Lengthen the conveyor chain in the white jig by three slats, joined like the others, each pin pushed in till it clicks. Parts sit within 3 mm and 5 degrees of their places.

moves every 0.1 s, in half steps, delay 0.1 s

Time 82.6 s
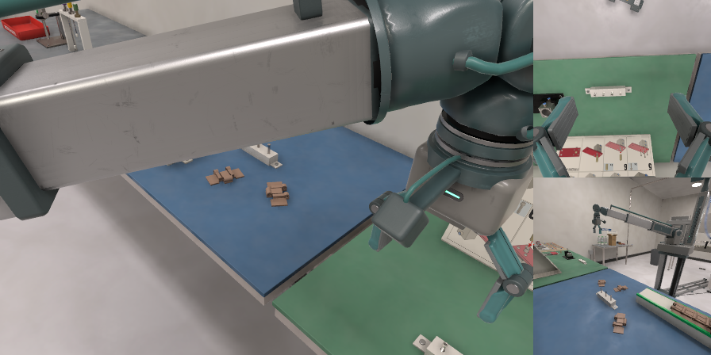C536 R543574313500600500431500572096e519522310

hold
B505500500
B517500500
B533500500
B547500500
B554500500
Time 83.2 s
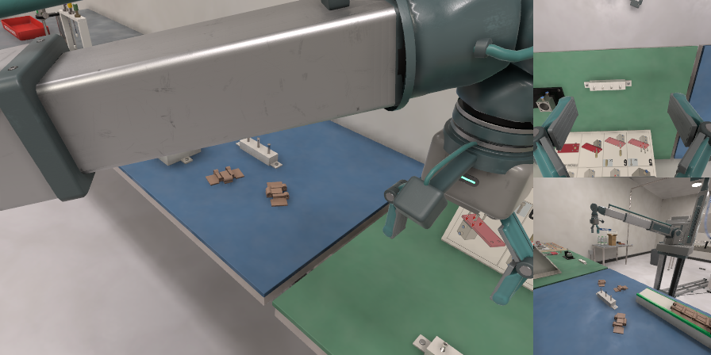C536 R552574322500600500431500572096e528522318

B553500500
B546500500
B533500500
B517500500
hold
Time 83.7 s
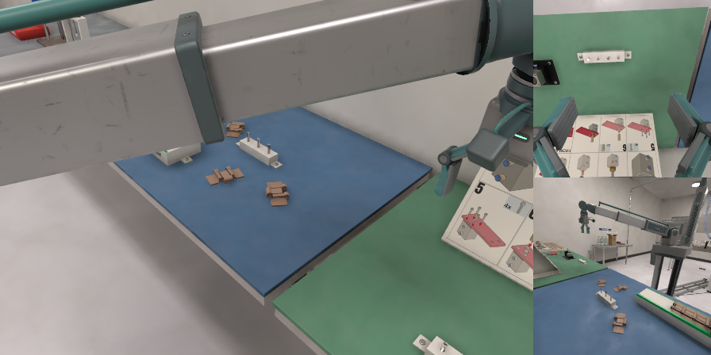C536 R568575337500600500431500572096e543522333

hold
hold
hold
hold
hold
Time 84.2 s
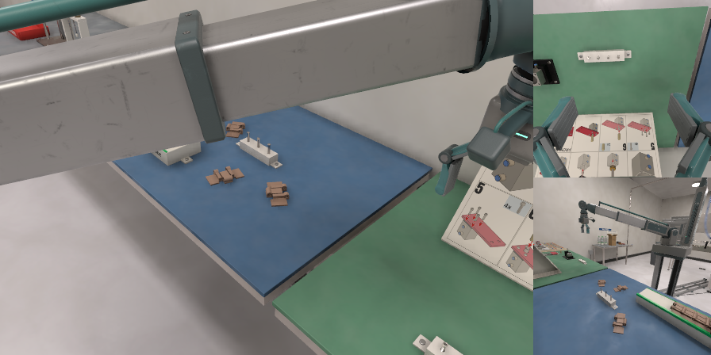C536 R567574336500600500431500572096e543522333

R492510511500502500460
R482522524500504500460
R465534547500508500460
R450542566500516500464
R436548583500528500500
R428550598500538500500
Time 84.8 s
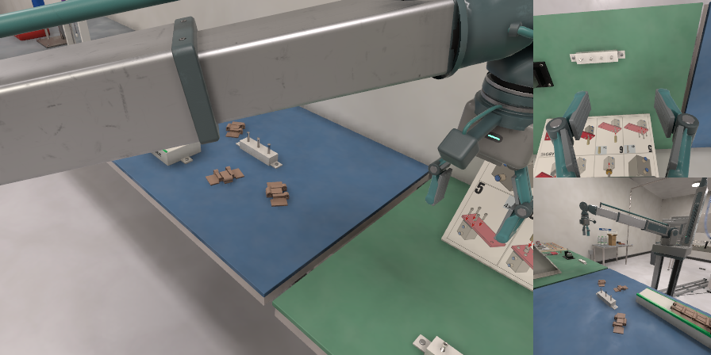C536 R562579343500600500435500576057e536528341

R422550603500546500500
R421548605500550500500
R419548606500550500500
R419548606500550500500
R418548607500550500500
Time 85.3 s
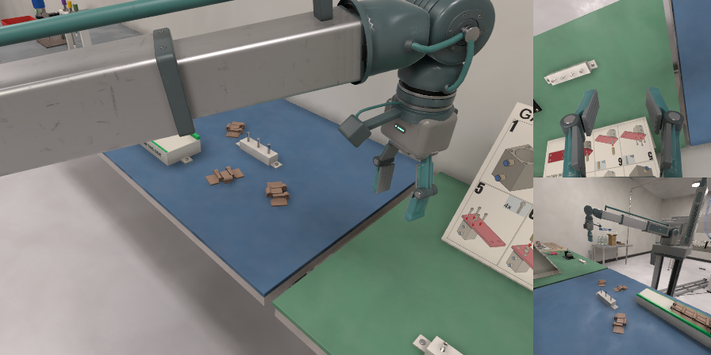C536 R547589363500600500460500592054e521536358

R419546606500552500500
R419546606501552501500
R419546606501552501500
R418546607503550500500
R418546607501550499500
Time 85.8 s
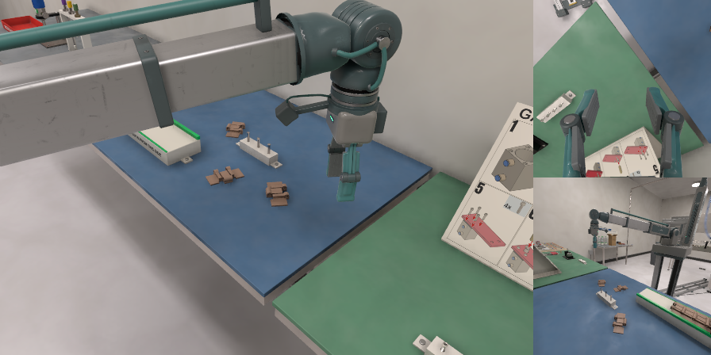C536 R531598384500600500494500600054e507544376

R418546607500550500500
R421546607500552500500
R421546607501552501500
R419546606501552501500
R418546607501550501500
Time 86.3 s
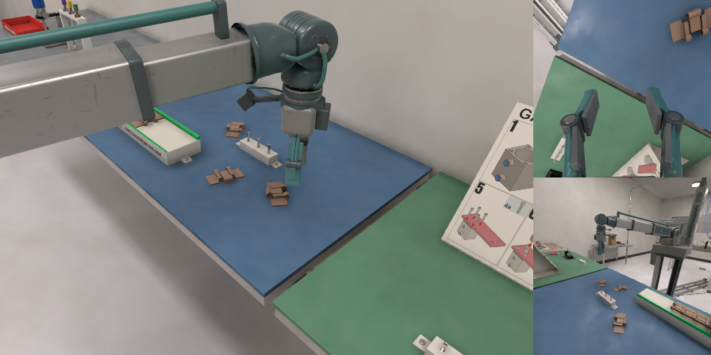C536 R516607405500600500528500596054e493552394

R418546607500550500500
R418546607500550500500
R419546606500552500500
R419548606500552500500
R419548606500552500500
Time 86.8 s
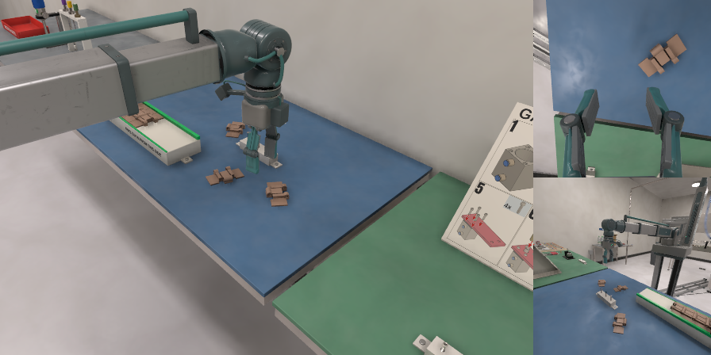C536 R500616425500600500558500581054e479560412

R421548607503550500500
R419548606503550500500
R424548602501546501500
R428546595500542500500
R438544585500532500500
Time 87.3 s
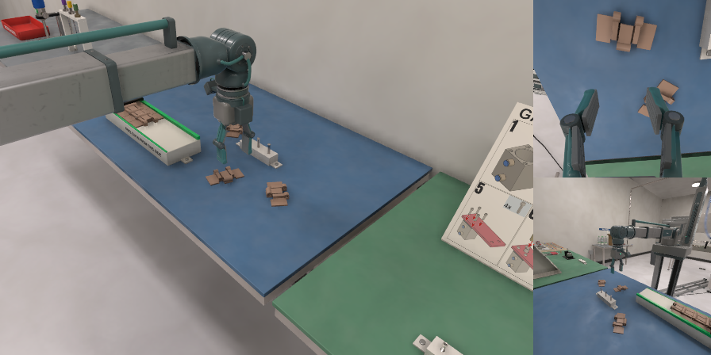C536 R485625446500600500581500558054e466568430

R446540571500522500500
R459536555501514501500
R470530538
R483522523
hold
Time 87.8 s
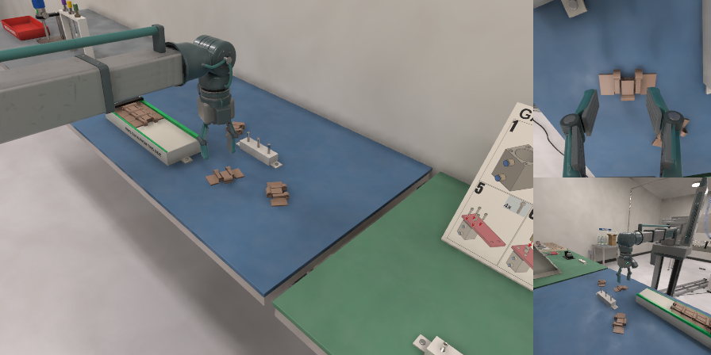C536 R476632458500600500588500547054e459574439

hold
hold
hold
R506506494
R513512490
R521528484499502499500
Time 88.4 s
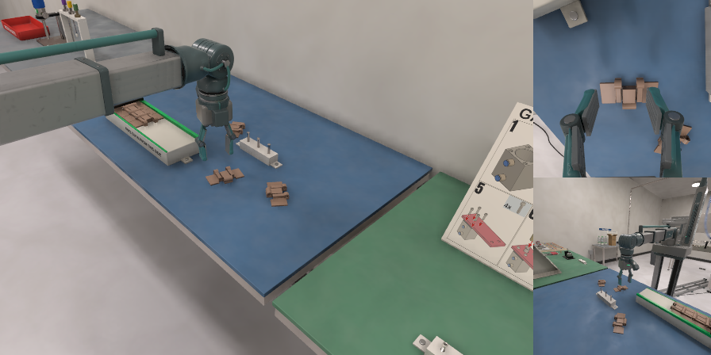C536 R476634458499600500588500547054e460575439

R524542482
R521550484
R516550490
R508542494
R504532496
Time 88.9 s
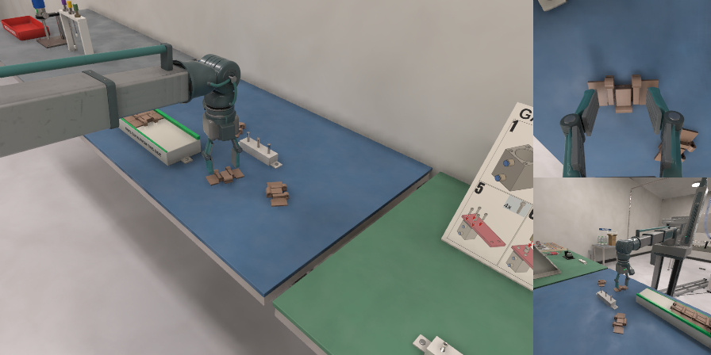C536 R479643455500600500589500546054e463583437

R501520499
hold
hold
hold
hold
R500500500500500500478
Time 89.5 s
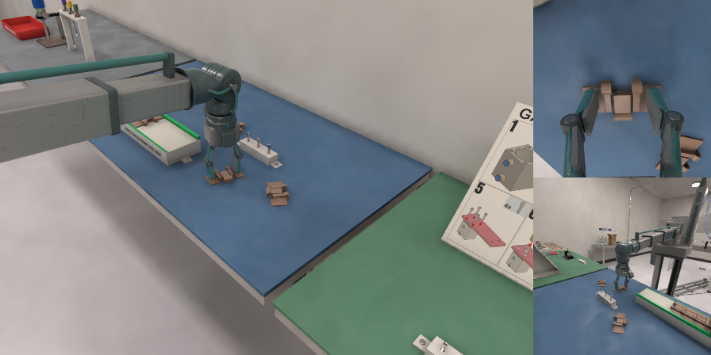C536 R479645455500600500589500546054e463585437

hold
hold
hold
hold
hold
R500498500
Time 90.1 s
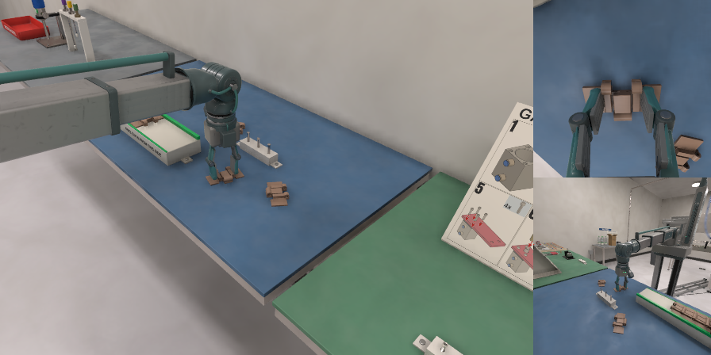C536 R479645455500600500589500546041e463585437

R499484501500498500500
R496468504500490500500
R484454513501468499500
R473448521501442499500
R462448530501416499500
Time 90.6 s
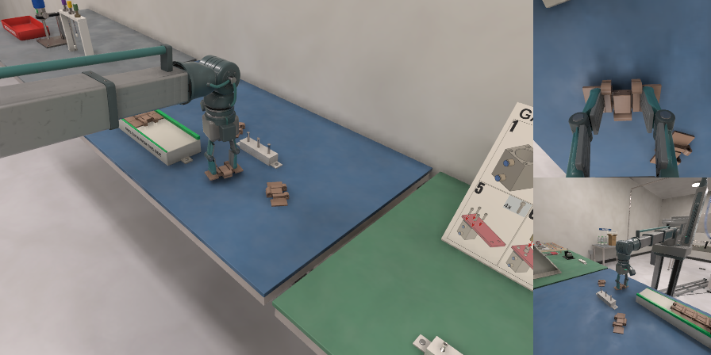C536 R478639457501600500582499557041e461580438

R455452537501400499500
R452458540500392497500
R449462542501388496500
R448466544501386496500
R445470544500386497500
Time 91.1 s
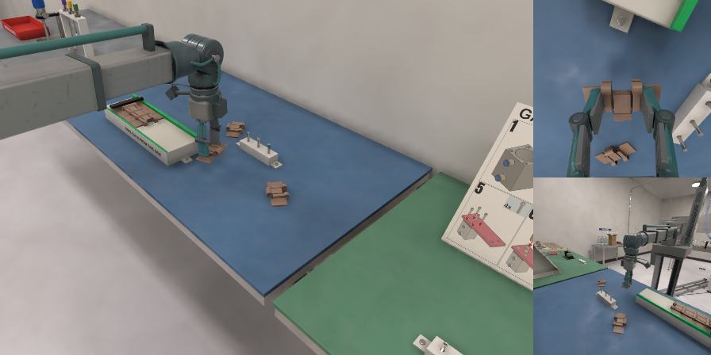C536 R469631464502600502526498597041e452573443

R445472544499384496500
R443474545499386496500
R443474545500386494500
R442478547500386494500
R443480548499384493500
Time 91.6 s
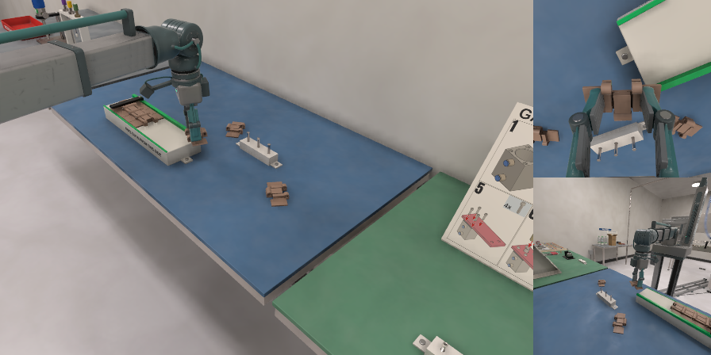C536 R458626473503600503452499588041e442568450

R443482548497384494500
R443484548497386494500
R442486547497386494500
R442488547497386492500
R441490548497386492500
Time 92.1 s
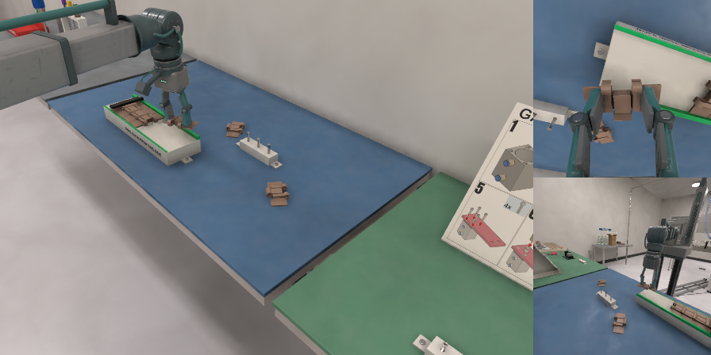C536 R447623482505600505405503530041e432566458

R441494548497386492500
R441498548497388492500
R446502545496394493500
R450506541496402493500
R455516537496416493500
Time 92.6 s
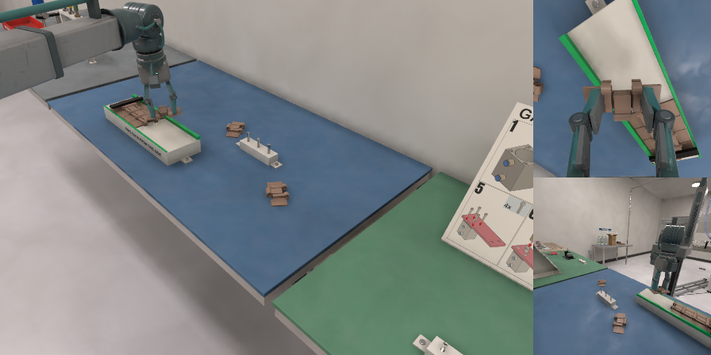C536 R436623491506600506409508458041e422565465

R460524531497432494500
R470530524499452496500
R482532516500470497500
R490524507
hold
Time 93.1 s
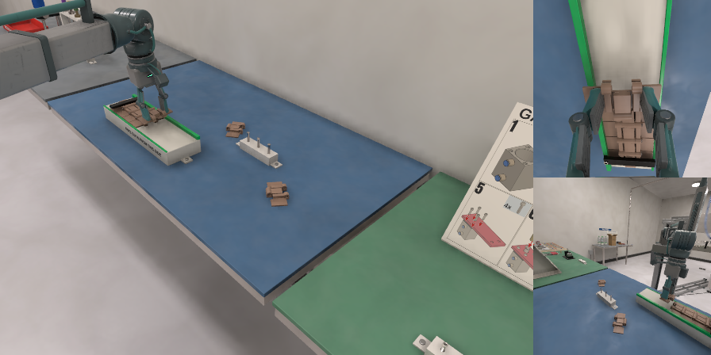C536 R430628495507599507428510431041e416570468

hold
R500502500
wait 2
R499508501
R497516503
R496518504
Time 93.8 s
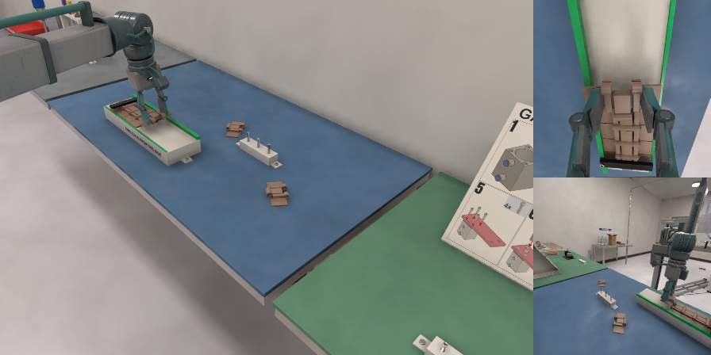C536 R430629496507599507429510431041e416571468

R497516503
R499512501
hold
R497506497
R496504496
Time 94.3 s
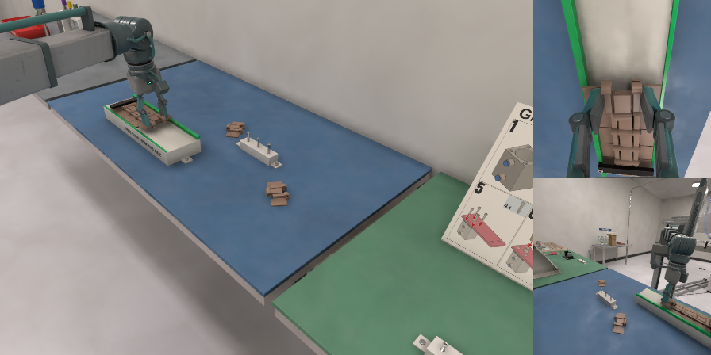C536 R430632496507599508429510431041e416573469

R493504499497500503500
R492506503493500504500
R493508507490500510500
R496510507486500514500
R500510506
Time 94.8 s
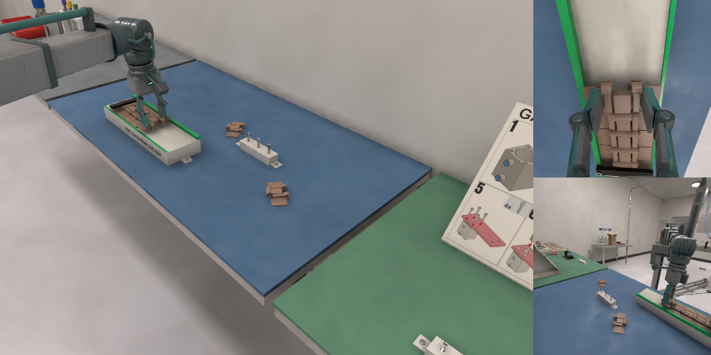C536 R429633496504600504428506431041e417574472

R501510504
R501510504
R500510503
R499510501
R499508501
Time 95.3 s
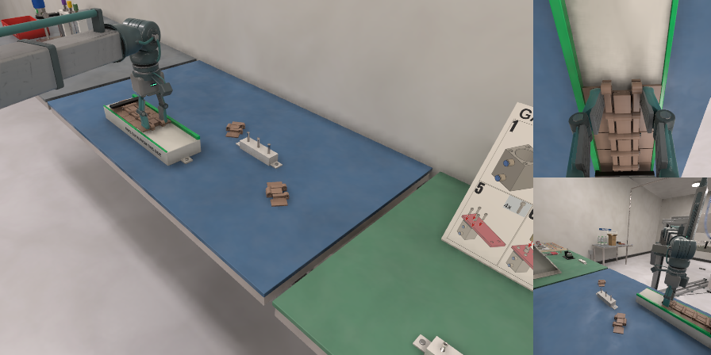C536 R429635497500600500428500430041e419576474

hold
R500504500
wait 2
R500504500500500500510
R500504500500500500509
hold
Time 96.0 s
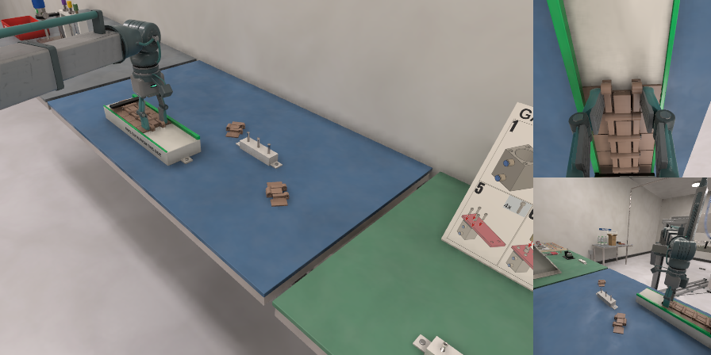C536 R428635497500600500428500430045e419577474

hold
R501492499
R504478499
R521464493
R552458485
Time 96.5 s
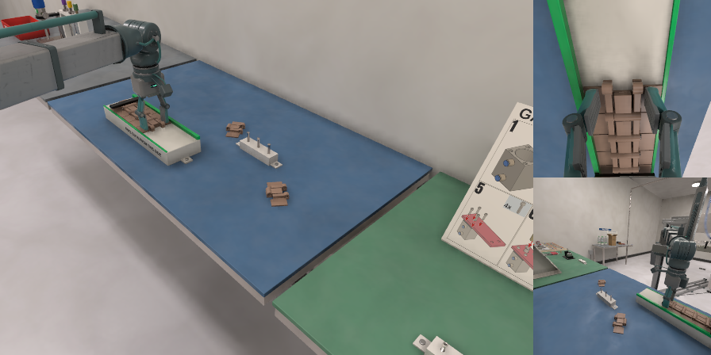C536 R429634497500600500428500430051e419574474

R586462473
R612470465
R627476461
R634482456
R637488456
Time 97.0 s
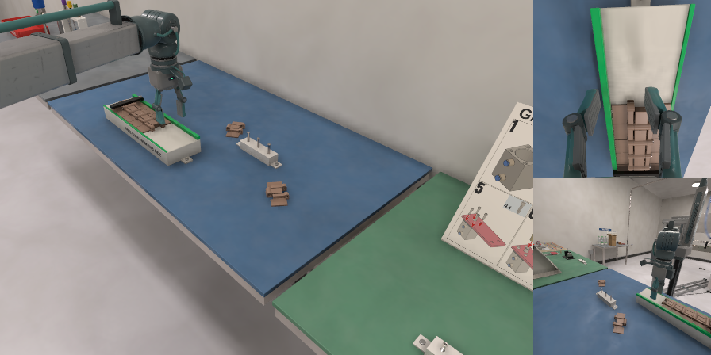C536 R446627492500600500428500431051e437569469

R639492455
R640496456
R640498456
R640500456
R640504456
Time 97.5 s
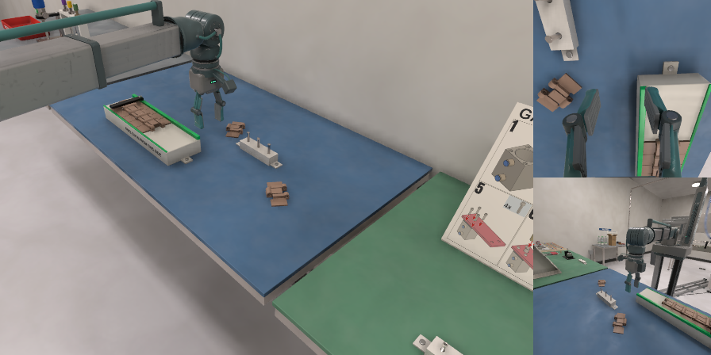C536 R473626483500600500428500430051e461568462

R634506456
R629510459
R613514463
R599518469
R578522476
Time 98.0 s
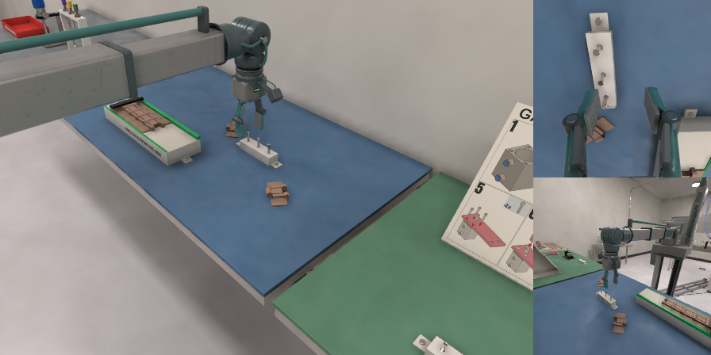C536 R498628475500600500428500430051e483570456

R555526482
R534524489
hold
hold
hold
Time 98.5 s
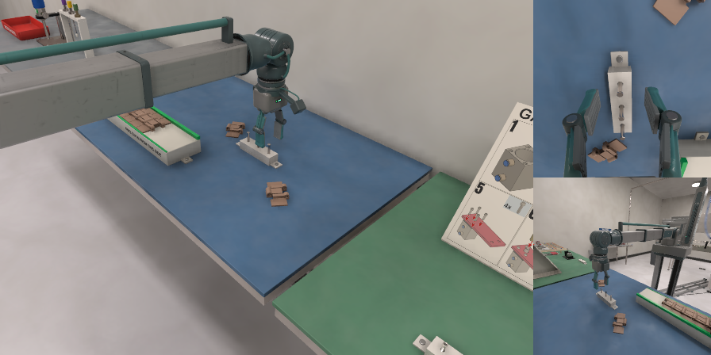C536 R507632472500600500428500430051e490574454

hold
hold
R503512500
R506522497
R507526499
R506524497
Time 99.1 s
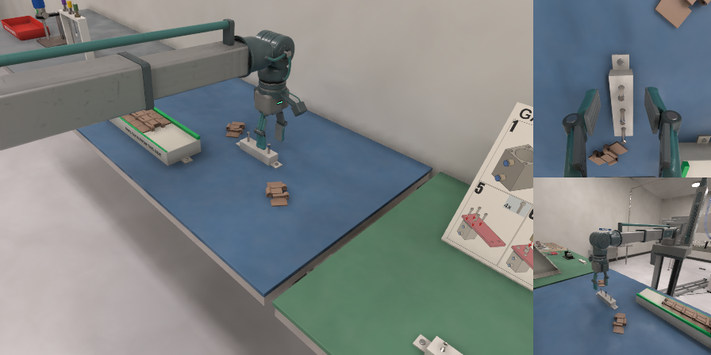C536 R508634472500600500428500430051e491576454

hold
R501508499
hold
hold
hold
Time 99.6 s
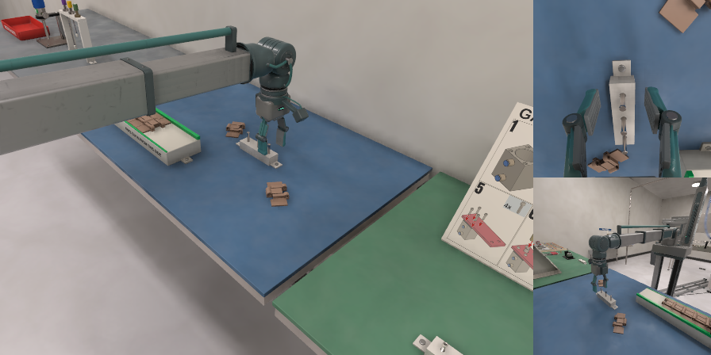C536 R509636472500600500428500430051e491577454

R500500500500500500460
R500500500500500500460
R500500500500500500460
R500500500500500500460
R500500500500500500469
hold
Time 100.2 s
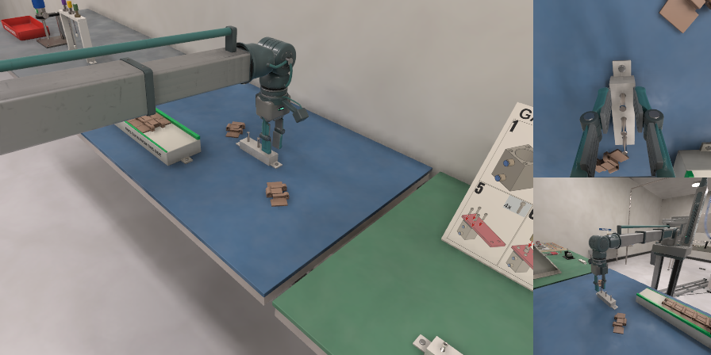C536 R509636472500600500428500430011e491577454

hold
hold
R500490500
R500474500
R487452501501496499500
R466434506506490494500
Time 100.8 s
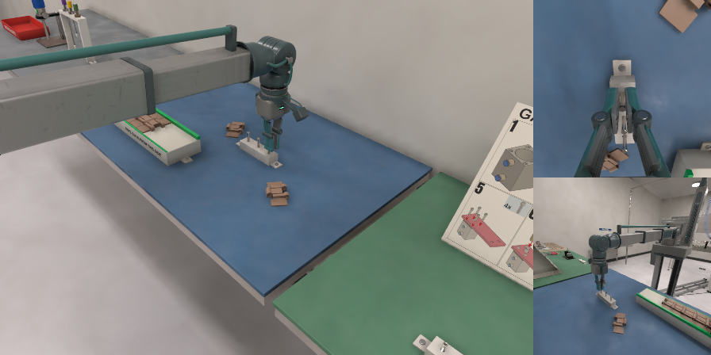C536 R509634472500600500428500430006e491575454

R434430510514478483500
R402440513524460467500
R376456514531446455500
R361472517533438445500
R356480517531436438500
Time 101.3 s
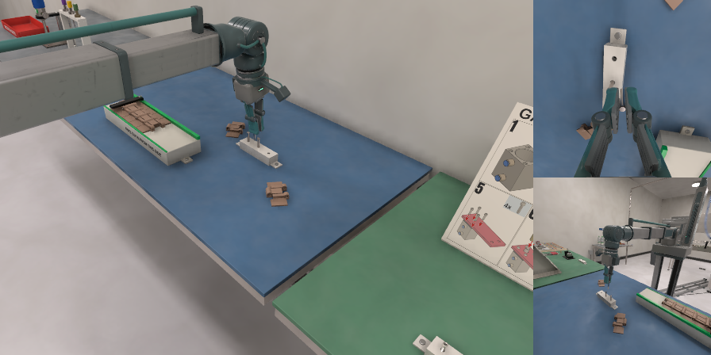C536 R493623474515598514446520418006e464567446

R354488518528436432500
R353494520524438428500
R353498520520440424500
R351502521517444421500
R351506521514450418500
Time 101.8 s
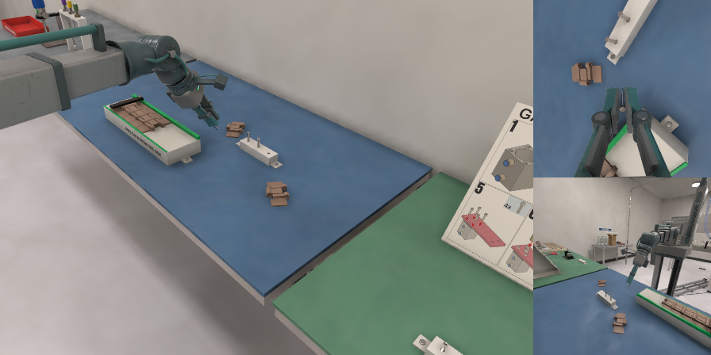C536 R465622478546579542500547412006e422576431

R359508522511456418500
R371510521509462424500
R383510521506468429500
R392514520501472434500
R398516520500478435500
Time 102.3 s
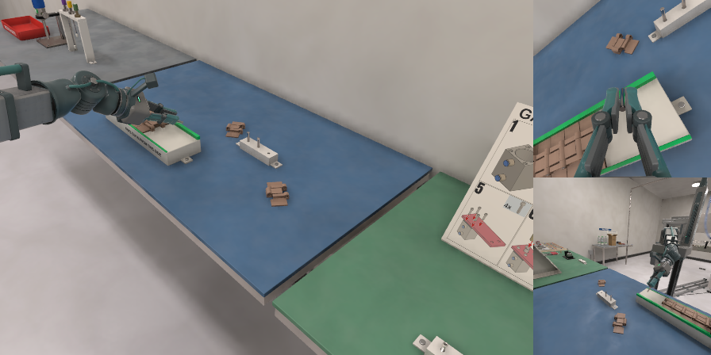C536 R440623481565546561546540421006e392593424

R401518520500480435500
R400522521499484434500
R397526524500486429500
R401530525500490435500
R412534525501494448500
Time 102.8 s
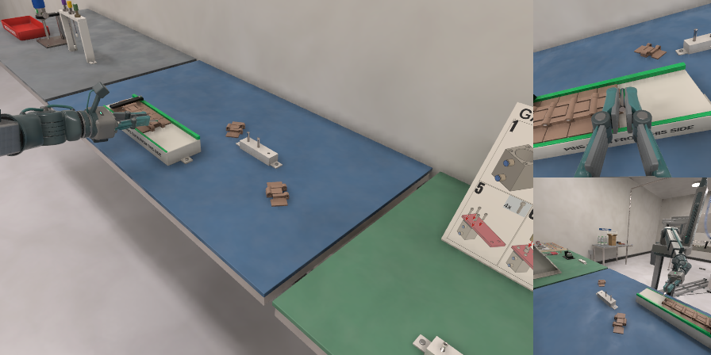C536 R421628485572517568566513426006e373612424

R436536521501496465500
R463536517
R483528511
hold
hold
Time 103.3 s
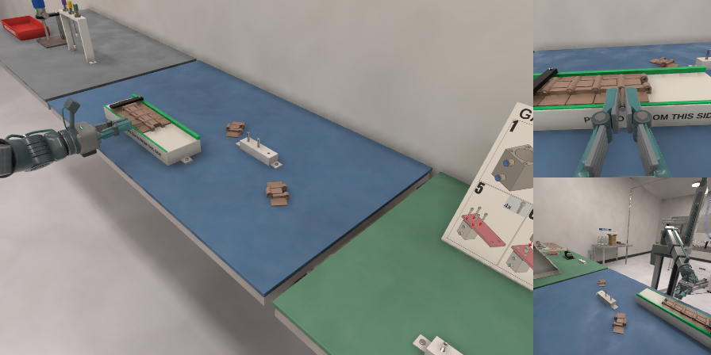C536 R411635489572502570570500428006e366623427

hold
hold
R504502504500500497500
R507502507
R510502510
R511502511
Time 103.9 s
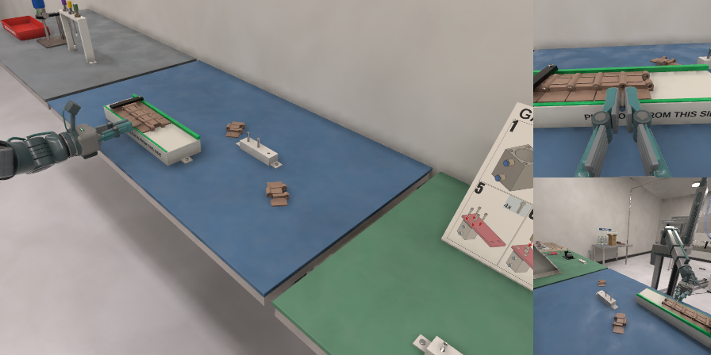C536 R411635489572501570570500428006e367624428

R514500511
R517500514
R521500518
R523500523
R523500523
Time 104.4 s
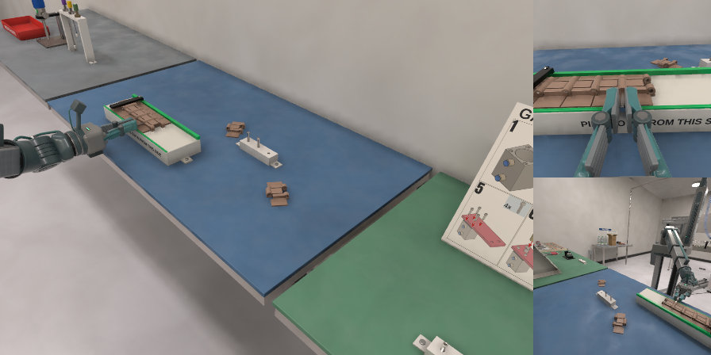C536 R414635492572501570570500428006e370624431

R520500520501500499500
R517500517
hold
hold
hold
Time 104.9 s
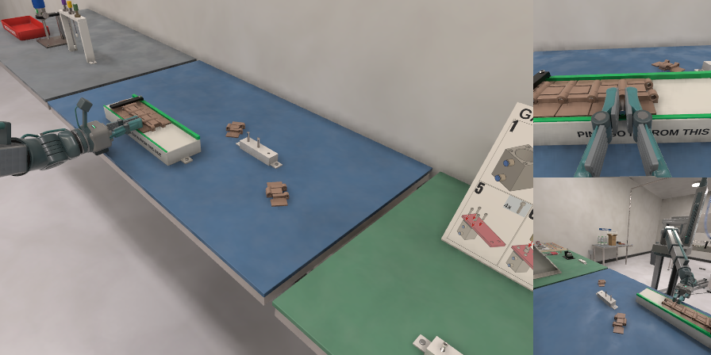C536 R417635494572500570570500428006e372624433

hold
R503500503501500499500
R499500499503500497500
R497498497501500499500
R494498494
R496498496499500501500
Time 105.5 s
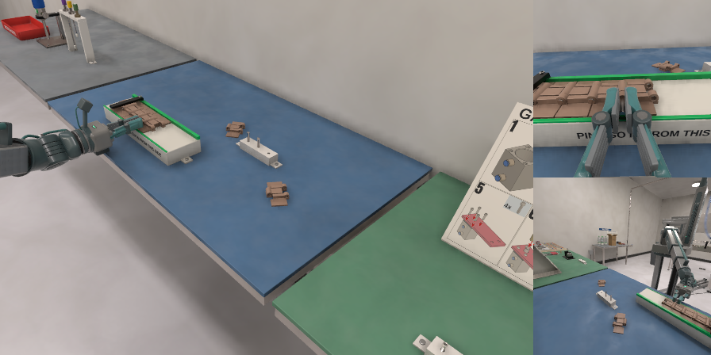C536 R417635494572499570570500428006e371625432

R497498497
R503498503499500501500
R507498507
R510498510
R511500511
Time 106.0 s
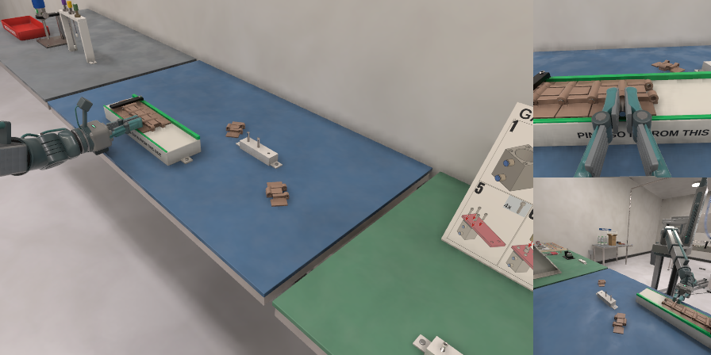C536 R417635494572501570570500428006e372624433

hold
hold
hold
hold
R503500503500500500510
R500502500500500500507
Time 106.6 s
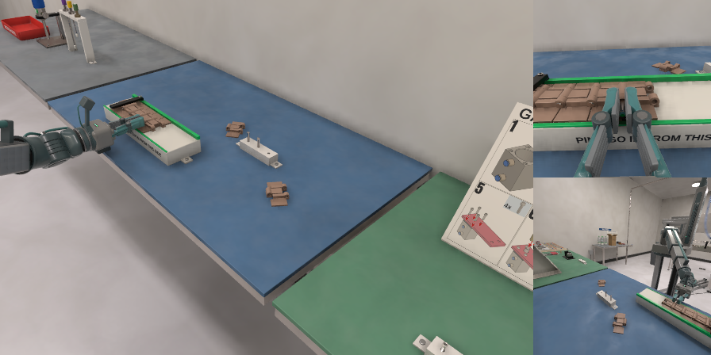C536 R417635495572501570570500428006e372624433

R490502490
R480504480
R475504475
R477502477500502500500
R486502486
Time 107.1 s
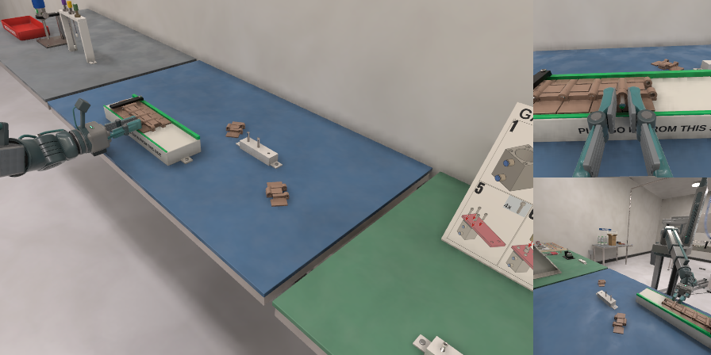C536 R415635492572501569569500428013e370624430

hold
hold
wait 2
R500500500500500500487
hold
hold
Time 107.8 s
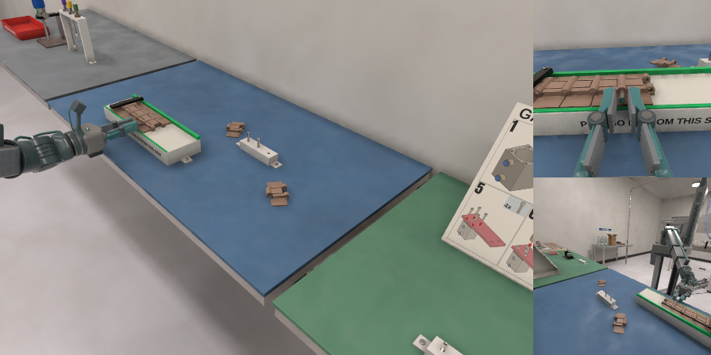C536 R414636491572501569569500428012e369624430

hold
hold
hold
R504500504
R513500513
R521500521
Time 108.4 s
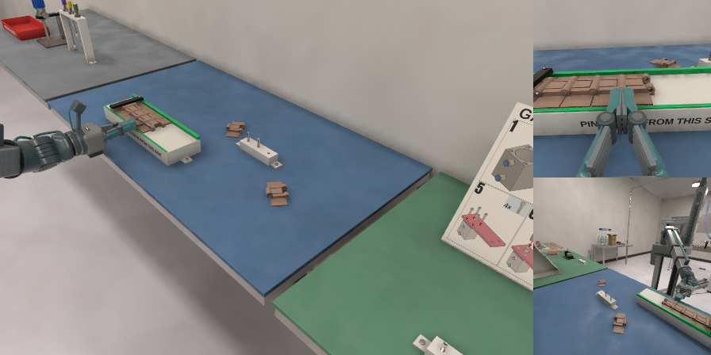C536 R414636492572501569569500428000e369624430

R524500524
R527500527
R530500530
R528500528
R524500524
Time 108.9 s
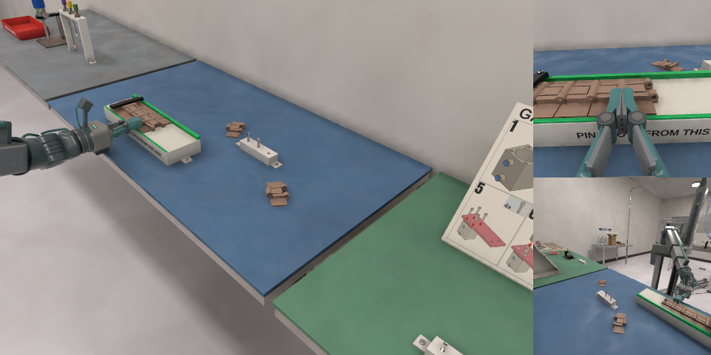C536 R418635495572501569569500428000e372624434

R521500521
R521500521
R514500514
R500500500
R483500486
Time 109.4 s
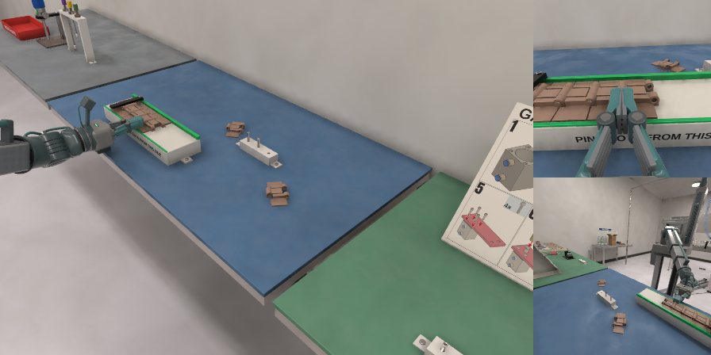C536 R418635495572502569569500428000e372624434

R465500467
R453500456
R455500455
R466500466
hold
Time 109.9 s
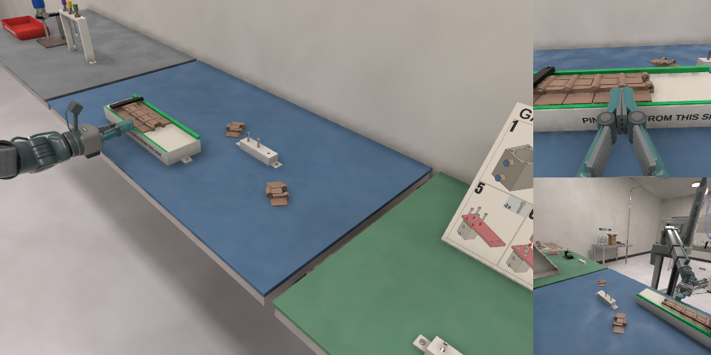C536 R411635489572501569569500428000e366624427

hold
hold
hold
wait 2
R503484500500500500540
R510468501499500504540
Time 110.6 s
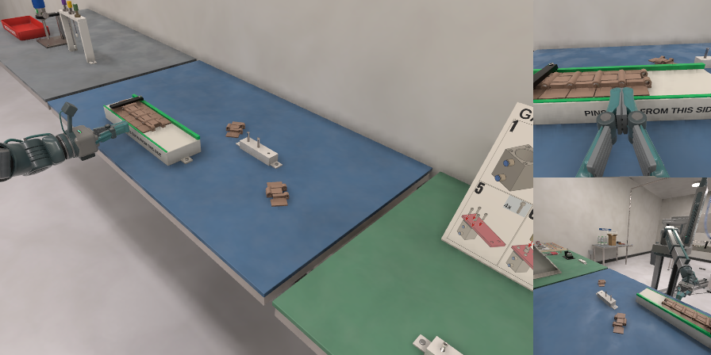C536 R410635488572501569569500428000e365624426

R535454510496500521540
R562452517491502540540
R581460524487504552540
R586470527486506559534
R583478530486508559500
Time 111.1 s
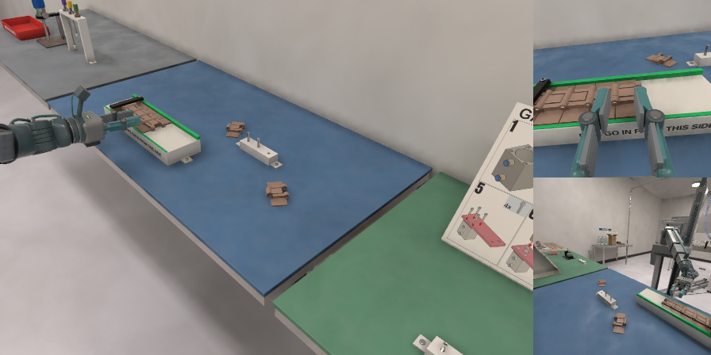C536 R419628490572518567567509426041e375607430

R585484531484510561500
R586490533484512561500
R589494533483514562500
R599500537480518568500
R610504543476524575500
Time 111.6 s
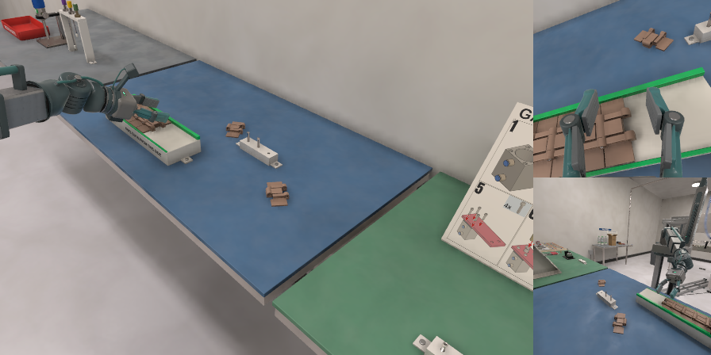C536 R437626496563552557553526419054e396589442

R620510547472528579500
R624514551469532582500
R626518550465536581500
R624522548460540576500
R619530545459542569500
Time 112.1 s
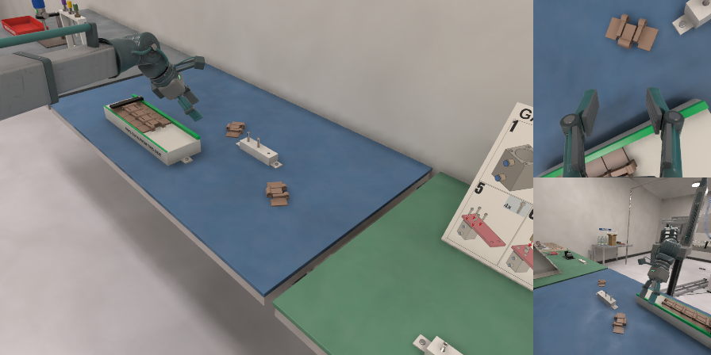C536 R461628505535588533519527406054e433576467

R612534541459540561500
R595540535463536551500
R578544527469528540500
R555546518479520527500
R534544511487512516500
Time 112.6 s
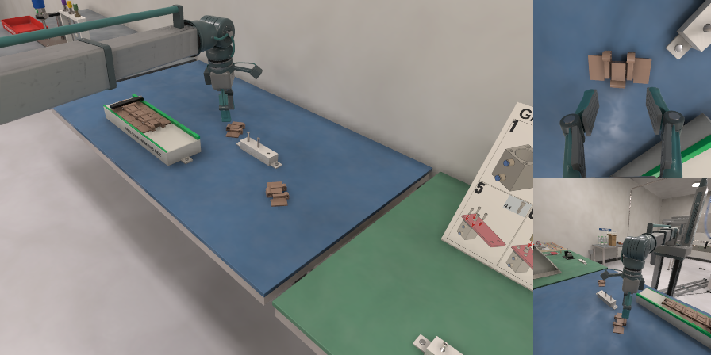C536 R480635512505600504489505401054e466578490

R518532504493506507500
hold
hold
R501502501
hold
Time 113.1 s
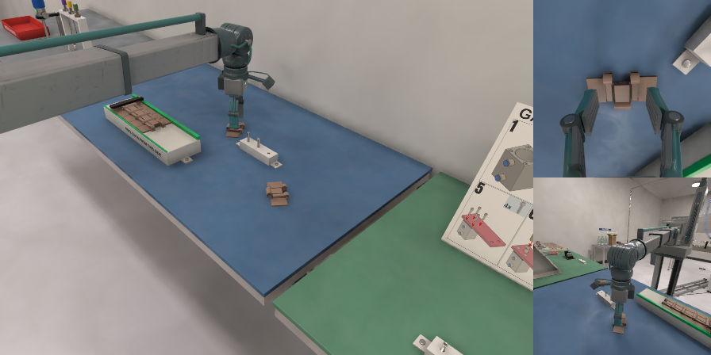C536 R483640513500600500485500401054e470581492

hold
R500512500
R500524500
R500530500
R501526501
R500518500
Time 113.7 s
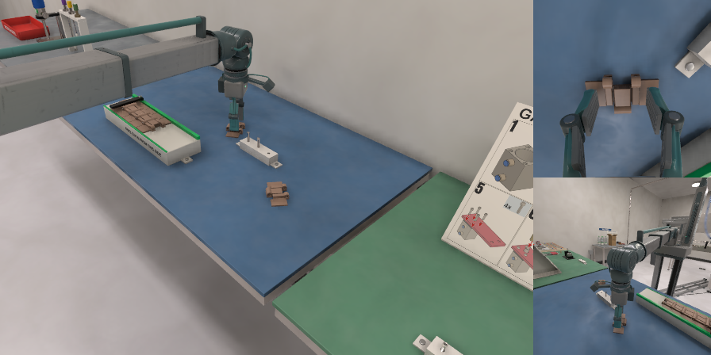C536 R483643513500600500485500401054e470584492

hold
hold
hold
R500500500500502500500
hold
hold
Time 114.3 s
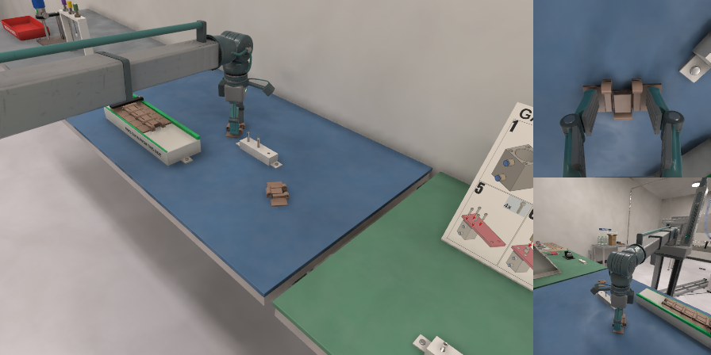C536 R483645513500600500485500401054e470586492

hold
R500500500500500500478
hold
hold
hold
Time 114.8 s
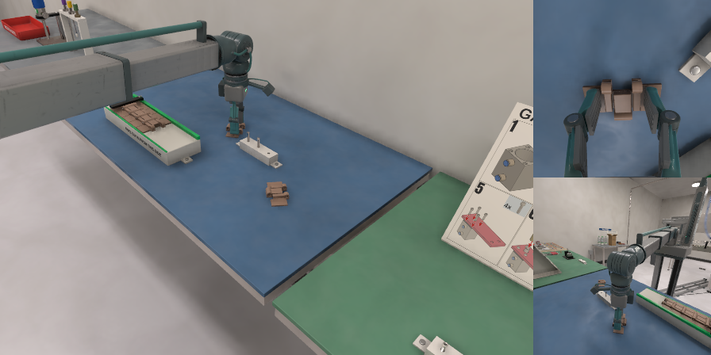C536 R483645513500600500485500401042e470586492

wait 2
R500498500
R499484499
R493466496500504500500
R472448486501512499500
R449436474503522497500
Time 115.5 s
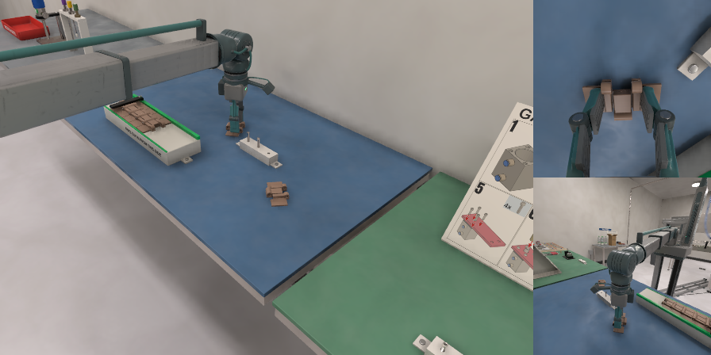C536 R483642513500600500484500401041e469582492

R422432462504534496500
R404434452504540496500
R390442443506546497500
R381450440506548497500
R378458438507548496500
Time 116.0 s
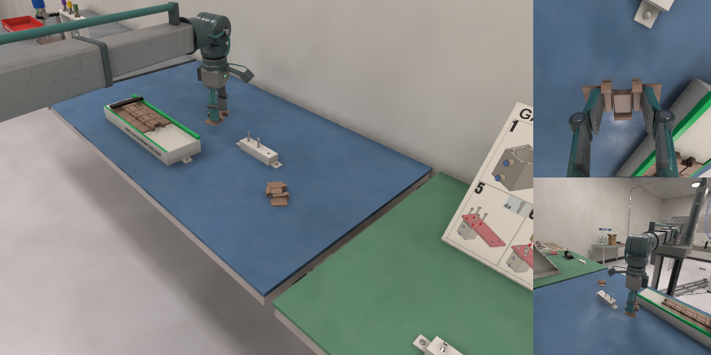C536 R467630505503600503461503408041e450571480

R378466438507548496500
R384480440507544499500
R394492445507540499500
R410506455506534500500
R426518463504526499500
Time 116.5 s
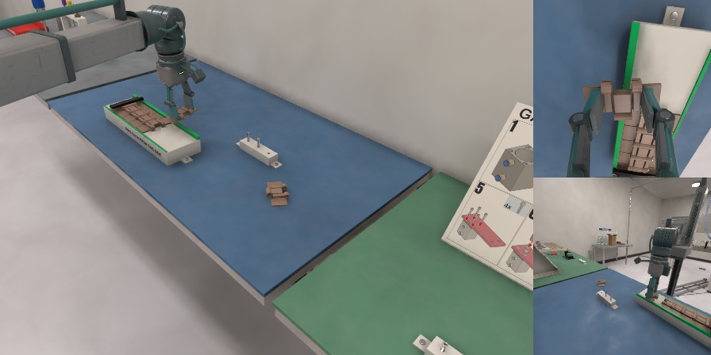C536 R444625493506600506436509424041e428568467

R451528476503518500500
R470532484
R487524493
hold
hold
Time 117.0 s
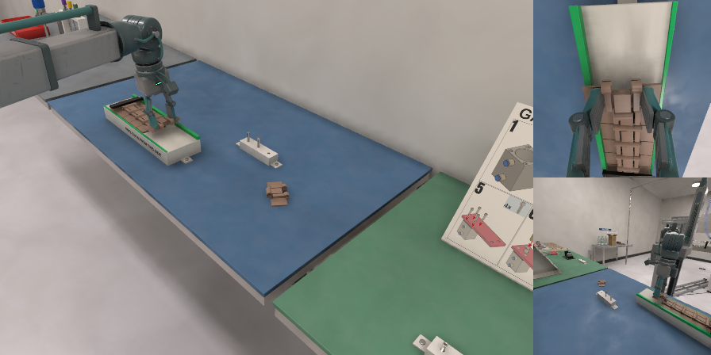C536 R436630489507599507428510431041e421572463

hold
hold
R500504500
R499508501
R499510501
R497510500
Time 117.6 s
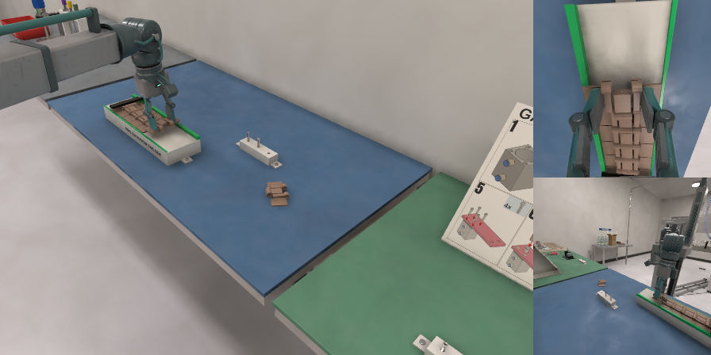C536 R436631489507600507428510431041e421573463

R497506497
R494504494
R493504499497502503500
R492506503494502506500
R493508507490500510500
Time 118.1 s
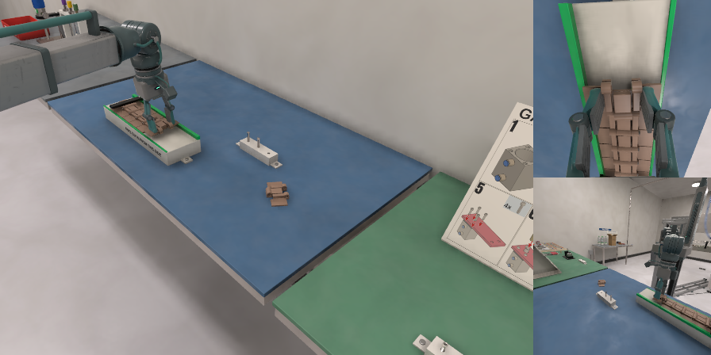C536 R435632489507600507428509431041e421574463

R496510507487500513500
R500510506489500511500
R501510504
R501510504
R501510501
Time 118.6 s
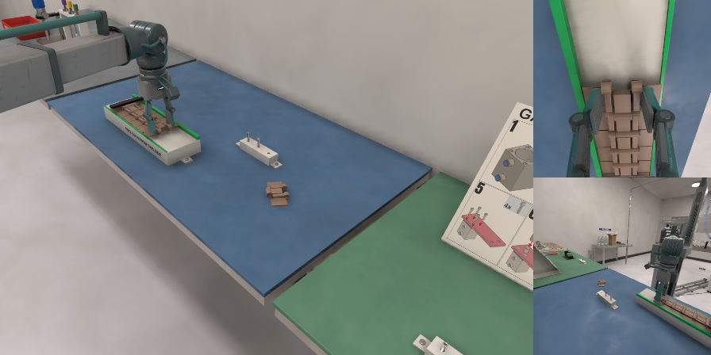C536 R435634490500600500428500431041e424575468

R501510501
R500510500
hold
hold
R503496497503500494500
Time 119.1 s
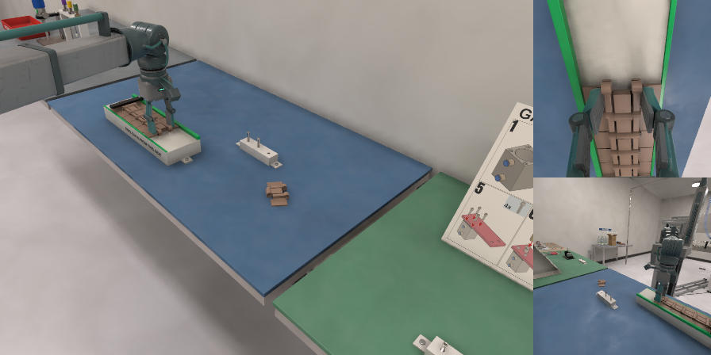C536 R435634490500600501428501431041e424576468

R506482494508500489500
R507472493510500487500
R506466494510500487500
R504476496
hold
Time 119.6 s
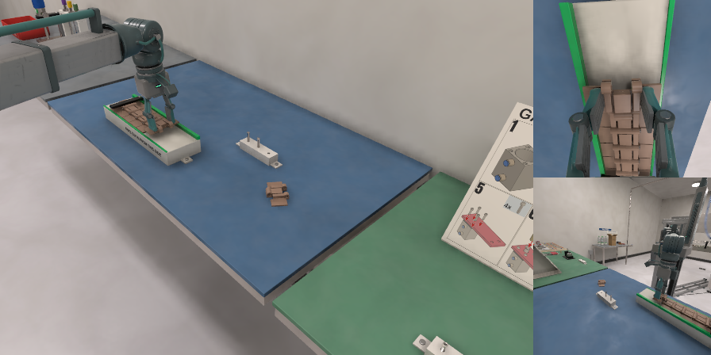C536 R436630489507600506428509431041e421572464

hold
R500498500501500499500
hold
hold
R500506500
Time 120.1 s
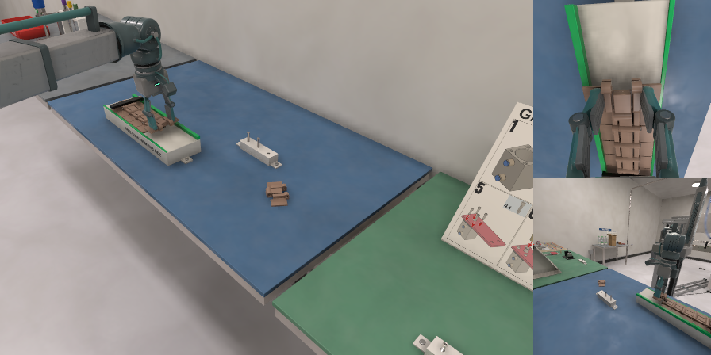C536 R436630489508599506428510431041e421572463

R501512501499498499500
R501512501
R500510500
R497506497
R494504494
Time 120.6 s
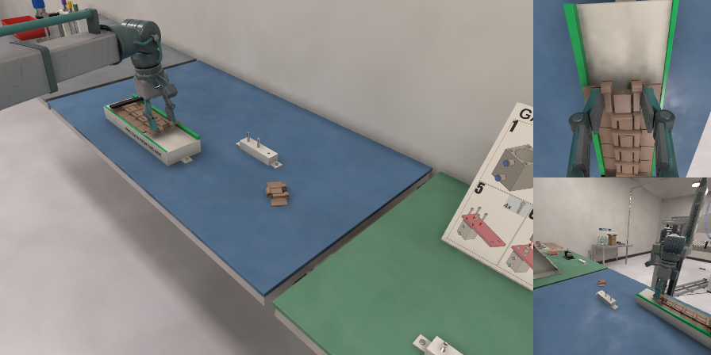C536 R436631489508599506429510431041e421573463

R493504499499500501500
R493506504494500506500
R494508508490500510500
R496512507487500513500
R500510506489500511500
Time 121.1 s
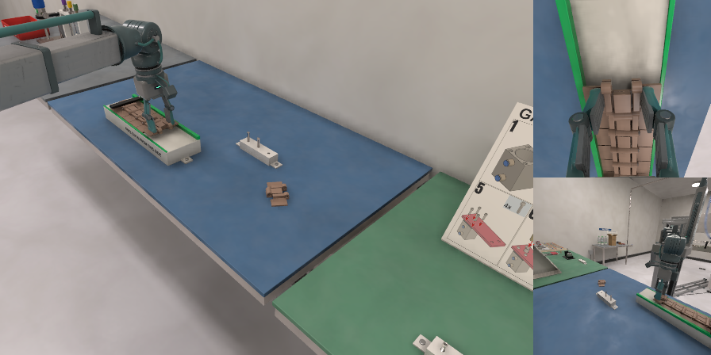C536 R435633490505600502428505430041e422574466

R503508506
R501508504
R500510503
R500510500
R500510500
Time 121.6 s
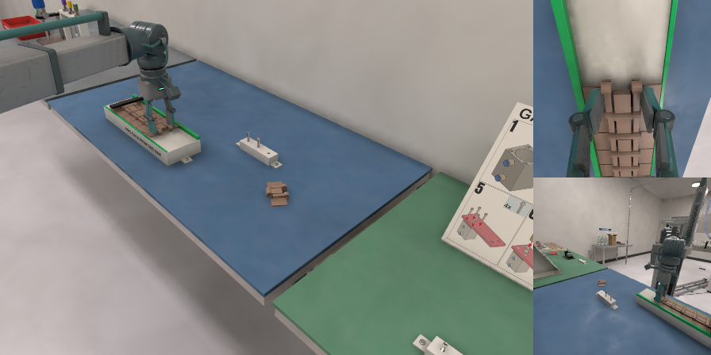C536 R435635491501600499428500430041e424576469

hold
hold
R500502500500500500510
R500502500500500500508
hold
hold
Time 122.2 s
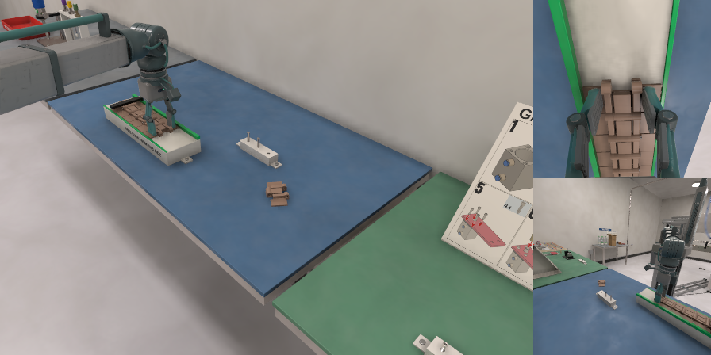C536 R435635491501600499428500430049e424577469

R500498500
R503484500
R510470499
R538460493
R572460487
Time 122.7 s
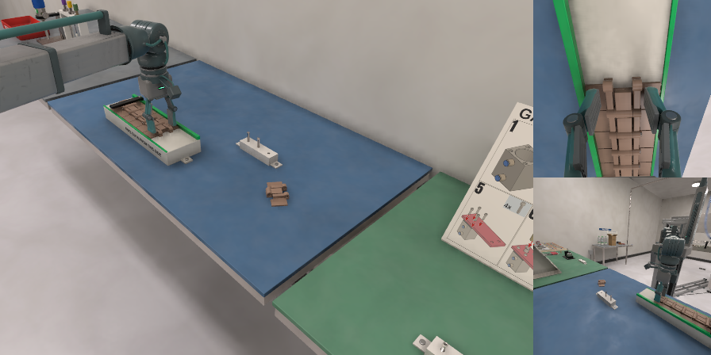C536 R436632490501600499428500430050e425573469

R606468482
R627476478501500501500
R639484478
R643492476
R646498476
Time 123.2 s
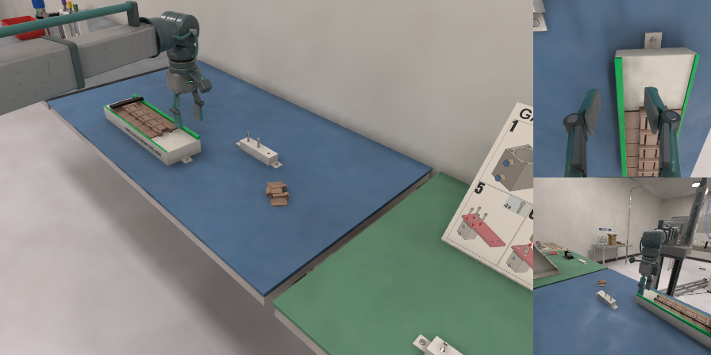C536 R459627487500600499428500430050e446569466

R646502473
R646506473
R641510475
R633516478
R619522480500500500500
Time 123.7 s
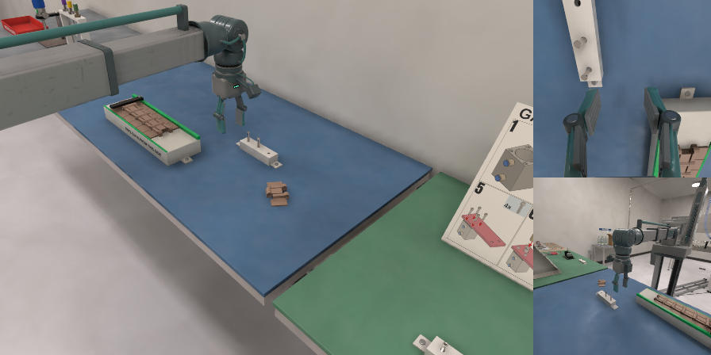C536 R487628482500600500428500430050e471571462

R596528483
R574534486
R547536490
R524534496
R510524499
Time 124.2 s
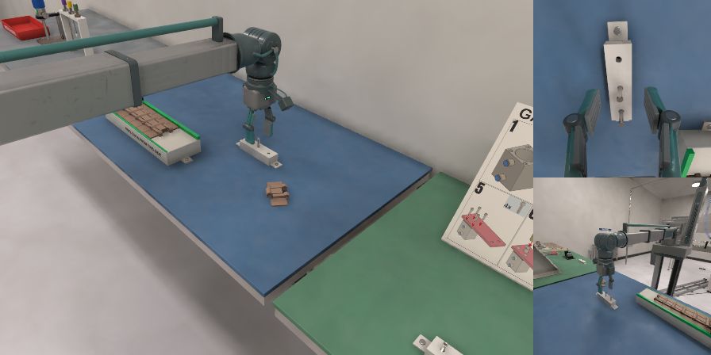C536 R501634479500600500428500430050e484576461

R503514500
hold
hold
hold
R500500500501500501460
R500500500501500501460
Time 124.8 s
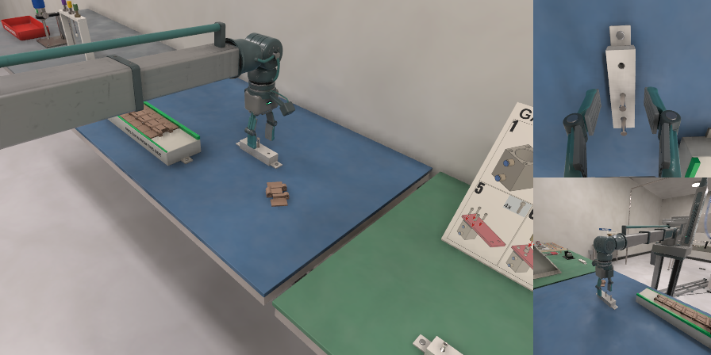C536 R501636479500600500428500430050e485578461

R500500500500500500460
R500500500500500500460
R500500500500500500467
hold
hold
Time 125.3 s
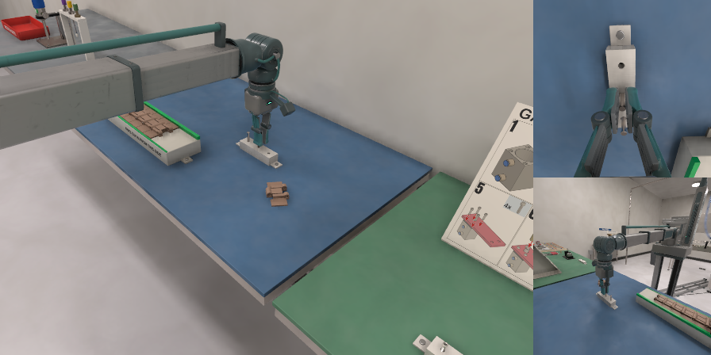C536 R501636479500600500428500430007e485578461

hold
R500496500
R500480500
R497462500501498499500
R475442500507490493500
R449434500513480484500
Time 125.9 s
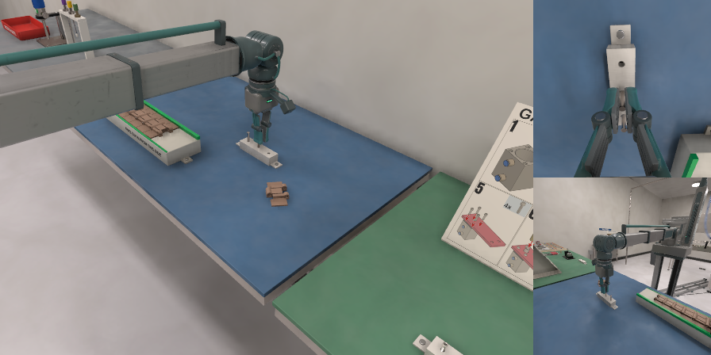C536 R501633479500600500428500430006e484574460

R414440498523462469500
R388452498533444453500
R370470497535434439500
R364480497535430431500
R360490498531430424500
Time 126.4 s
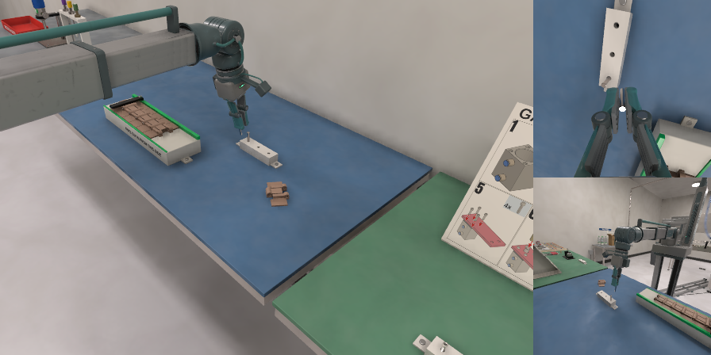C536 R483623479522595521456529415006e451569446

R359494500526432418500
R359500500521436414500
R361504500516442411500
R374506501513452417500
R387506503509460424500
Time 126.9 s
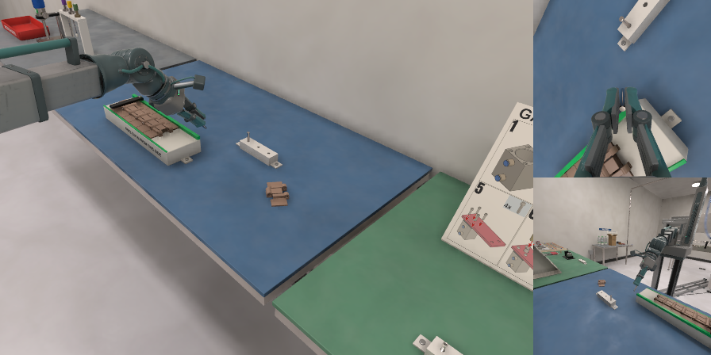C536 R457623479554568550517549414006e411583427

R400508504506466432500
R408510504503472435500
R415512506501478439500
R418514506500482441500
R419516507500484441500
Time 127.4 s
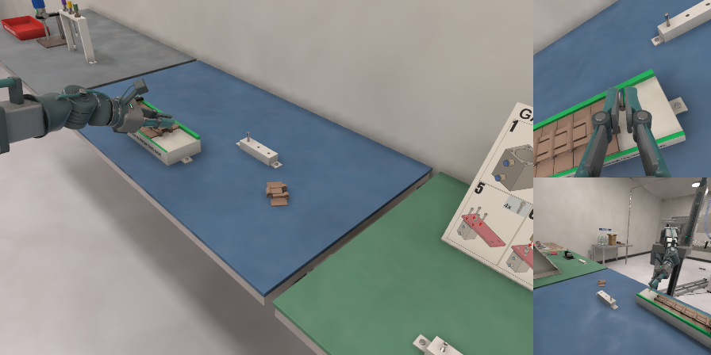C536 R438625479567539563553535422006e390598420

R414520507499484434500
R412522508500486429500
R415528511501490436500
R425530513501494448500
R448532513501496467500
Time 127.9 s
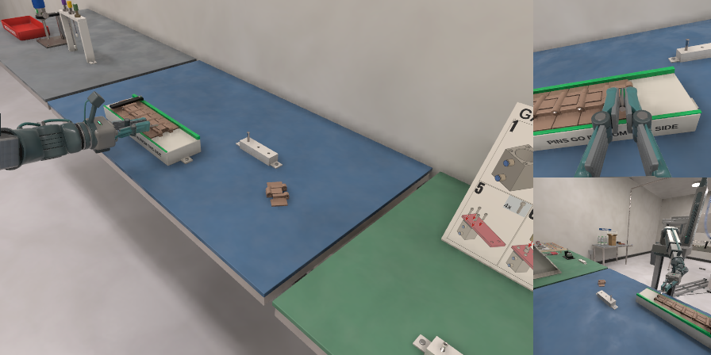C536 R423630480572509569568508427006e375616419

R472530511500498480500
R489522508500498492500
hold
hold
R500502500
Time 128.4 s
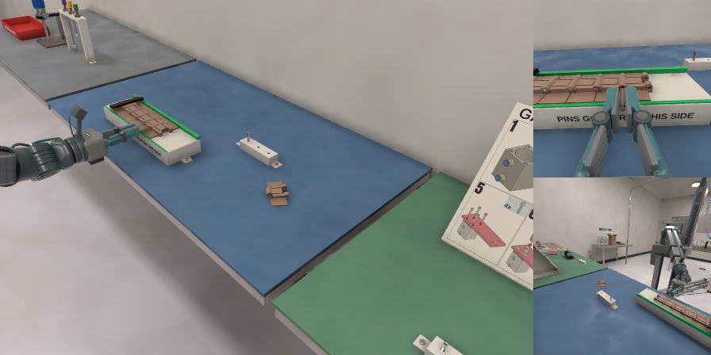C536 R417635482572501570570500428006e372623421

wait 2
R501502501
R504502504501500499500
hold
R507502504
R507500504
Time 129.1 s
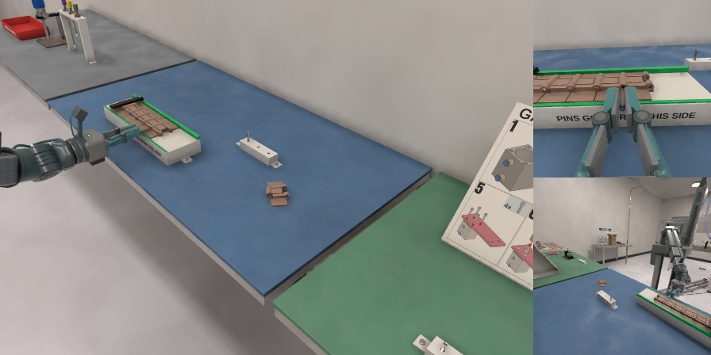C536 R418635483571500570570500429006e373624421

R508500506
R511500511
R516500516499500501500
R520498520
R524498521
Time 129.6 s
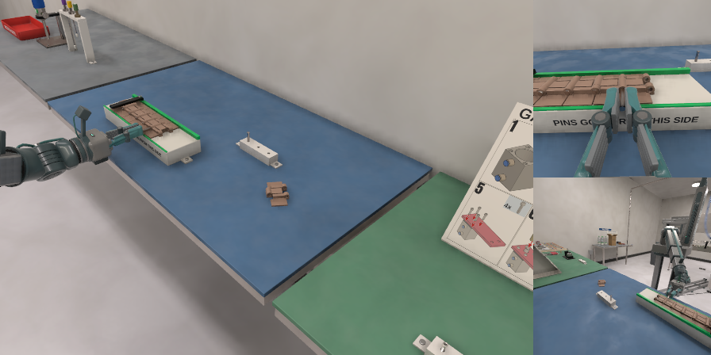C536 R420635485571500570570500429006e375624423

R524500521
R521500521
R516500516501500499500
hold
hold
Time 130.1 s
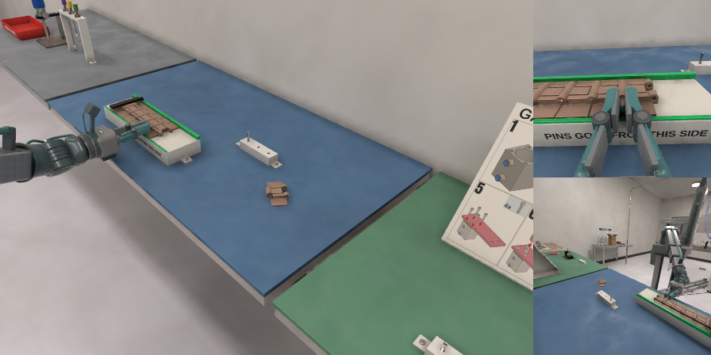C536 R423635488571501570570500429006e377624426

hold
hold
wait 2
R504502504500500500510
R501502501500500500507
R494502494
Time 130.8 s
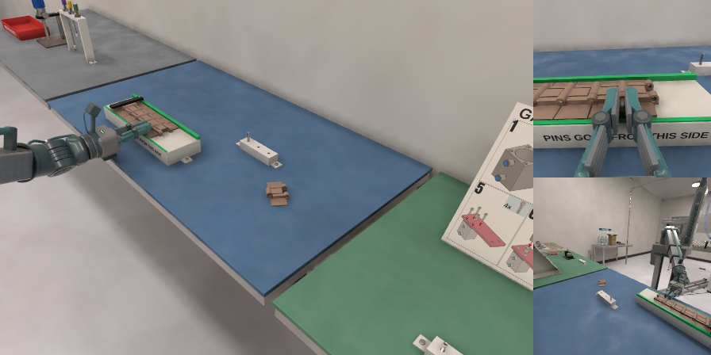C536 R424635488571500570570500429009e378624426

R484502487500502500500
R480502483
R482502484
hold
hold
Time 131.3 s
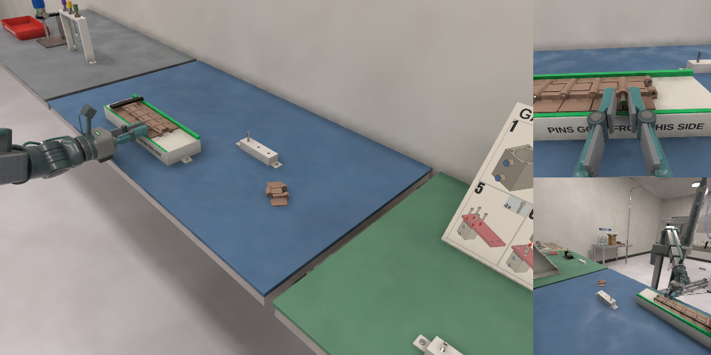C536 R421636486572500569569500428014e375624424

hold
hold
hold
R500500500500500500487
hold
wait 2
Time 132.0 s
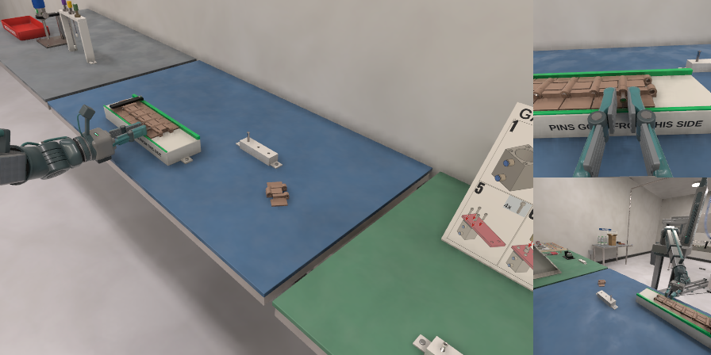C536 R421636485572500569569500428004e375624424

hold
hold
R503500503
R507500507
R516500513
R520500517
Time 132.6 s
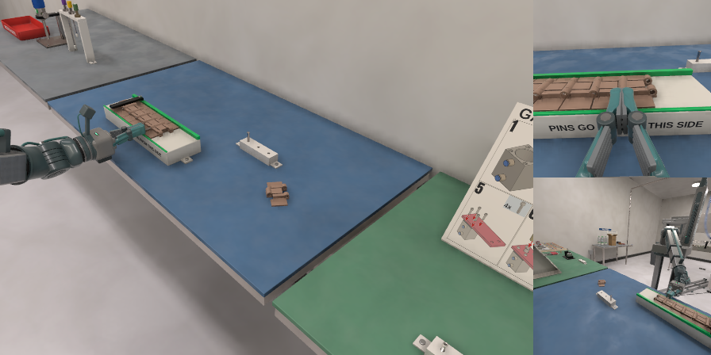C536 R421636486572500569569500428000e375624425

R524500521
R528502528
R528500528
R524500524
R521500521
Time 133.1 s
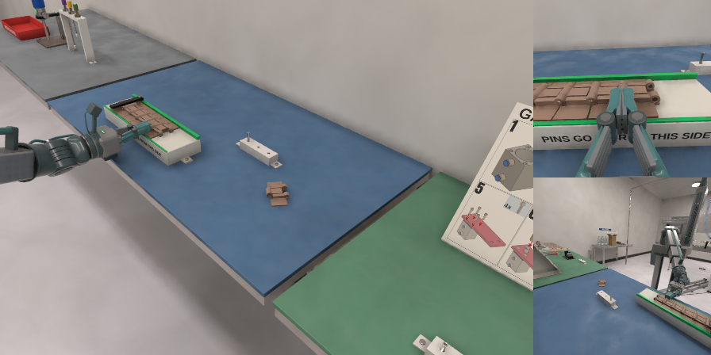C536 R424635489572501569569500428000e378624428

R520502520501500499500
R513502513
R499502499
R483502483
R466502466
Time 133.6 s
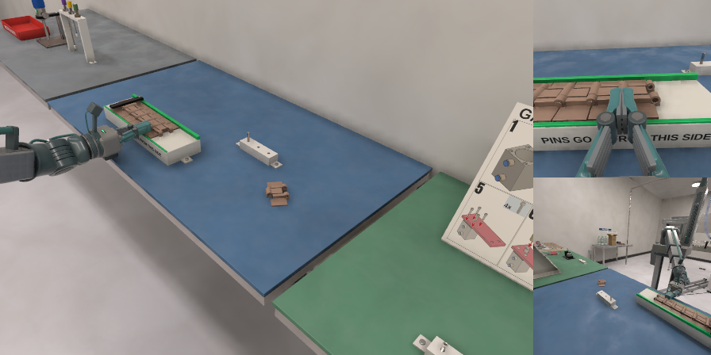C536 R424636488572500570570500428000e378624427

R453500456
R452500455
R465500467
R480500480
hold
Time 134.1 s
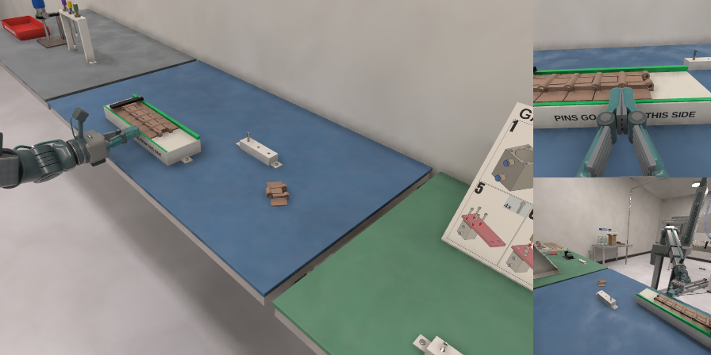C536 R417636481572500569569500428000e371624420

hold
hold
hold
R506486494499500501540
R517474489499500504540
R541468476496500513540
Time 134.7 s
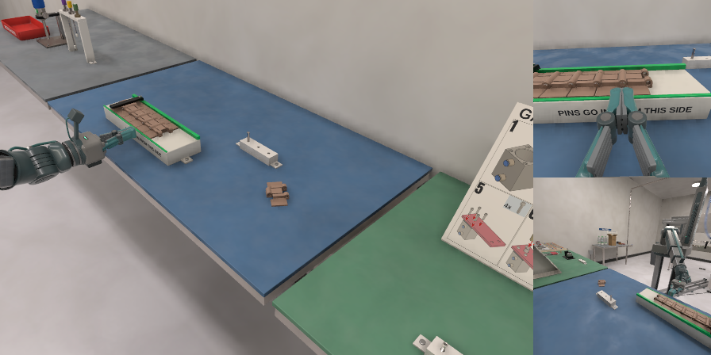C536 R417635481572500569569500428000e371622419

R565474466491500523540
R583482459486502531539
R589486456483502540500
R589490456482504544500
R586490459482504544500
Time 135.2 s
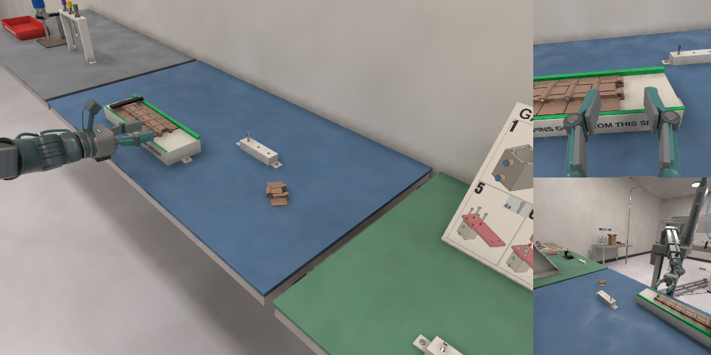C536 R430631474571518568568506427054e384609413

R582492463483504542500
R576494466484506538500
R575496468486506537500
R575498468484506538500
R579500466483508540500
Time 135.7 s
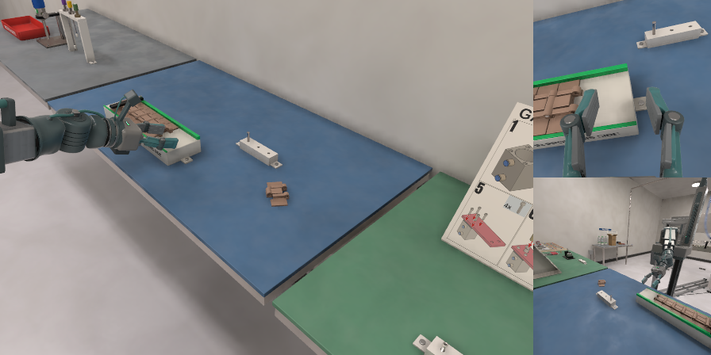C536 R446630467565544562562516423054e400596410

R583502465480508542500
R586502465479510544500
R589504462477510545500
R589504462477510545500
R592504462476512544500
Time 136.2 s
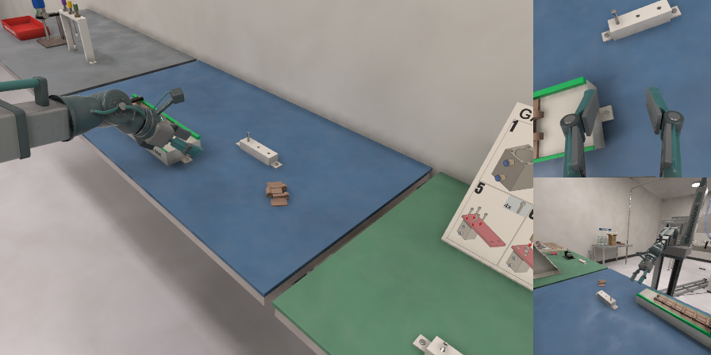C536 R463630459553568550551521417054e421585411

R592506462476514544500
R595506462475514542500
R595508462475516542500
R596510461473516541500
R596512461472518540500
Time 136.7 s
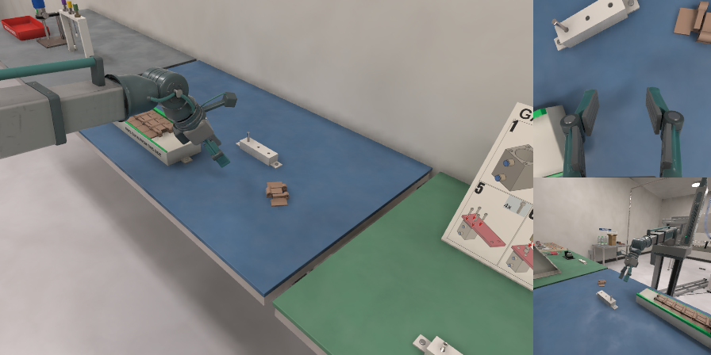C536 R481631452534588533537520409054e448578415

R596512460472518540500
R596514460470518538500
R592516465472518537500
R588516466473518532500
R581520468476514527500
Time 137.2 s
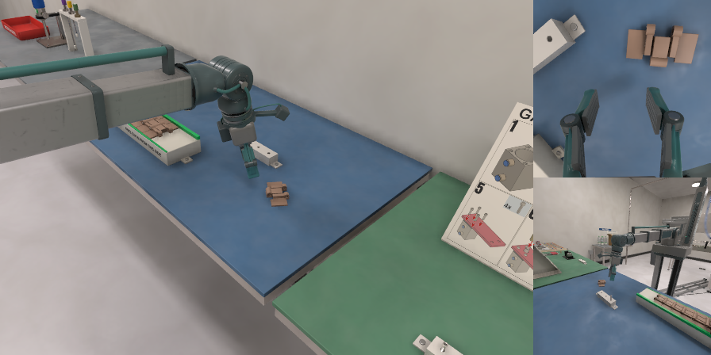C536 R499634445512598513522510403054e476576421

R575522468479512521500
R561526473484508516500
R545528480
R527524490
hold
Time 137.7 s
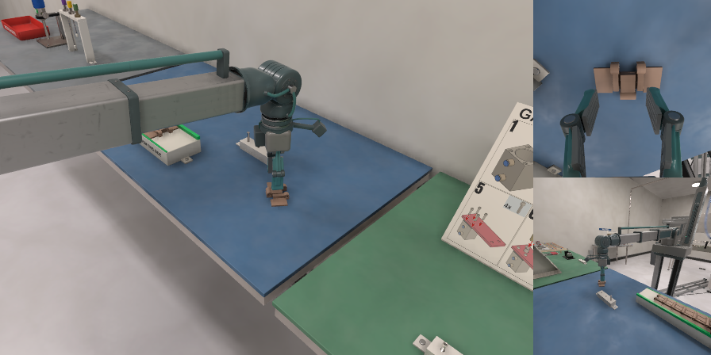C536 R512639439500600501515501401054e493580423

hold
R501502499
hold
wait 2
R500512500500502500500
R501524499
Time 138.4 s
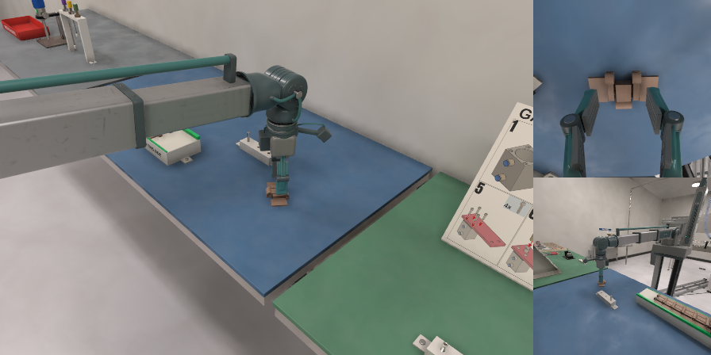C536 R513640439500600500515500401054e493581423

R503530497
R503528497
hold
hold
R500504500
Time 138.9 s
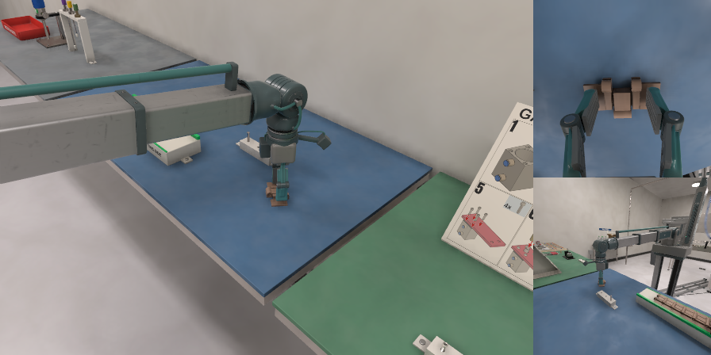C536 R513645438500600500514500401054e494585423

hold
hold
hold
R500500500500500500478
hold
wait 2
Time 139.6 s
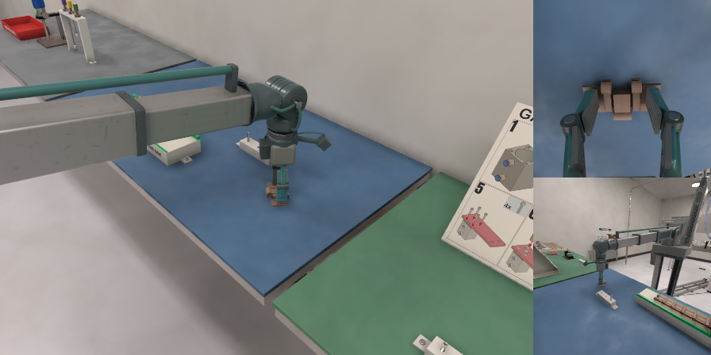C536 R513645438500600500514500401052e494585423

hold
hold
R499498501
R493486504500502500500
R483474511500504500500
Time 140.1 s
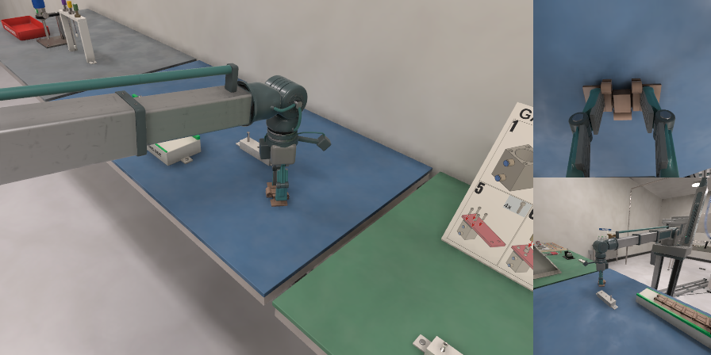C536 R513645439500600500514500401041e494585423

R458462525500512500500
R433458541501522499500
R409460556501534499500
R392462565503542497500
R384466571504548499500
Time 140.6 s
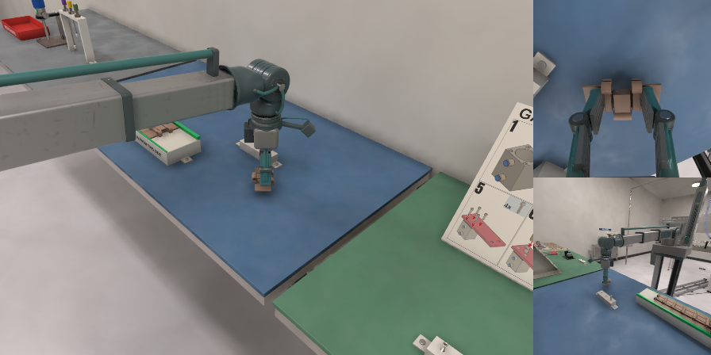C536 R501637446501600501498501400041e481578429

R380468575506550497500
R378470576506550497500
R378472576506550497500
R377474575506550500500
R378476573506550500500
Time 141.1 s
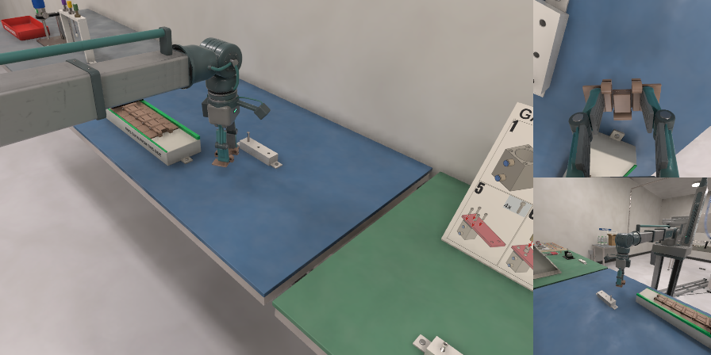C536 R477631461504600503466505406041e459573440

R377480575506550500500
R380482575507550499500
R384486571507548499500
R394488566507544499500
R407494556506536500500
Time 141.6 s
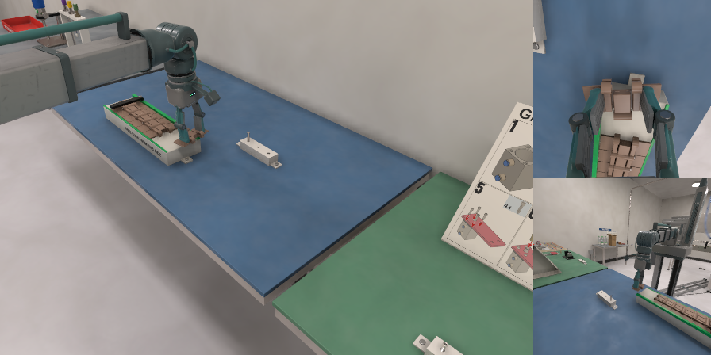C536 R454628475507600506438509422041e437570450

R421500548504526501500
R442508535503516500500
R460514525501510501500
R479514513
hold
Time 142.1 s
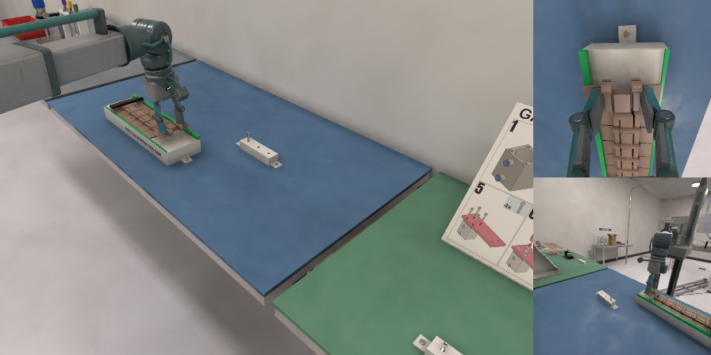C536 R443629482507600507428510431041e427571456

hold
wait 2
R500504503501498499500
R500510503
hold
R500510500
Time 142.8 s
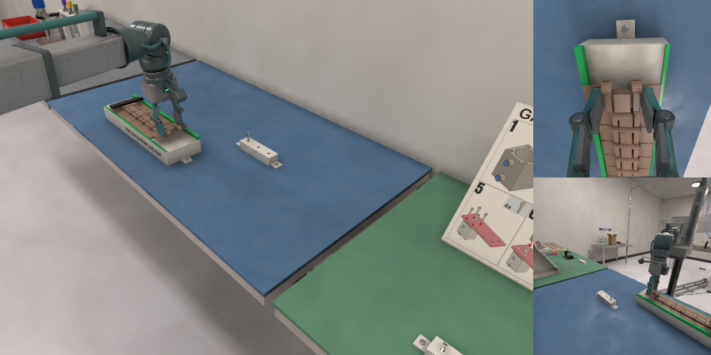C536 R443631482507599507429510431041e427573456

R497506497
R494504494
R493504499497500503500
R492504503494500506500
R496508507490500510500
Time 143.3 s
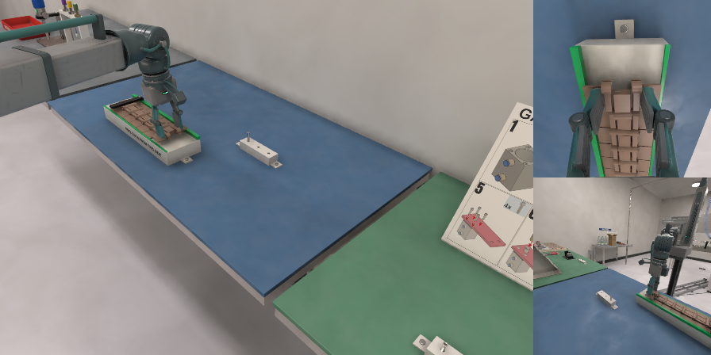C536 R442632482507599507429510431041e426574456

R496512507487500513500
R500510506489498511500
R503510506
R501508504
R500510503
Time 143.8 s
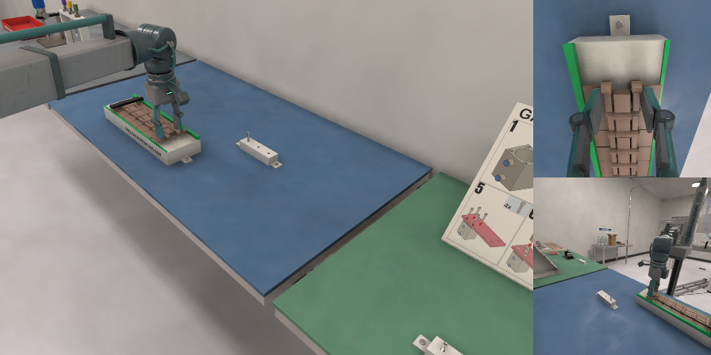C536 R442634483501600501429501430041e430575461

R499510501
R499508501
R500506500
hold
hold
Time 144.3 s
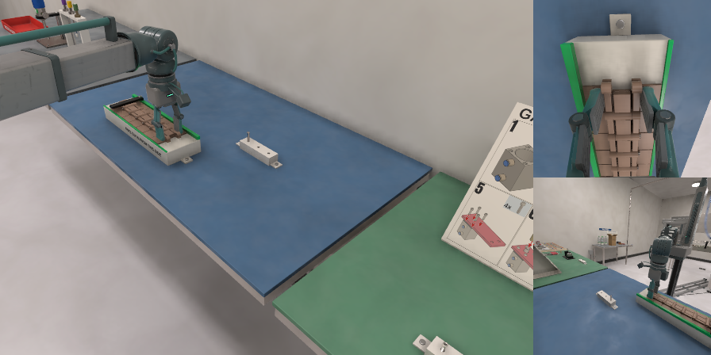C536 R442635484500600500429500430041e430576461

R500504500500500500510
R500504500500500500509
hold
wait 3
R500490500
R503476500
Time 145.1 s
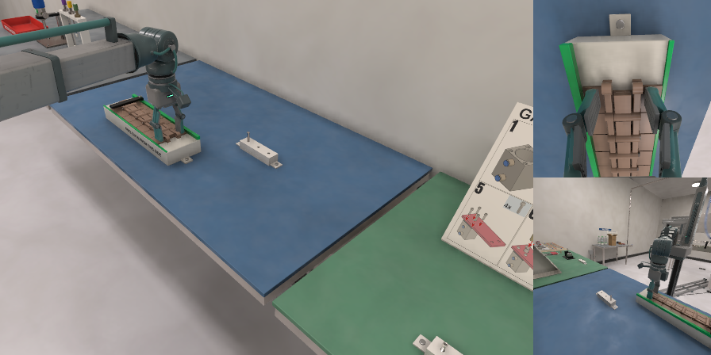C536 R442635484500600500429500430051e430576461

R521462501
R551458503
R585462506
R613472506
R632482507500502500500
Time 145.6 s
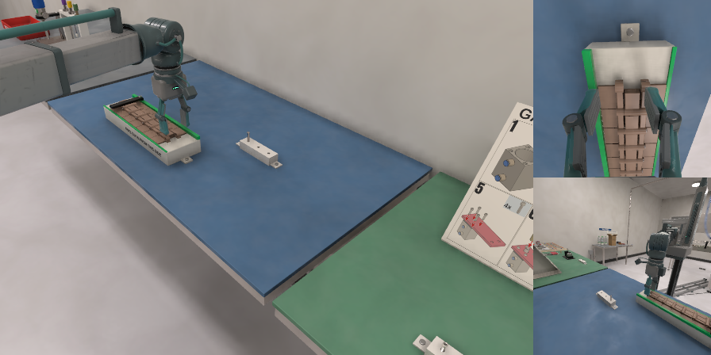C536 R449629484500600500429500430051e439570462

R640490507
R643498507
R640506507
R633514506
R622520506
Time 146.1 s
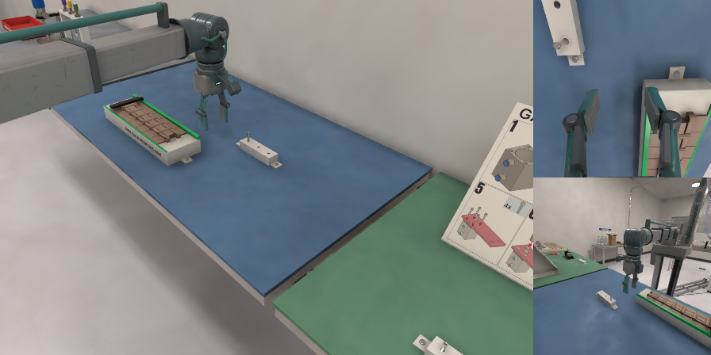C536 R476628486500600500428500430051e464570465

R602526506
R581534504
R554536503500500500500
R533536501
R514530500
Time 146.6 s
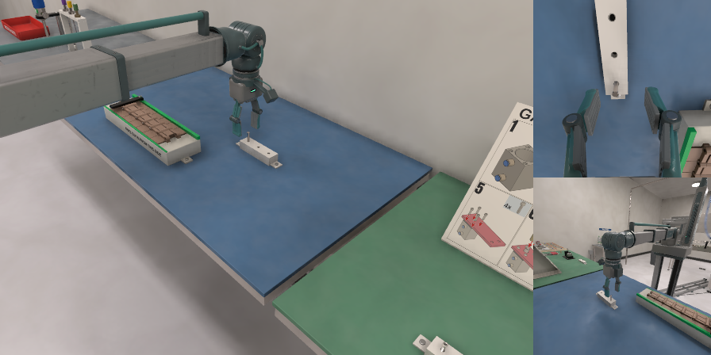C536 R493633486500600500428500430051e478575467

hold
hold
hold
hold
R500500500500500500460
R500500500500500500460
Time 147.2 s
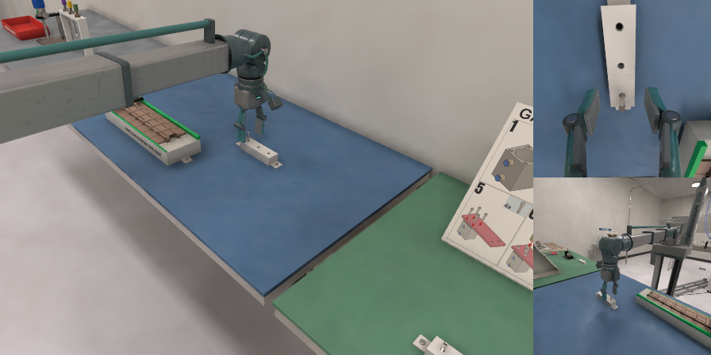C536 R494636486500600500428500430051e479578467

R500500500500500500460
R500500500500500500460
R500500500500500500461
hold
hold
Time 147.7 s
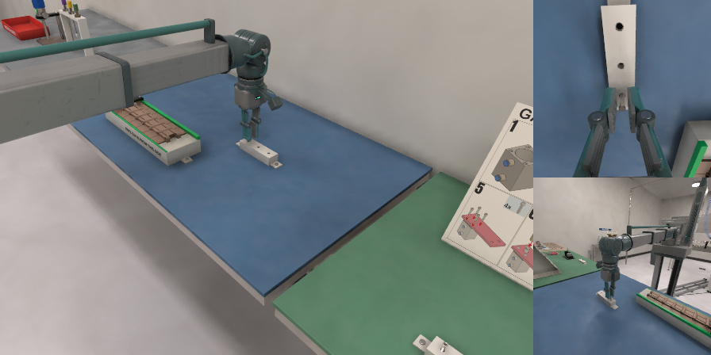C536 R494636486500600500428500430007e479578467

hold
R500496500
R499482501
R497462500501498499500
R479442496507490493500
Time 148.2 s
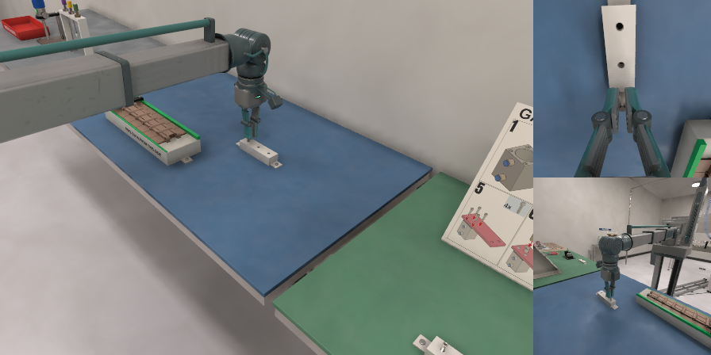C536 R494634486500600500428500430006e478576467

R458432491514478483500
R428440484524460467500
R407452480531444452500
R393470477534434441500
R385482476533430431500
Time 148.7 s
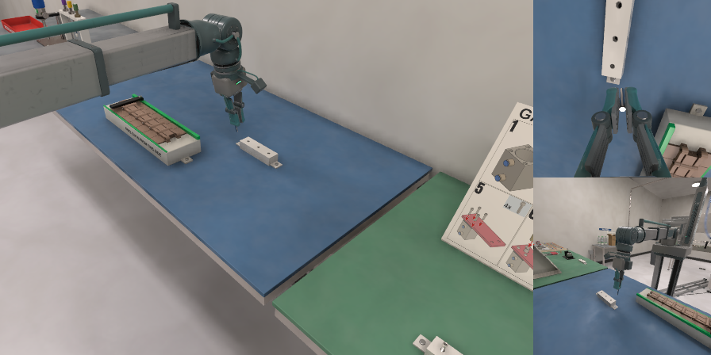C536 R481624484519597518452525416006e456568454

R383490476530430425500
R381494477526434421500
R381498477520438415500
R384504477517444412500
R393506480513452417500
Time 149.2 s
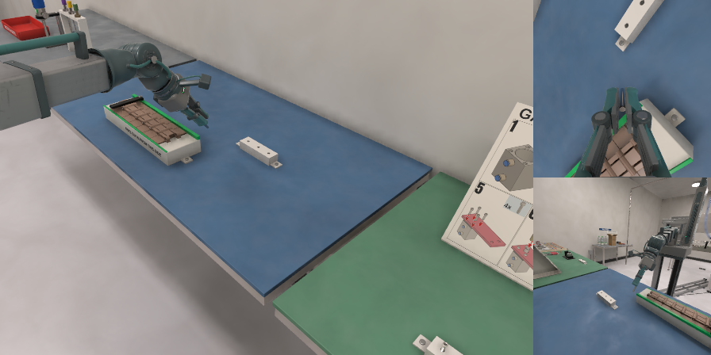C536 R459623479551572547511549413006e418579431

R402506484509460424500
R412508489504466431500
R422510490503472438500
R429512491501478442500
R434514493500480443500
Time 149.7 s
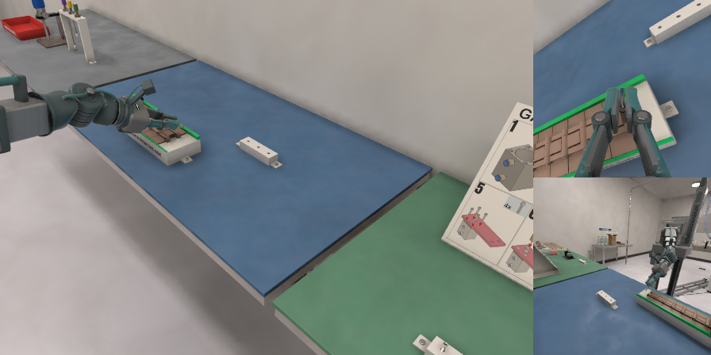C536 R443625476566542562550537422006e396595419

R435516491499484442500
R434518493500486438500
R431520493500488435500
R432526497500490438500
R435530500500492446500
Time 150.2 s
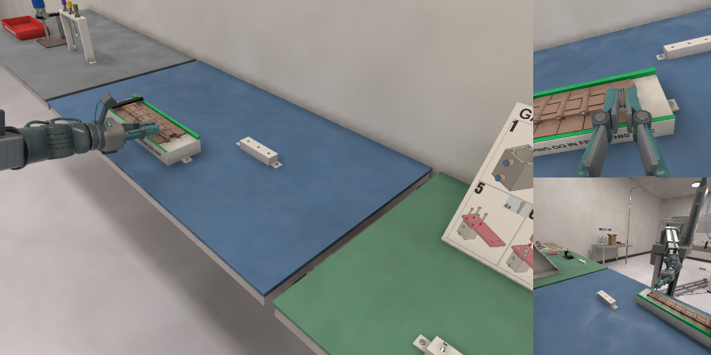C536 R430629474572515568567512426006e382611414

R452534503501494462500
R472532506501496476500
R489524506
hold
hold
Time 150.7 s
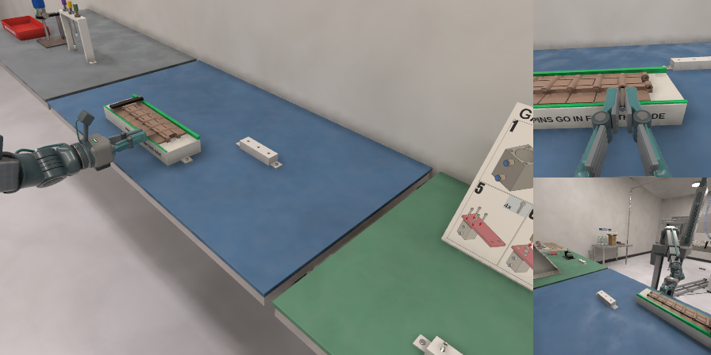C536 R424635475572501570570500428006e377622414

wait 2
R503502503
R506502506
R507502507501500499500
R506502506
R506502506
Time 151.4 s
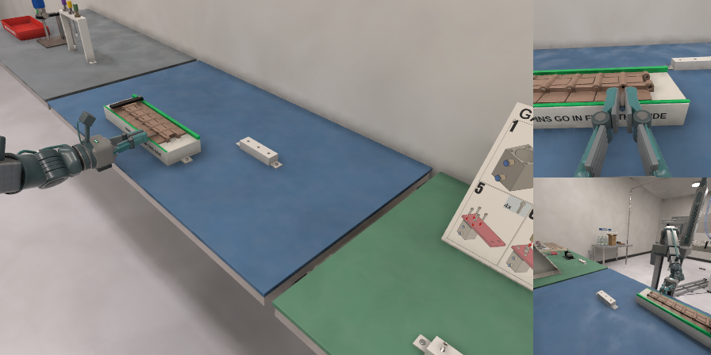C536 R425635476572501570570500428006e378623415

R507500507
R513500510
R517498514499500501500
R521498518
R523500523
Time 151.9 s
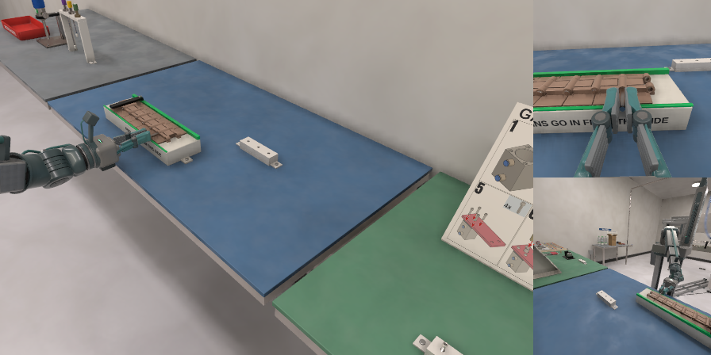C536 R427635478572501570570500428006e380623417

R523500523
R520502520
R516502516
hold
hold
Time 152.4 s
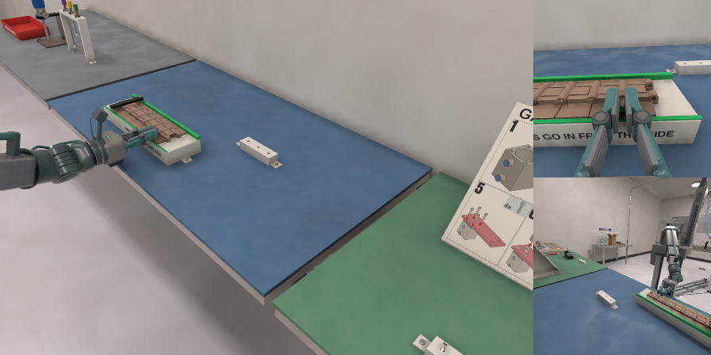C536 R430635481572502570570500428006e383623420

R506502506
hold
hold
R503500503501500499510
R500500500501500499507
R494502494
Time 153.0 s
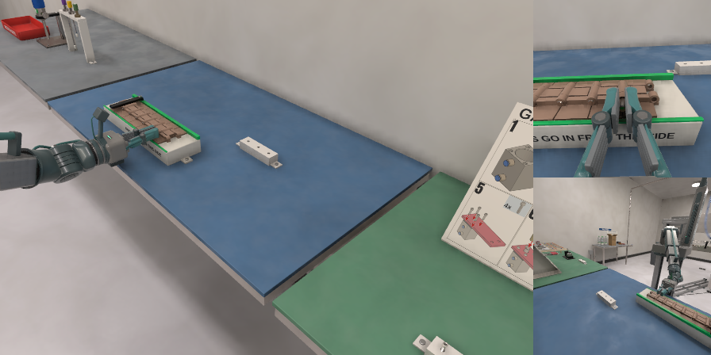C536 R431635481572501570570500428010e383623420

R484502484501502499500
R479502482
R483500483
R490500490
hold
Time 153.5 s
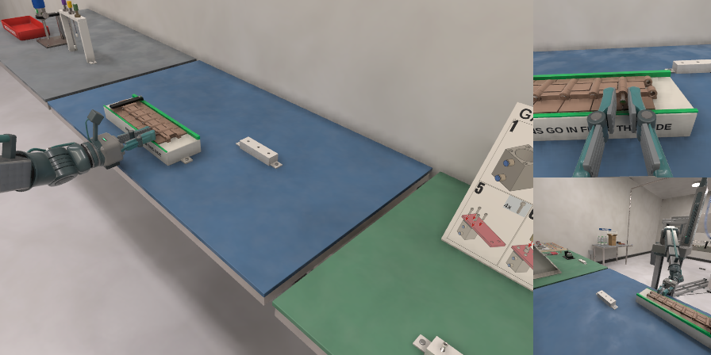C536 R428635479572500569569500428014e380624418

hold
hold
hold
R500500500500500500487
hold
hold
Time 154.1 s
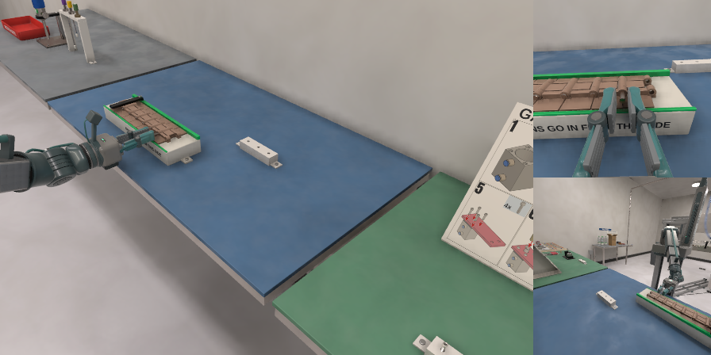C536 R428635479572500569569500428005e380624418

hold
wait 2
R503500503
R508500508
R514500514
R518500518
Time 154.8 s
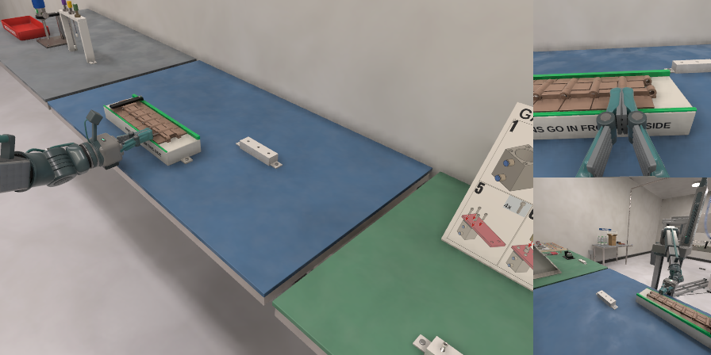C536 R428635479572500569569500428000e381624419

R524500521
R530502527
R530502527
R524502524
R520502520
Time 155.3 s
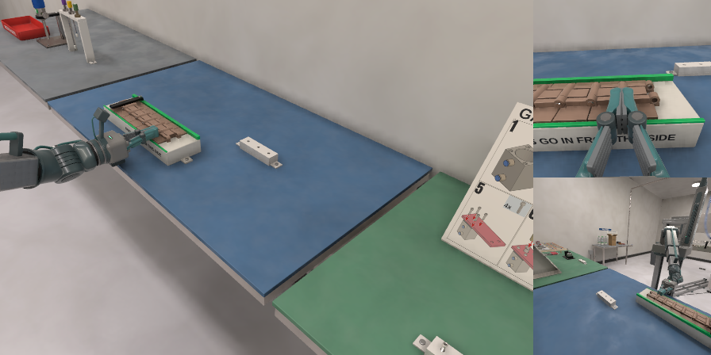C536 R431635482572500569569500428000e383624421

hold
R511504514
R497504500
R482504484
R463504466
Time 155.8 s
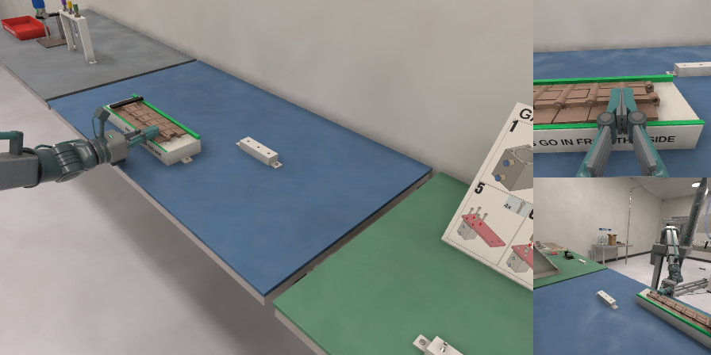C536 R431635482572501569569500428000e383624421

R452500455
R455500455
R467500467
R482500482
hold
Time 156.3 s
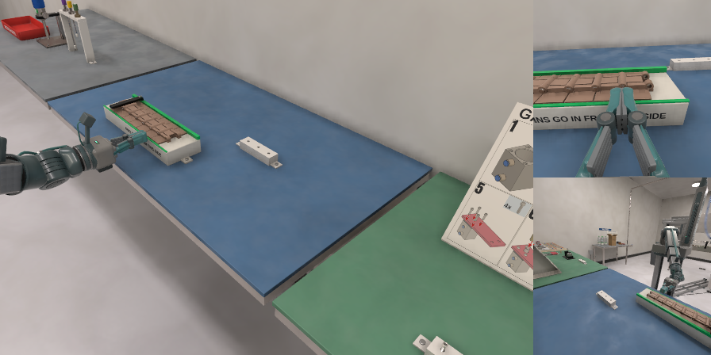C536 R424635475572500569569500428000e377623414

R496500496
hold
hold
hold
hold
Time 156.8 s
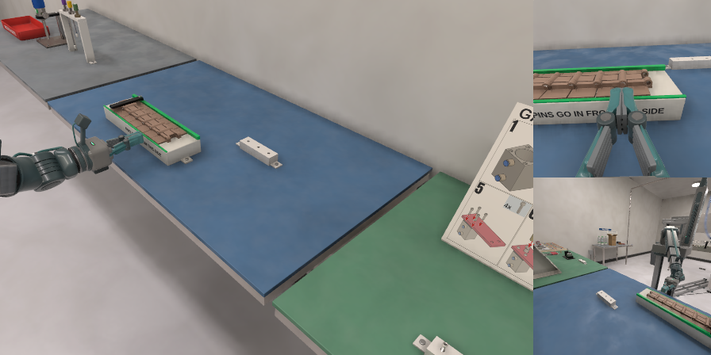C536 R423635474572500569569500428000e376623413

R489488494500500500540
R477472489500500500540
R458450486500500500540
R443434486500500500540
R438426491500498500540
R443428494499498499540
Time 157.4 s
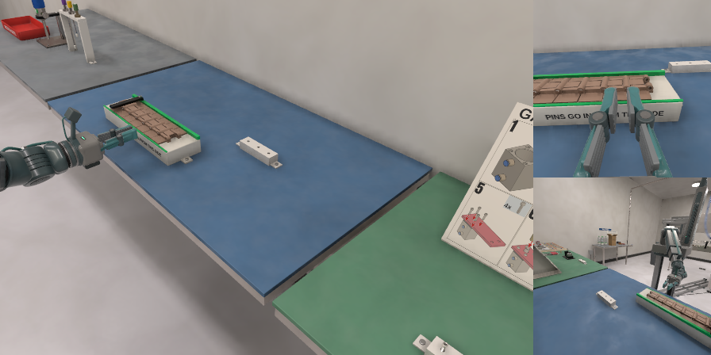C536 R416628472572500569569500428024e369615411

R458436497499500499540
R473446499500500500540
R486464500501500499531
hold
hold
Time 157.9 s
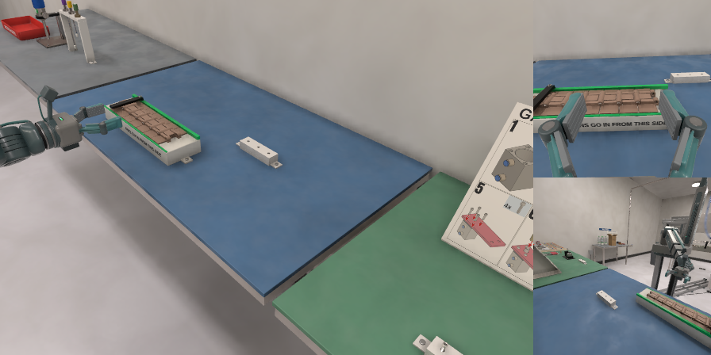C536 R410617471572500569569500428090e365607409

R499498501500500500500
hold
hold
hold
hold
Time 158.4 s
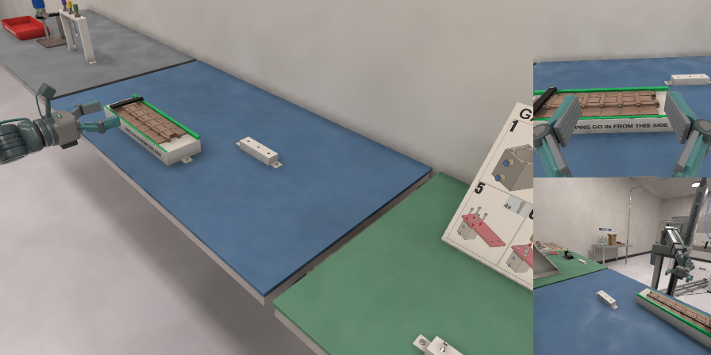C536 R409617472572500569569500428090e365607409

hold
hold
hold
hold
hold
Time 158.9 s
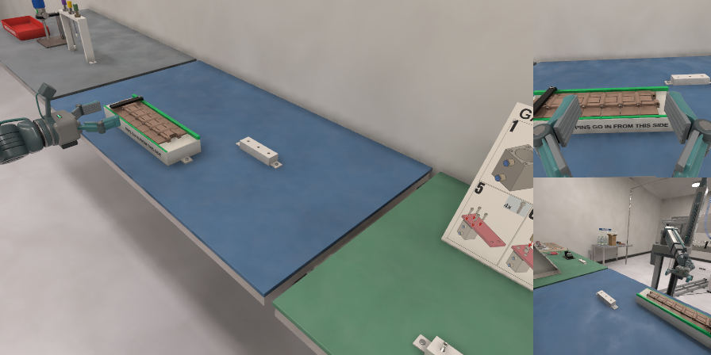C536 R409617472572500569569500428090e365607409

done
